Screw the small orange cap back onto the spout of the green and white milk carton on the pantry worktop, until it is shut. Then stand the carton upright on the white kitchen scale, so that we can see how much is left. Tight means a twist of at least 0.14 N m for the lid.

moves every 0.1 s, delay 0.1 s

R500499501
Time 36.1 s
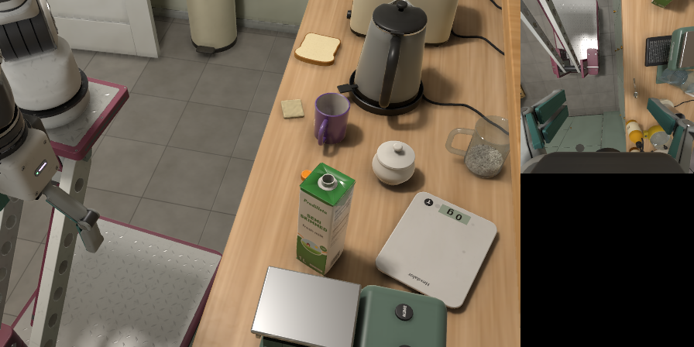C550 R436624337500600499594499466120e406564420

R502499504
R507498509
R514498518500498500500
R521499527500497500497
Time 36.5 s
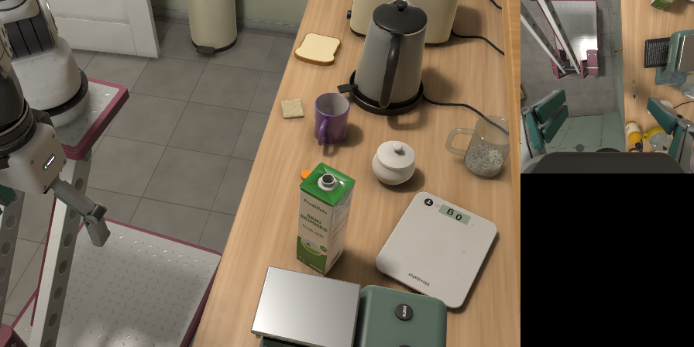C550 R439624340500600499594499466120e406563421

R528499535500497500500
R532498540500496500492
R534498542500495500500
R534498542500496500492
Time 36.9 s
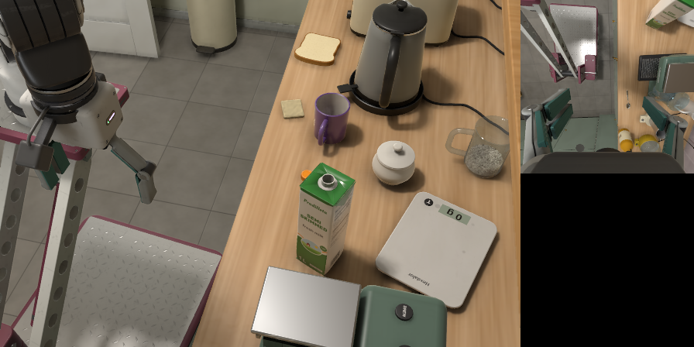C550 R452624355500600499596499472109e408559430

R534499543500496500500
R534499542501495500492
R534498543501495500500
R534499542500496500493
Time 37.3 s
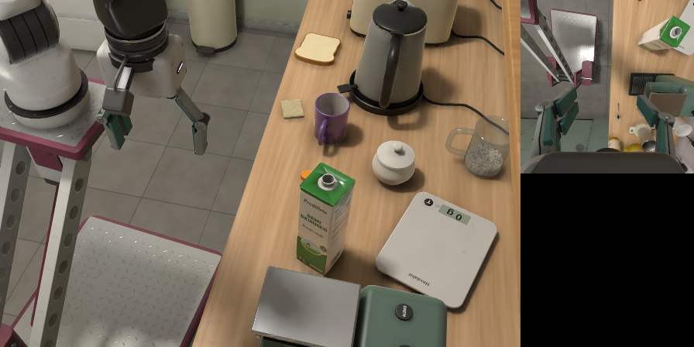C550 R467624374500600499598500478094e410556439

R534501542500496500500
R533503542501495500492
R533505542501495499500
R533508541500496499492e509502504
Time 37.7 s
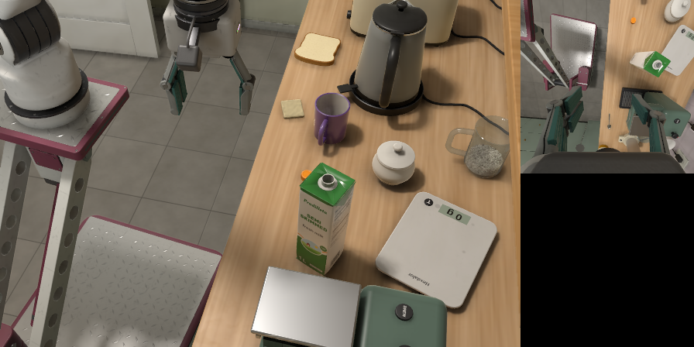C550 R482625392500600499599500485080e413555445

R533512540500496500500
R532516539500495500493
R531521539501495500500
R529525537501496500492
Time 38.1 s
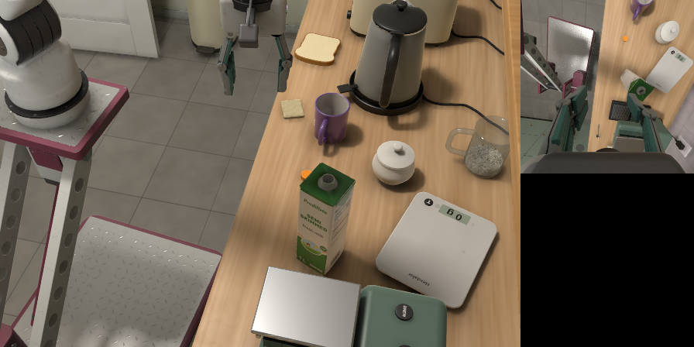C550 R497632410500600499600500492065e418557446

R527529533500496499500
R525534532500495499492
R521538528500495500500
R519542525500496500500
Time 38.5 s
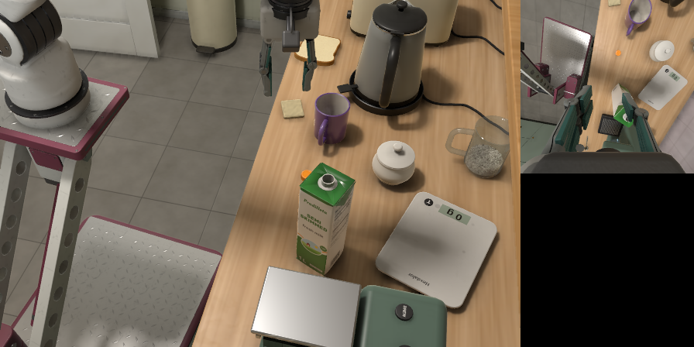C550 R509646424500600500600500499049e427560447

R516545521500496499500
R513547517501496499500
R510549514501495499500
R508551511500495499500
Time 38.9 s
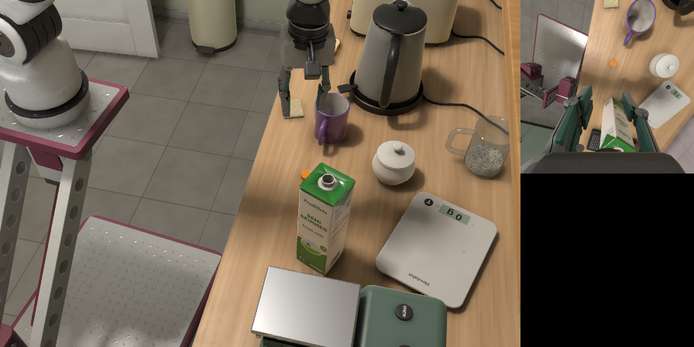C550 R517667433500600500600500505049e438566447

R505551509500496499500
R503551506500496500500
R501551503500496500500e523523490
R500552502500497499500
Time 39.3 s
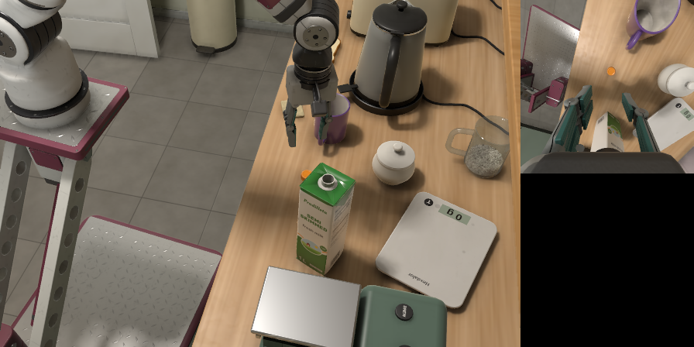C550 R520691436499600500599501512049e449575445

R499549500
R499544501
R499534500
R499523500
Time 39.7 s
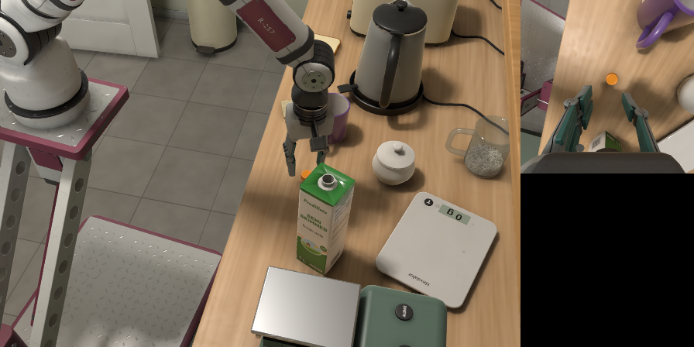C550 R520712436500600500599500513049e459586442

R499511500
R499503500
hold
hold
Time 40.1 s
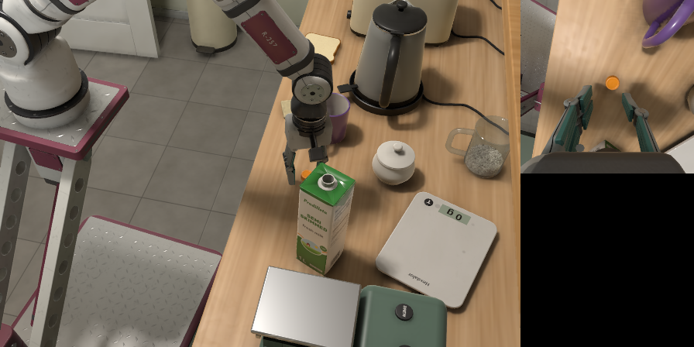C550 R520717436500600500599500513049e462590441

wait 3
R498497500
hold
R499497500
hold
hold
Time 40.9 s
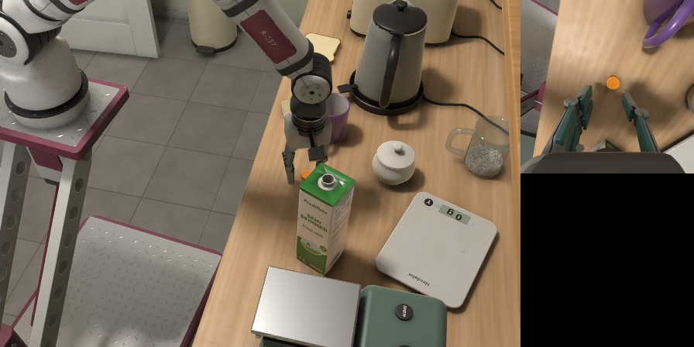C550 R520716436500600500599500513049e461590441

R499499501
R501501503
R503505505500500500494
R504510508
R504513511500500500494
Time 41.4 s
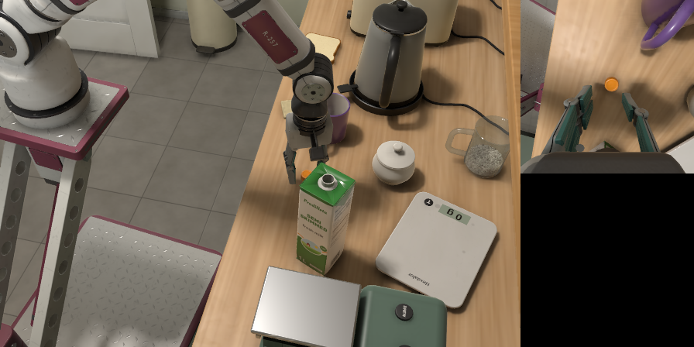C550 R520718437500600500599500513046e462591442

R502512509
R500508505
R499503503
hold
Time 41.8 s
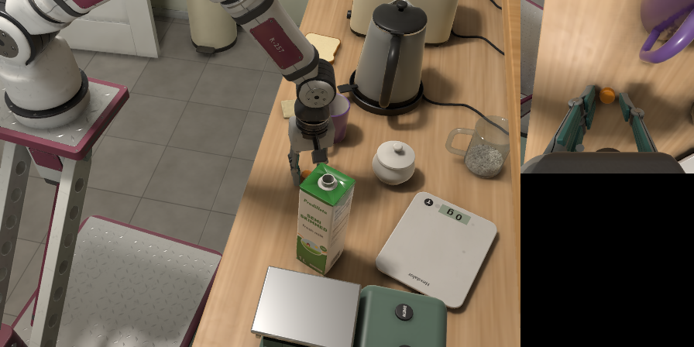C550 R522723441500600500599500513040e466595443

hold
R499498500500500500460
hold
hold
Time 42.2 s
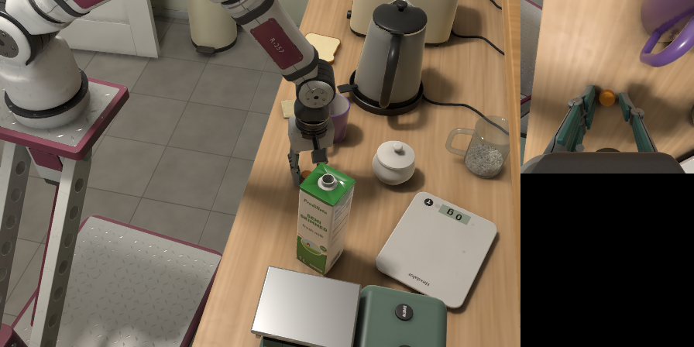C550 R522724441500600500599500514035e466595444

hold
hold
hold
R499493500
R499485500
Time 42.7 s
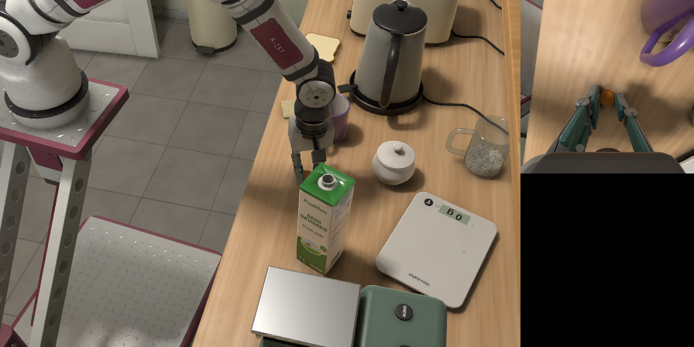C550 R522723441500600500599500514026e466595444

R499474500500499500500
R499465500
R499456500500496500500
R500451500500493500500
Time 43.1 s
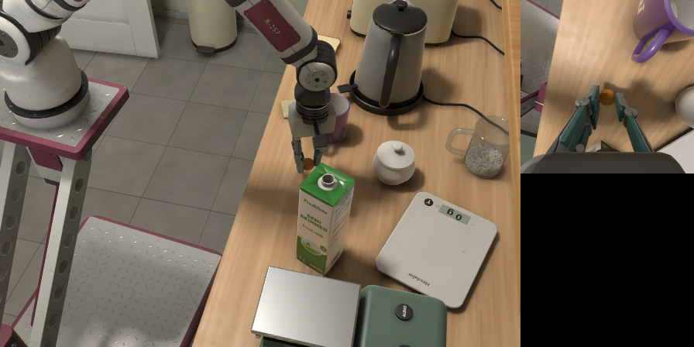C550 R522711441500600500599500515026e461589444

R500448500500491500500
R500447499500490500500
R499448498500489501500
R499449496500489501500
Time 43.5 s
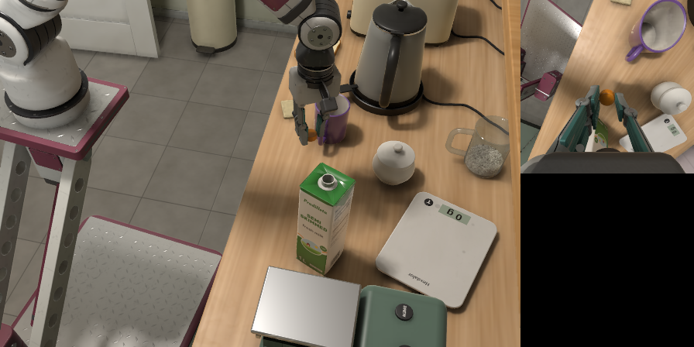C550 R522686441500600500595500531026e449575445

R500450491500490500500
R500451485501490500500
R500455476501490500500
R499462468500490500500
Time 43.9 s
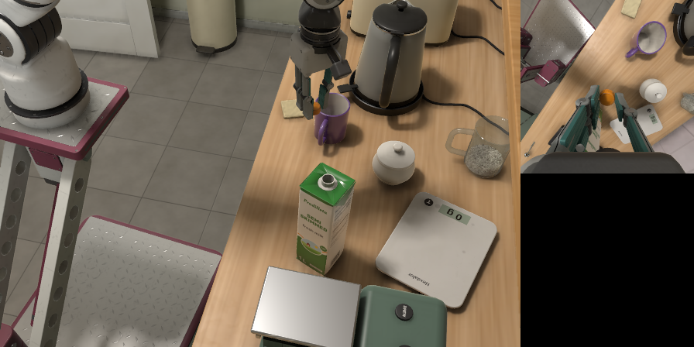C550 R522667436500600500590500544026e443570444

R499470460500490500500
R499478455500490500500
R499488451500490500500
R498496451500490500500
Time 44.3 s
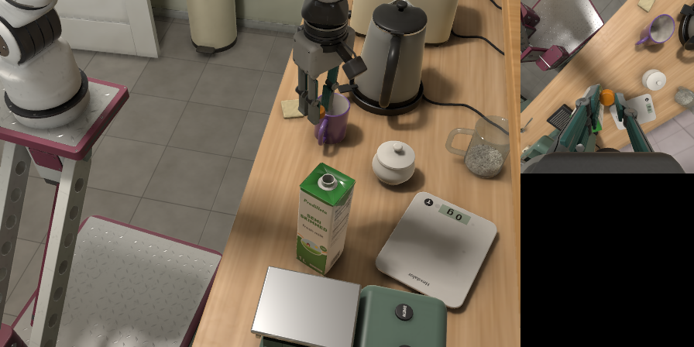C550 R521655415500600500581500559026e439571435

R498502455500492500500
R499505463500495500500
R499505474499497500500
R499502484
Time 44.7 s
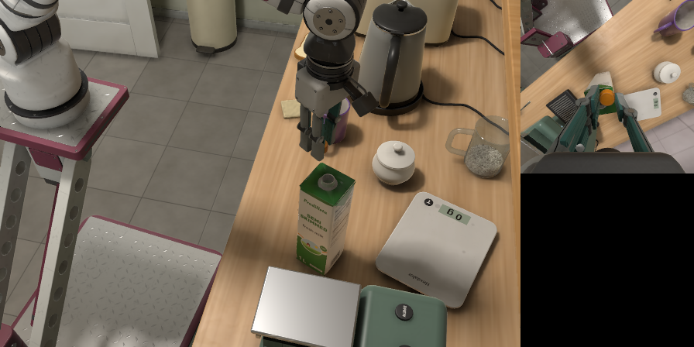C550 R521657400500600501576500566026e441575429

R499500492
hold
hold
hold
hold
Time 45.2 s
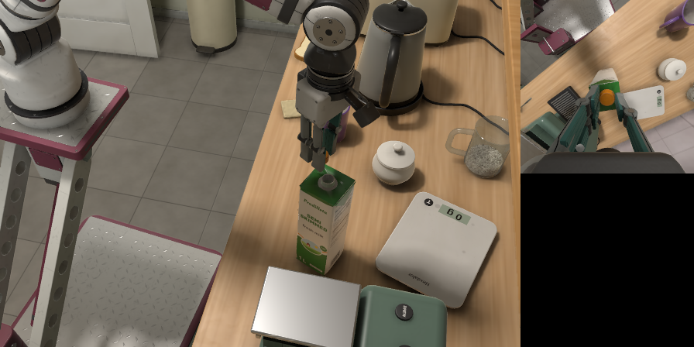C550 R521658397500600500575501566026e441577427

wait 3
R501502497
R504506493
R506508490501500499500
R507508490
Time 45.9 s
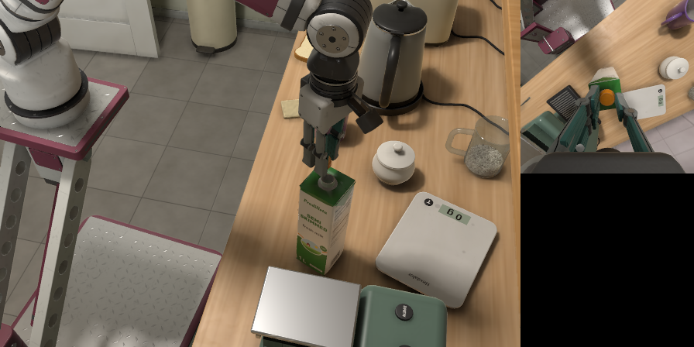C550 R522660395500600500575500566026e442578426

R505507493
R502506497
R500504499
R499504500
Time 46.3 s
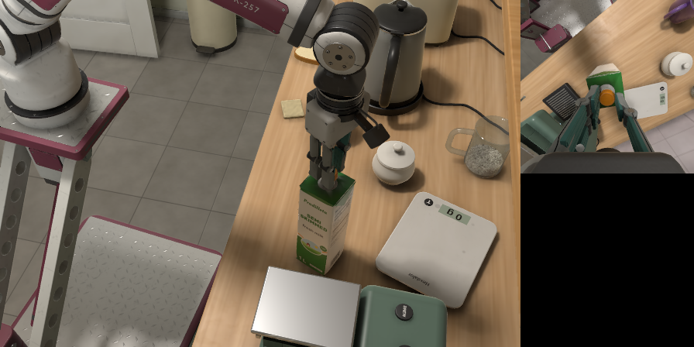C550 R524663392500600500575499566026e445582423

R499504500
R499504500
hold
R498502501
hold
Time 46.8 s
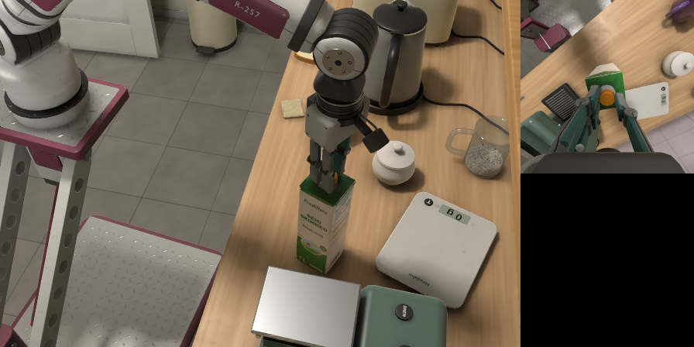C550 R524665392500600500575499566026e445583423

hold
R499500501500500501500
R498499501
R498498501
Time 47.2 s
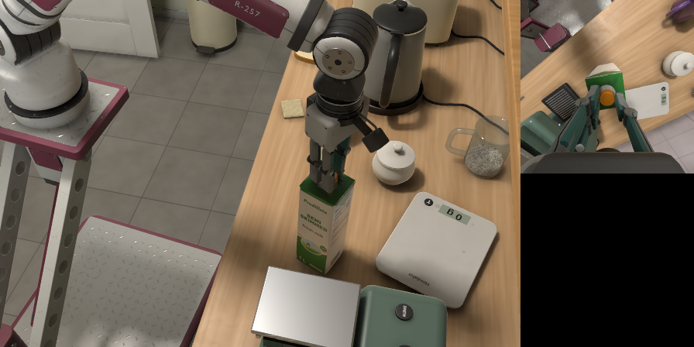C550 R524665392500600500575500566026e445583423

hold
R498500500
R498502500
hold
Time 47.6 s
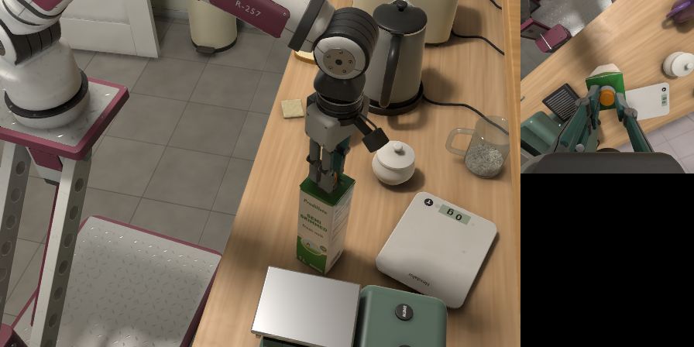C550 R524665392500600500575500566026e445583423

hold
hold
R499500501500509500500
R499503501500527500500
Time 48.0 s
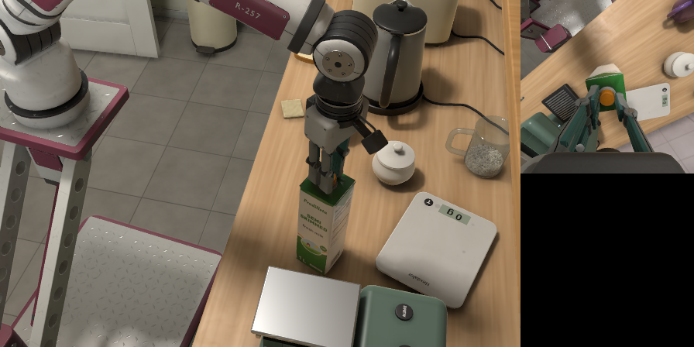C550 R524666392500600500575500566026e445583423

R499505500499539501500
R498507500500542501500
R498508500500543501500
R498509500499543501500
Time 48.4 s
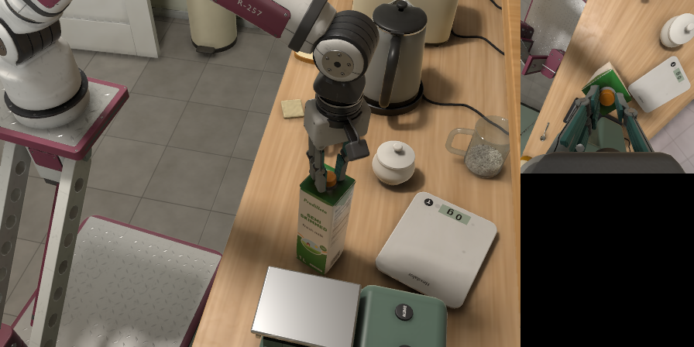C550 R524666392500600500598500522026e447582426

R498510500499543501500
R499510501500543501500
R499510501500543501500
R499509501500543501500
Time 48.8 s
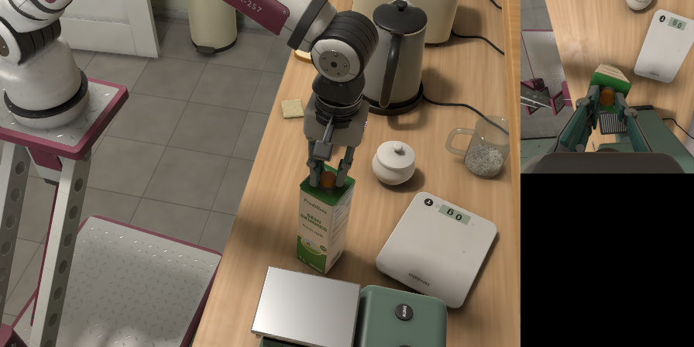C550 R524666392500600500591500459026e449582430

R498509501500543501500
R498509501500543501500
R498509501500543502500
R499510501500542502500
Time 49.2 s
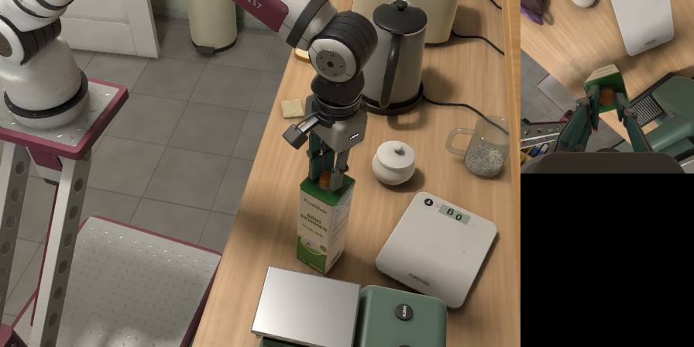C550 R524666392501600500548500412026e451581435

R499510501501543502500
R499509501501544501500
R499509501500543501500
R498509501500542501500
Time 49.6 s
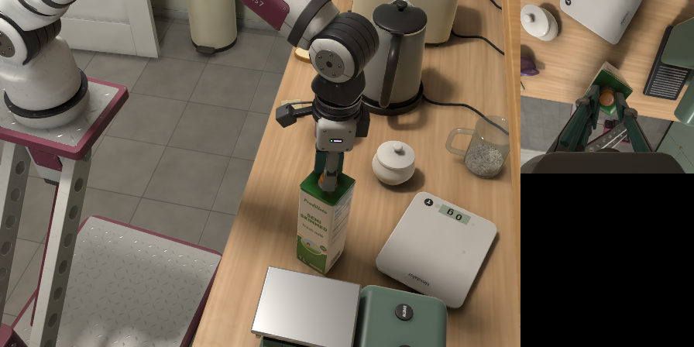C550 R524667392501600500486500401026e454582439

R498509501500543501500
R498510501500544501500
R498510501500543501500
R498510500500543501500
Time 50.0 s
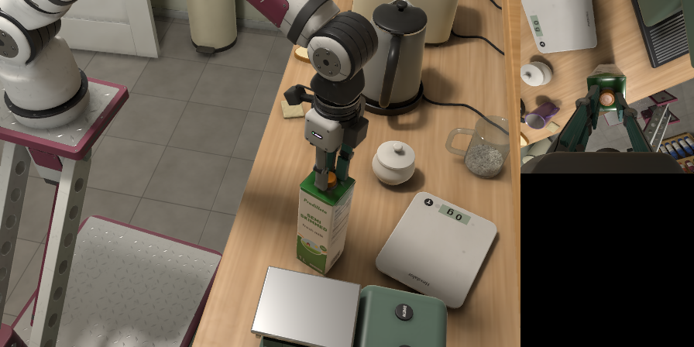C550 R524667392501600500429501430026e456583443

R498510501500543501500
R498510501500543501500
R498509501500543501500
R498509500500543501500
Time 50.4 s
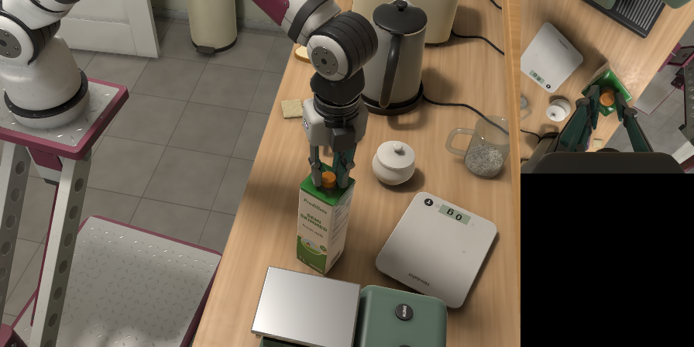C550 R524667392501600499401501486026e458584447

R498509500500535501500
R498510500500523502500
R498510500500515501500
R498509501500511501500
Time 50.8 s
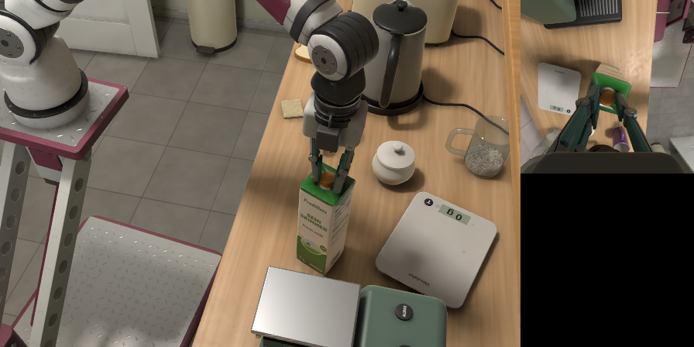C550 R524667392501600499407501536026e461586450

R498509501500511502500
R498510501501511501500
R498510501501516501500
R498510501500524501500
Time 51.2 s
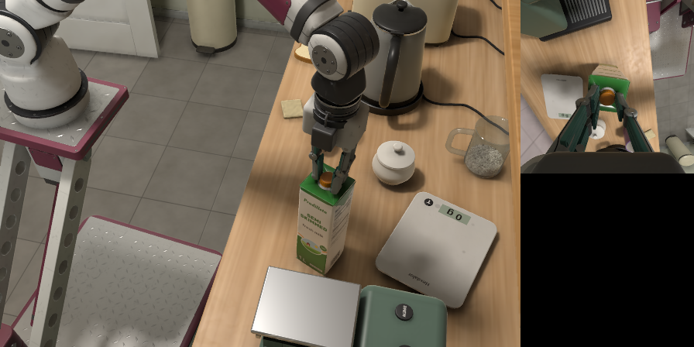C550 R524667392501600499414501551026e461586451

R498510501500525501500
R498510501500519501500
R500499500500494500500
hold
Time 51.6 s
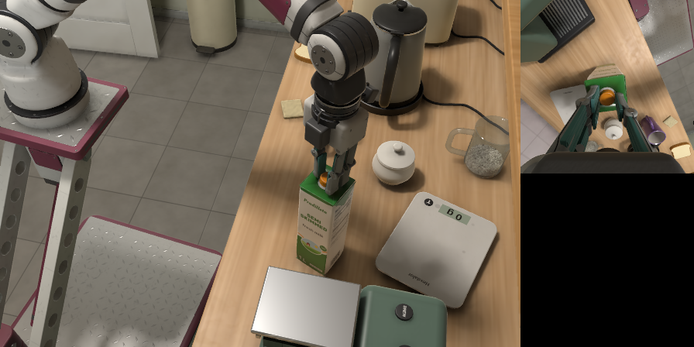C550 R524667392501600499434501575026e463587453

hold
hold
hold
hold
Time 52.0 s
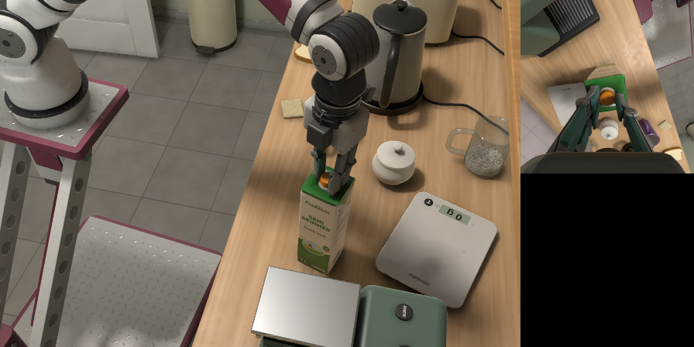C550 R524667392501600499426501567026e462587452

R499502501
R499505501
R499507501500501500500
R499508501500503500500
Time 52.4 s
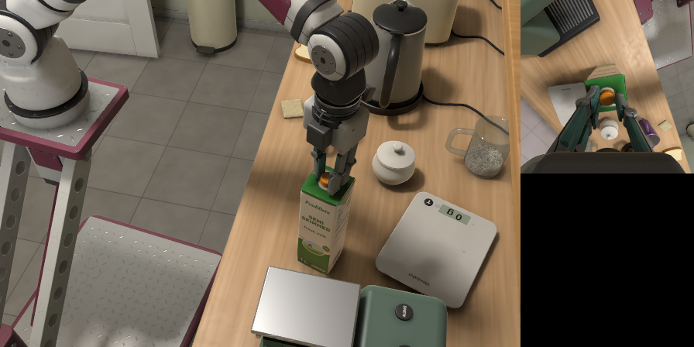C550 R524667392501600499426501567026e462587452

R499509501500504500500
R499509501500505500500
R499510501500507500500
R499510501500508501500
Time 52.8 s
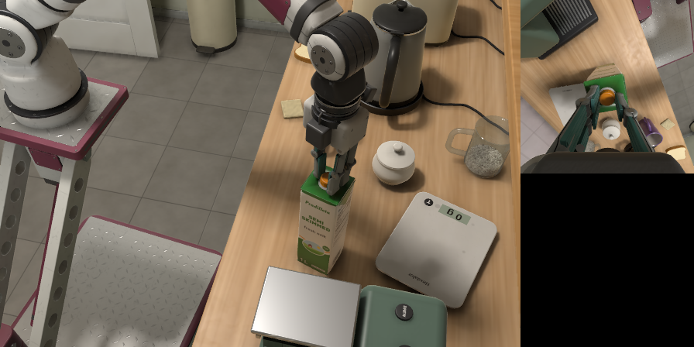C550 R524667392501600499429502570026e462587452

R499509501501508501500
R499509500501508501500
R499509500500508501500
R498510500500508501500
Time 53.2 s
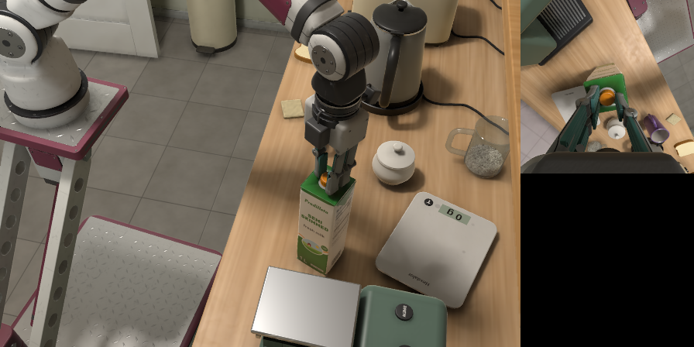C550 R525667392501600499436501577026e463588453

hold
hold
R498504501
R498499501
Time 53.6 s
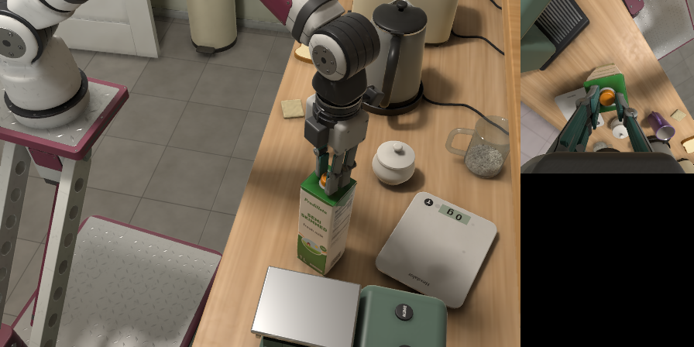C550 R525667392501600499441501581026e463588453

R498498501
R498498500500500500530
hold
hold
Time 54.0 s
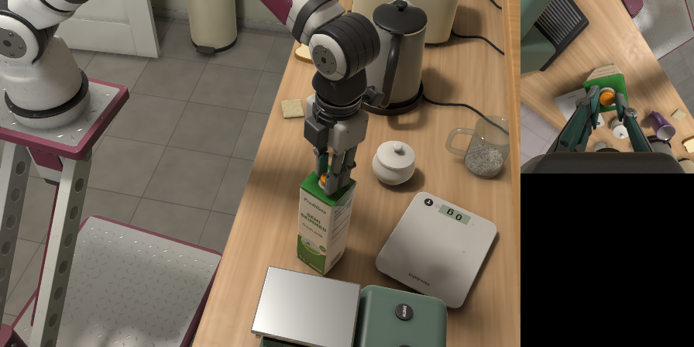C550 R525667392501600499441501581026e463588453

R499497501
hold
hold
R499498500500500500521
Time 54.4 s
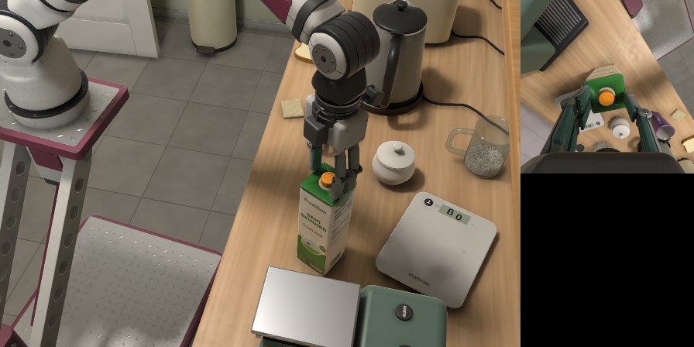C550 R524666392500600499441501581056e463588453

R499496500500496501500
R499495500498490502539
R498495500496481504500
R497495501494472505508
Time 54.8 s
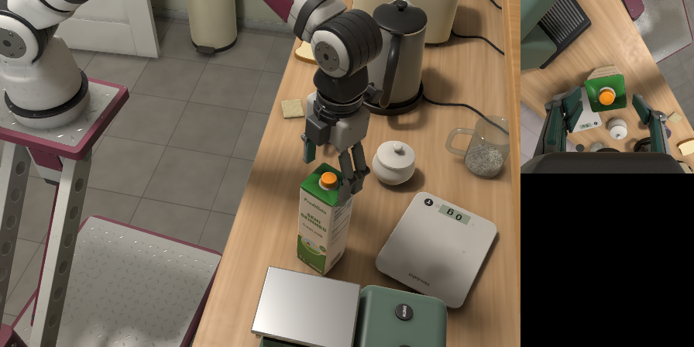C550 R524666392499600498436501577094e463588453

R496496502493466506500
R496498503491463505500
R497501502490463504500
R497502502490463502500
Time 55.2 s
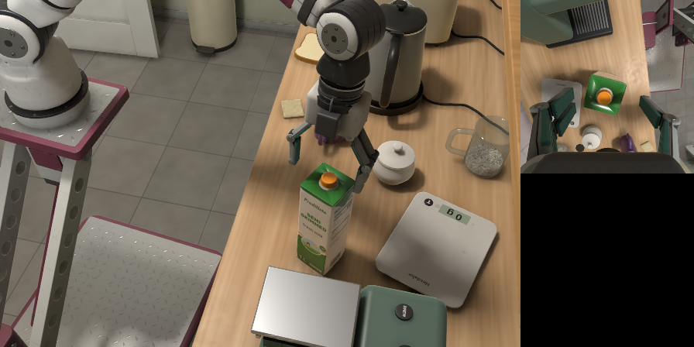C550 R523665393495599485407501538101e462585457

R497501501489463501500
R497501502489463499500
R498502503490462498500
R498501502490463496500
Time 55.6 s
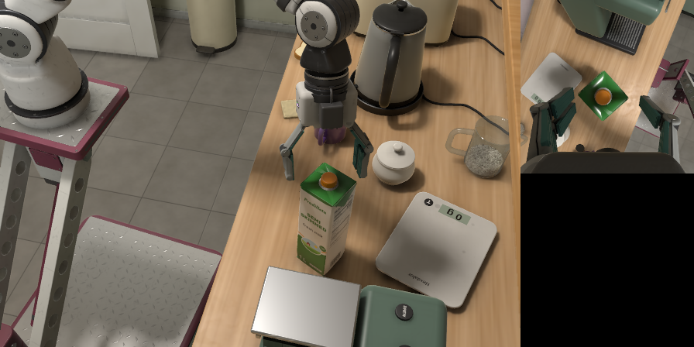C550 R523666393506595469402500482101e455577464

R498501502491465495500
R498501502492468494500
R499500502495476495500
R499499502497484497500
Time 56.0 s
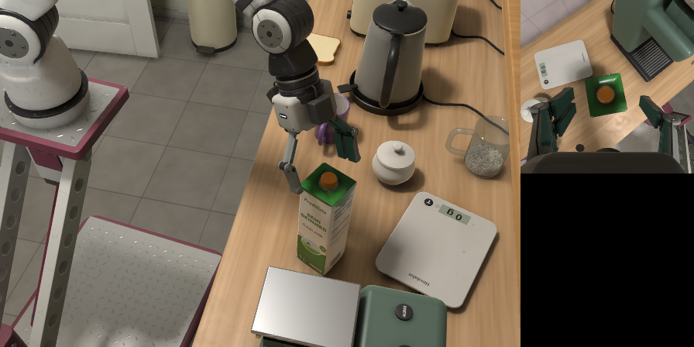C550 R522668394530589465425500434101e444568460

R499498501499492498500
R499498500500498499500
hold
hold
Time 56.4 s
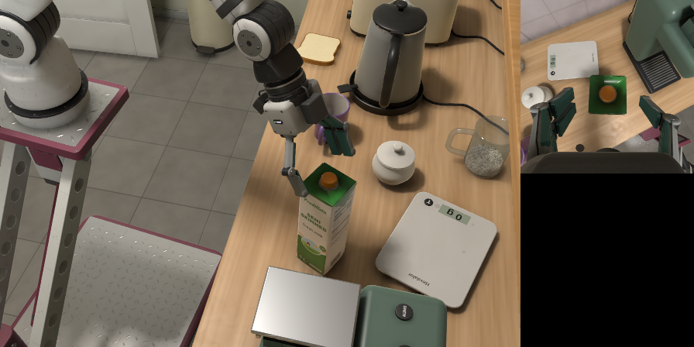C550 R522668394538587468435500424101e440565456

R500504499
R501511498500500500492
R502519497
R502523496500500500489
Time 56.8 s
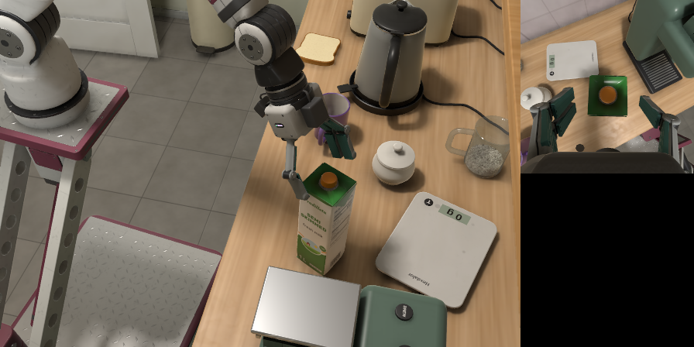C550 R523670394538587468435500424098e441566455

R502520496
R501513498
R500505499
R499500500
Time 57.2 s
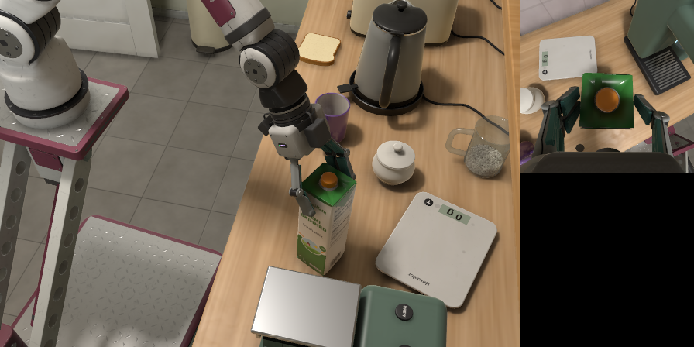C550 R524679392538587468435500424087e446570452

hold
R499498500500500499473
hold
R499498500500500500500
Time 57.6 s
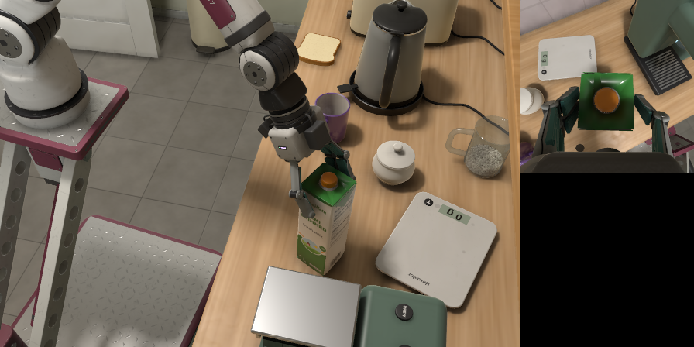C550 R524680392538587468435500424085e446571452

R499499501
hold
hold
R499499500500500500493
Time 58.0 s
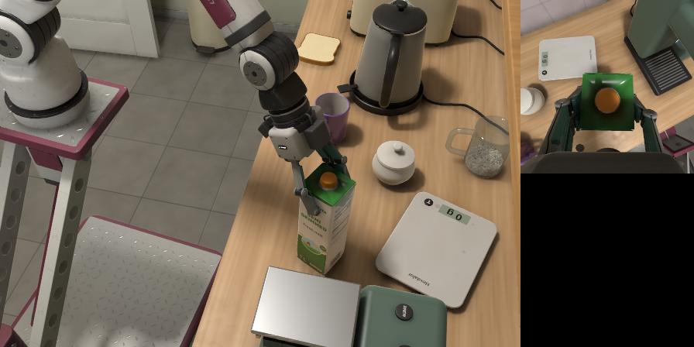C550 R524679392538587468435500424066e446571452

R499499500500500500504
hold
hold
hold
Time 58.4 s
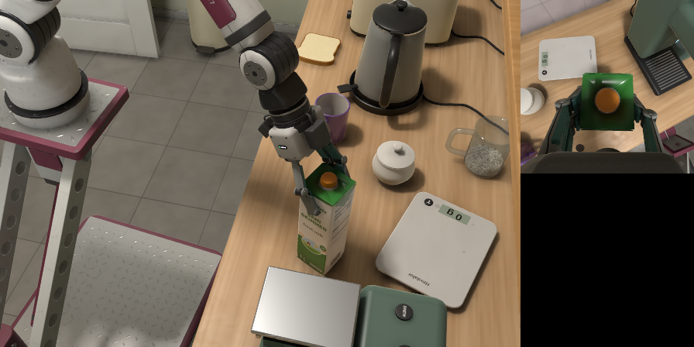C550 R524679392538587467435500424066e446571452

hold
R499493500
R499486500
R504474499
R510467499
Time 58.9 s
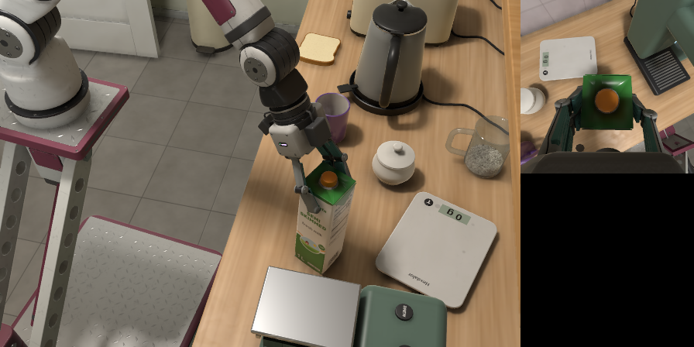C550 R524676392538587467435500424067e445570452

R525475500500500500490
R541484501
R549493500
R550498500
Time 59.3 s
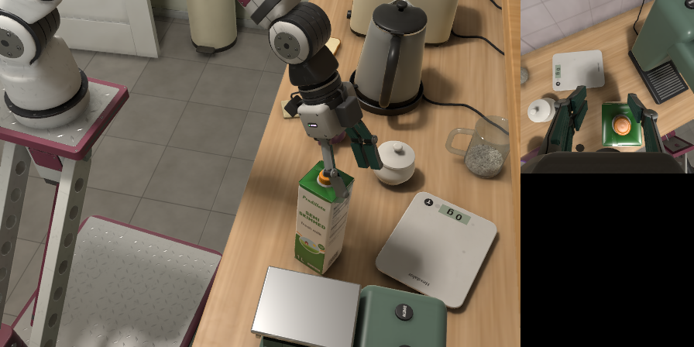C550 R537667392538587468435500424067e448572454

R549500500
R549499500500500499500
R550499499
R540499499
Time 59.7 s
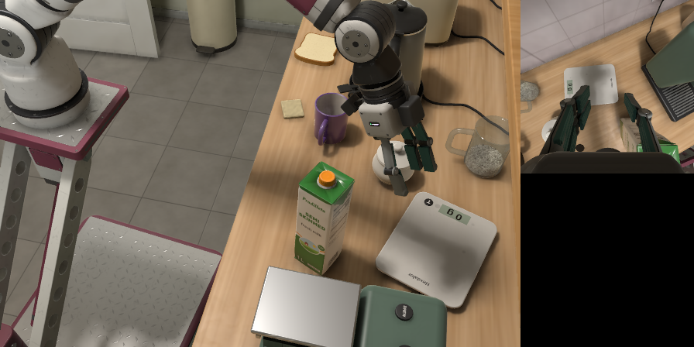C550 R562667392537587468435500424057e465591452

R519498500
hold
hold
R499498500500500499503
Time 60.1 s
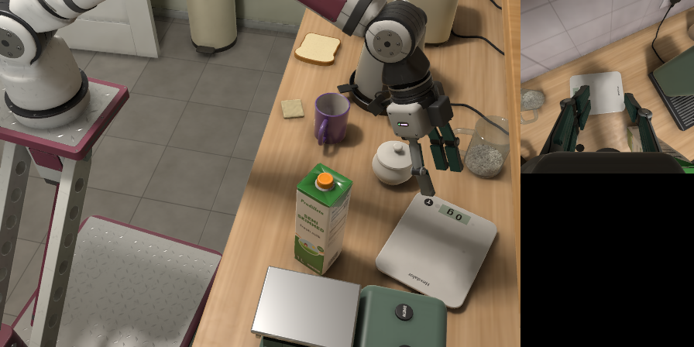C550 R567667392538587468435500424057e468596451

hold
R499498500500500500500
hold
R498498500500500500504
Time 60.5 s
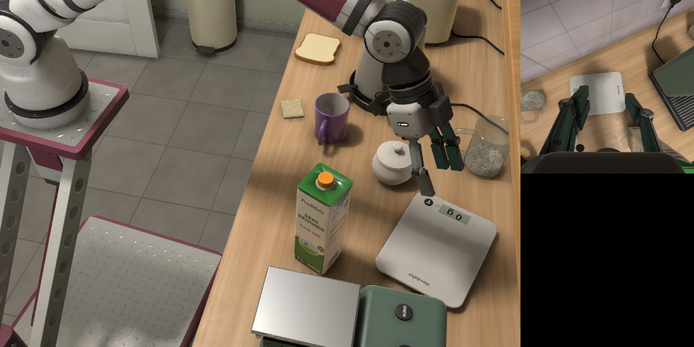C550 R568667392538587468435500424060e468596450

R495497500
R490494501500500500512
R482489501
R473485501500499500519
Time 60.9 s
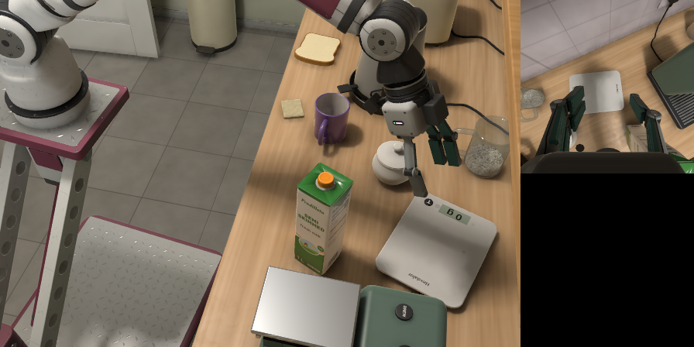C550 R565666392538587468435500424076e467593451

R463484502
R456484502500499500515
R452488502
R450493501
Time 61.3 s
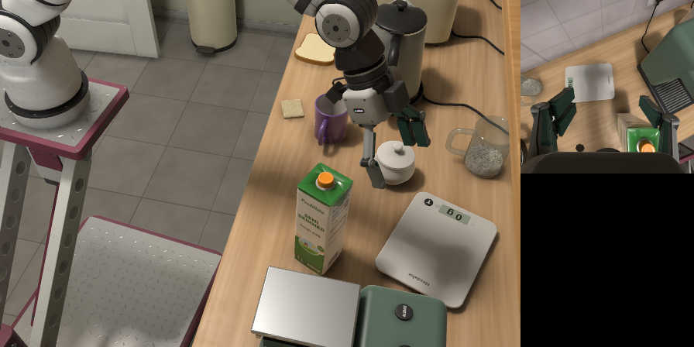C550 R548660393539586468436500423101e456579454

R449497502
R449500501500499500500
R457508501
R470517501
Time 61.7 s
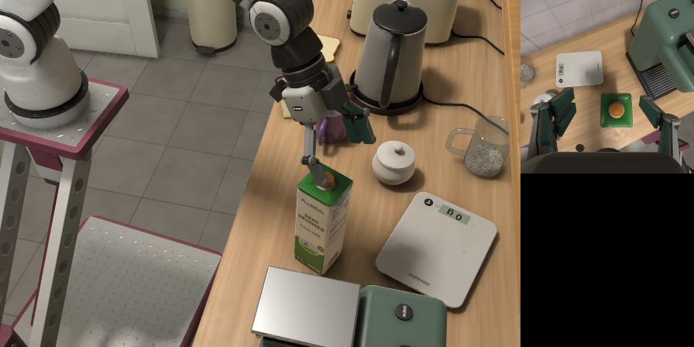C550 R527660393540586468437500422101e441566456

R484519502
R493515500500500501500
R498508500
hold
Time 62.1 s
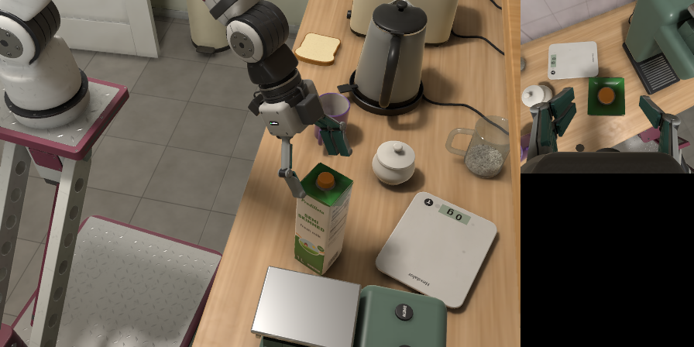C550 R521668393539586468437500422101e438564455

R500499500
hold
hold
R500503500
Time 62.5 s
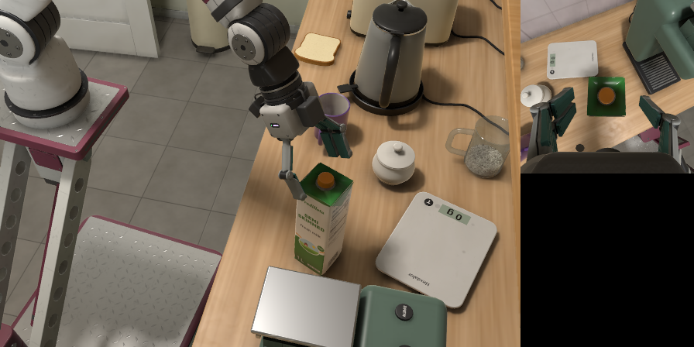C550 R521668393539587468437500422101e439565455

R501509499500500500492
R503517498
R503522498500500500488
R502520498
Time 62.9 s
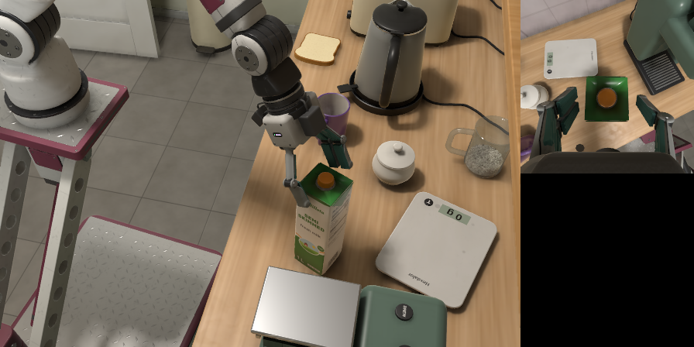C550 R522674393539587469437500422090e441567453

R501513498
R501505500
hold
hold
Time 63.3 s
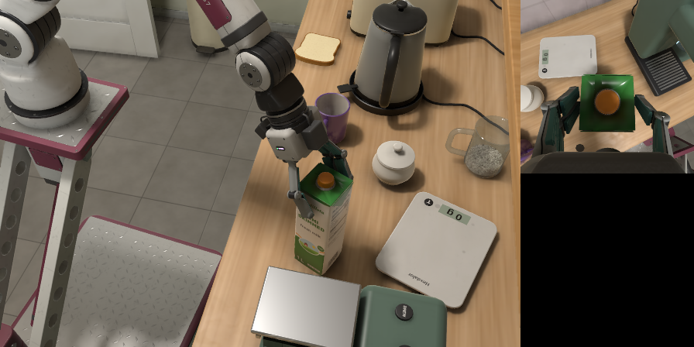C550 R523679392539587468437500422088e445570451

R499498500500500500470
hold
hold
hold
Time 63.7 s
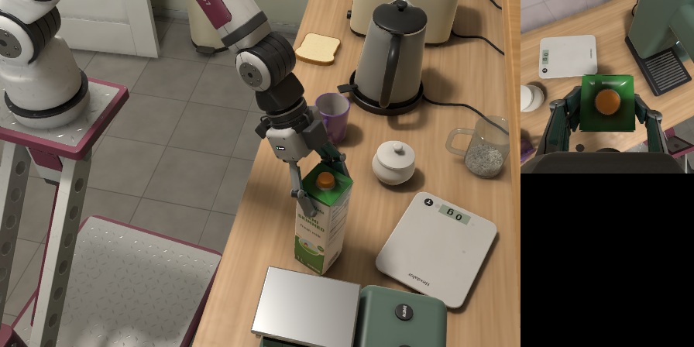C550 R523679392539587468437500422067e445570451

hold
hold
R499499500
hold
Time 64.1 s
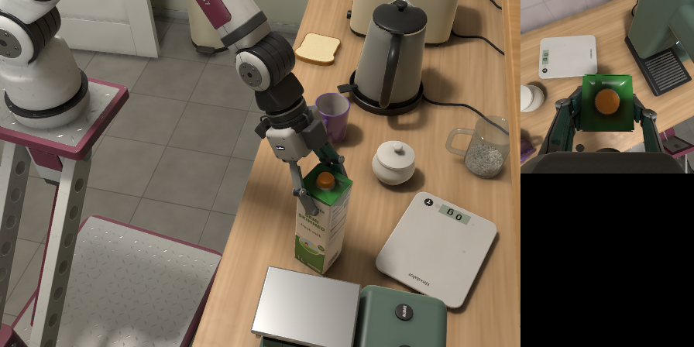C550 R523679392539587468437500422065e445570451

hold
R499496500
R499492500
R499485500
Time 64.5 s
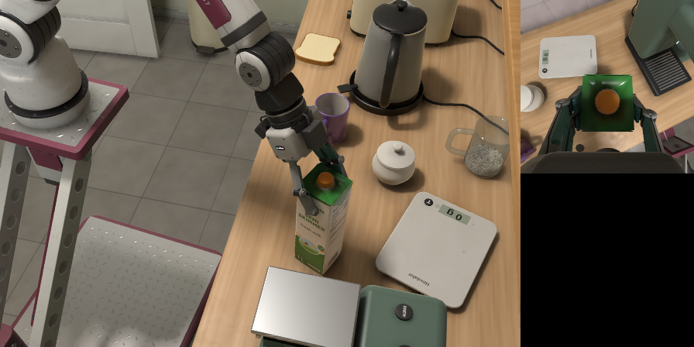C550 R523679392539587468437500422065e445570451

R500478500
R500476500
R499474500
R499478500
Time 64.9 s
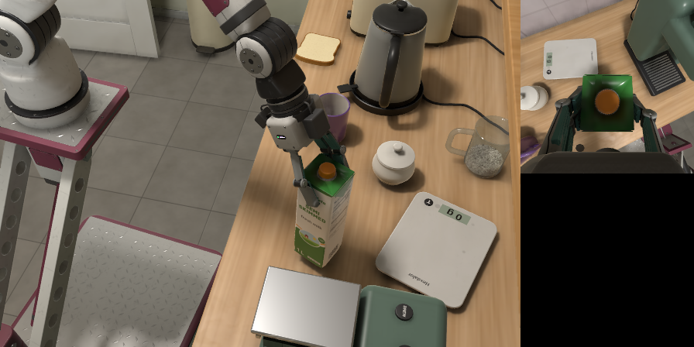C550 R523672392538587469437500422065e442568453

R499486501
hold
hold
hold
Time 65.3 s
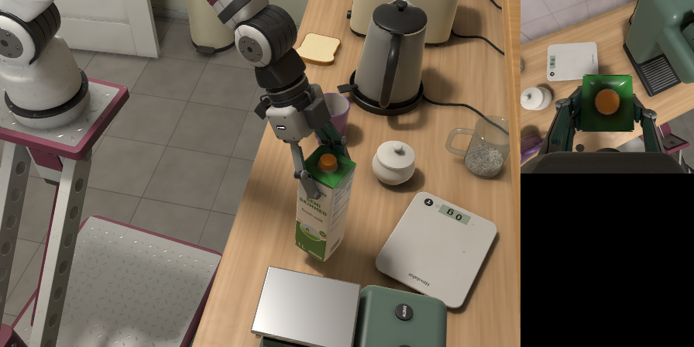C550 R523668392539587469437500422065e440566454

R504496500
R512496500
R523495501
R533495501
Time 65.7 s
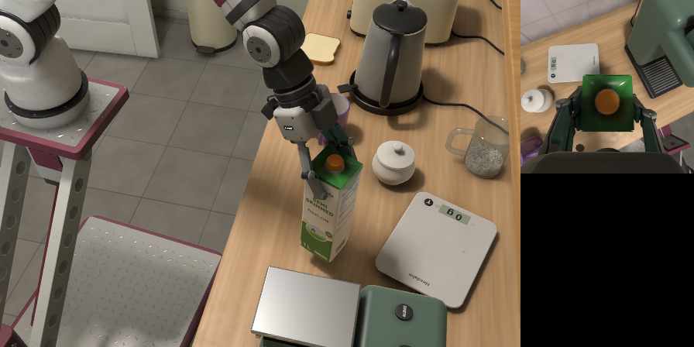C550 R527668392538587469437500422065e442567454

R542496500
R548497500499500498500
R551496500
R552495501
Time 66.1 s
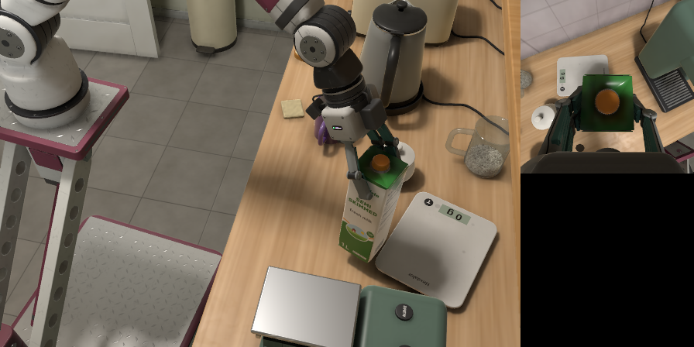C550 R547668392538587469437500422065e454577454

R550494500
R550495500
R545497499
R538499499
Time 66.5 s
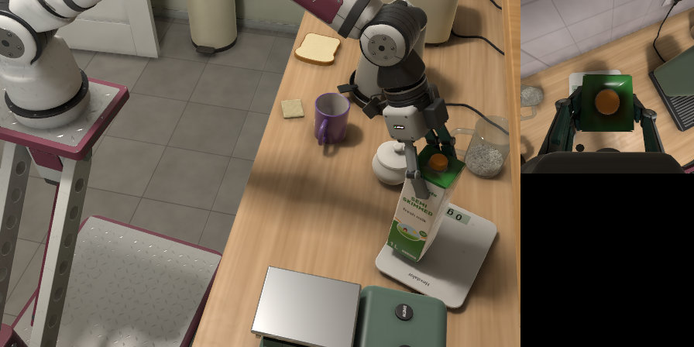C550 R569669392538587469437500422065e467594451

R524500499
R513501499
R505499501
R500496501
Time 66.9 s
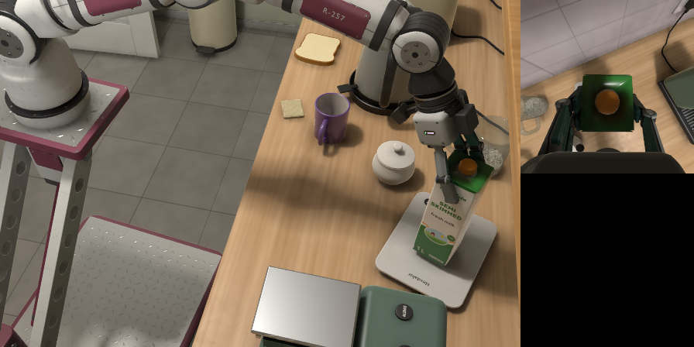C550 R578671392539586468437500422065e474610447

hold
hold
hold
hold
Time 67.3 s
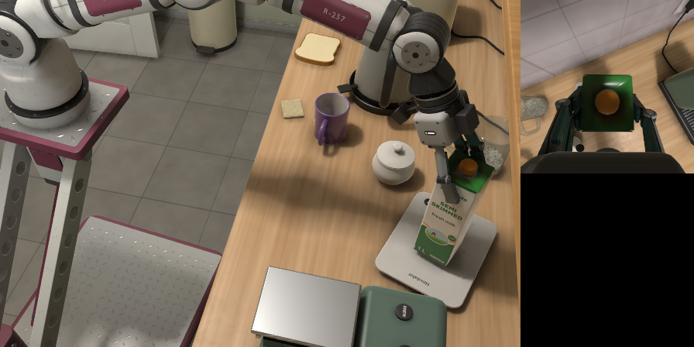C550 R578671392539586468437500422065e474610447

R499499500
R499502500
R499504501
R498503501
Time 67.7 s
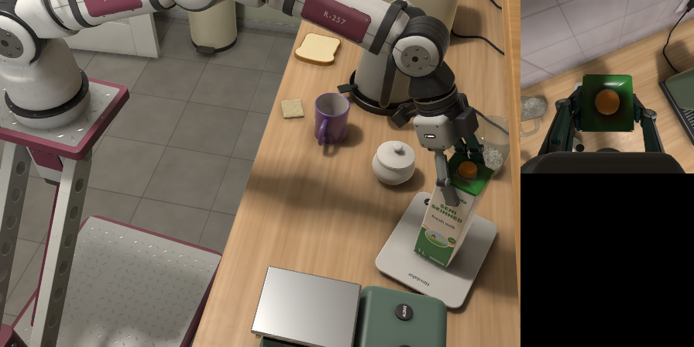C550 R579673392539586468437500422065e475611446

R498503501
R498501500
R498502500
hold
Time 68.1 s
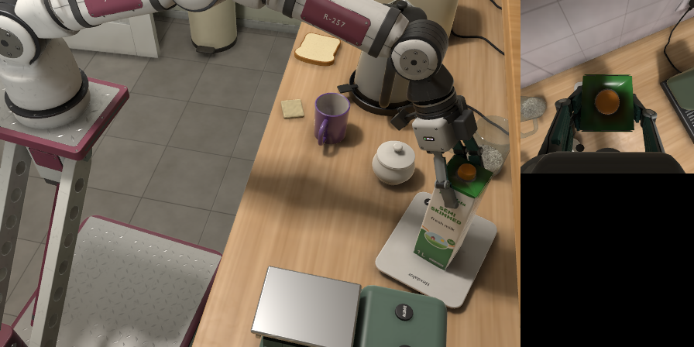C550 R579674392540586468437500422065e475611447

R498502500501500501500
hold
hold
R498496501500500500500
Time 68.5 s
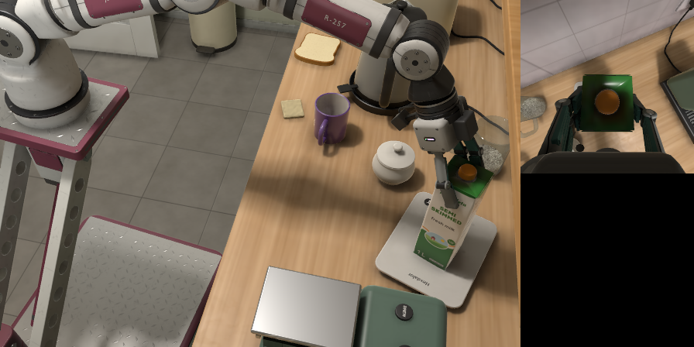C550 R579674392539586469437500422065e475612446

hold
hold
hold
hold
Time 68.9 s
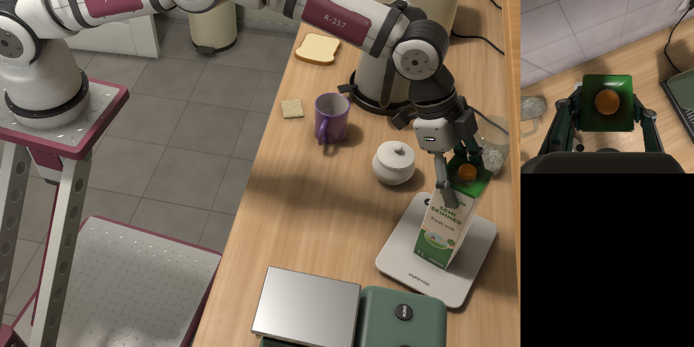C550 R579674392539586469437500422065e475611446

hold
hold
hold
R498496501500500500532
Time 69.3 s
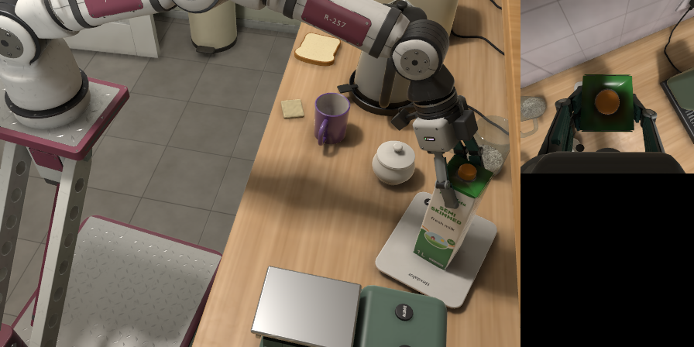C550 R579674392539586469437500422065e475611446

R498500500
R498504500
R499505500
R499501500
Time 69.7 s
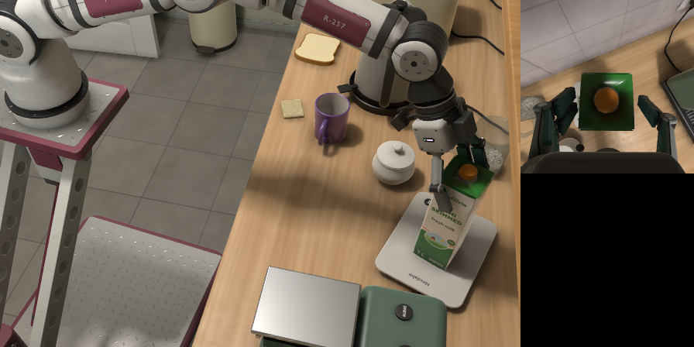C550 R579675392539586469438500422097e475612446

hold
hold
R498498500
R498497500
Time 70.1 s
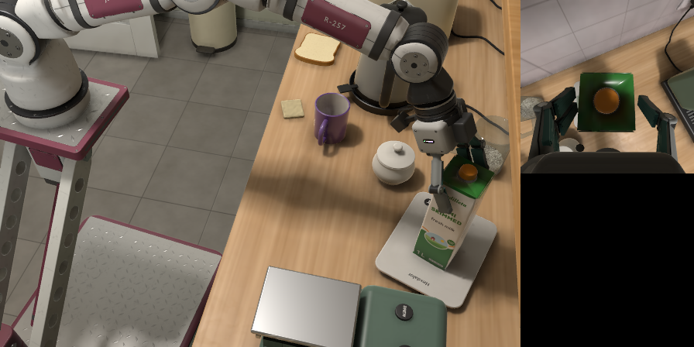C550 R579675392539586469437500422097e475612446

R498495502
R496494504
R491489507
R486482510
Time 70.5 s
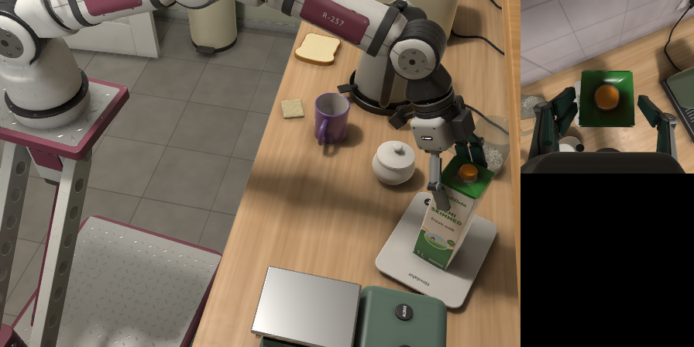C550 R578674393539587469437500422097e475610447

R481476514
R476473518
R474475520
R476480519501500501500
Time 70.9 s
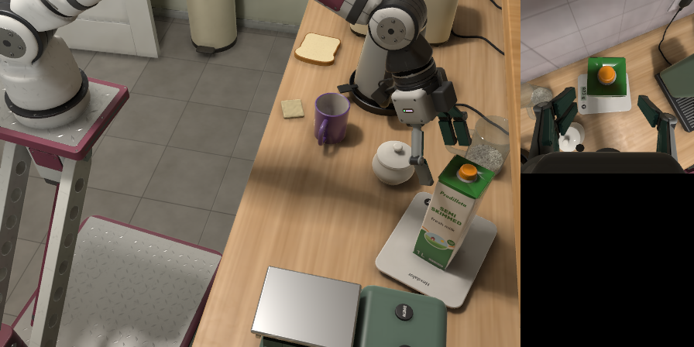C550 R569664399540586468438500422097e468595454

R482487514
R488491509
R493495505
hold
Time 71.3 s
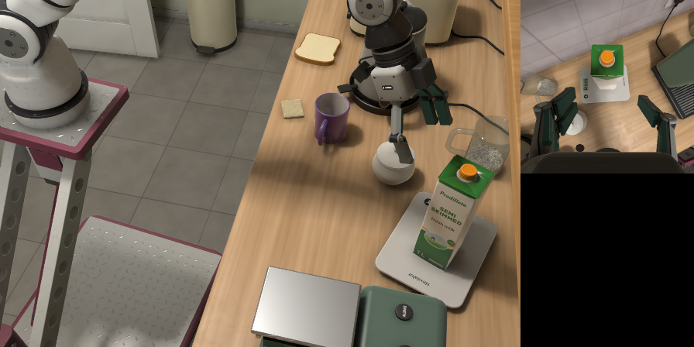C550 R562659405539587469438500422097e462584460

R498499500
hold
hold
hold
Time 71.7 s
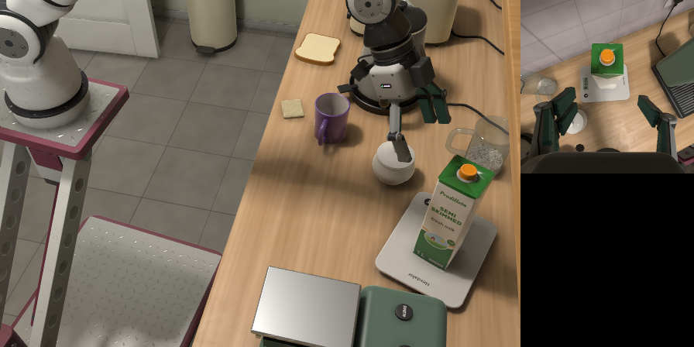C550 R562660405539587469438500422097e462584460

R499498500
hold
hold
hold
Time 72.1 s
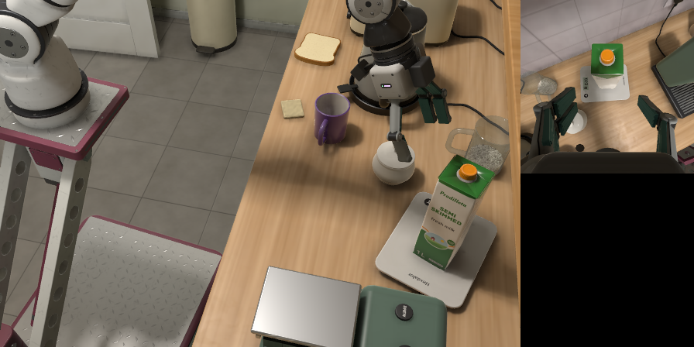C550 R562659405539587469437500422097e462584460

done
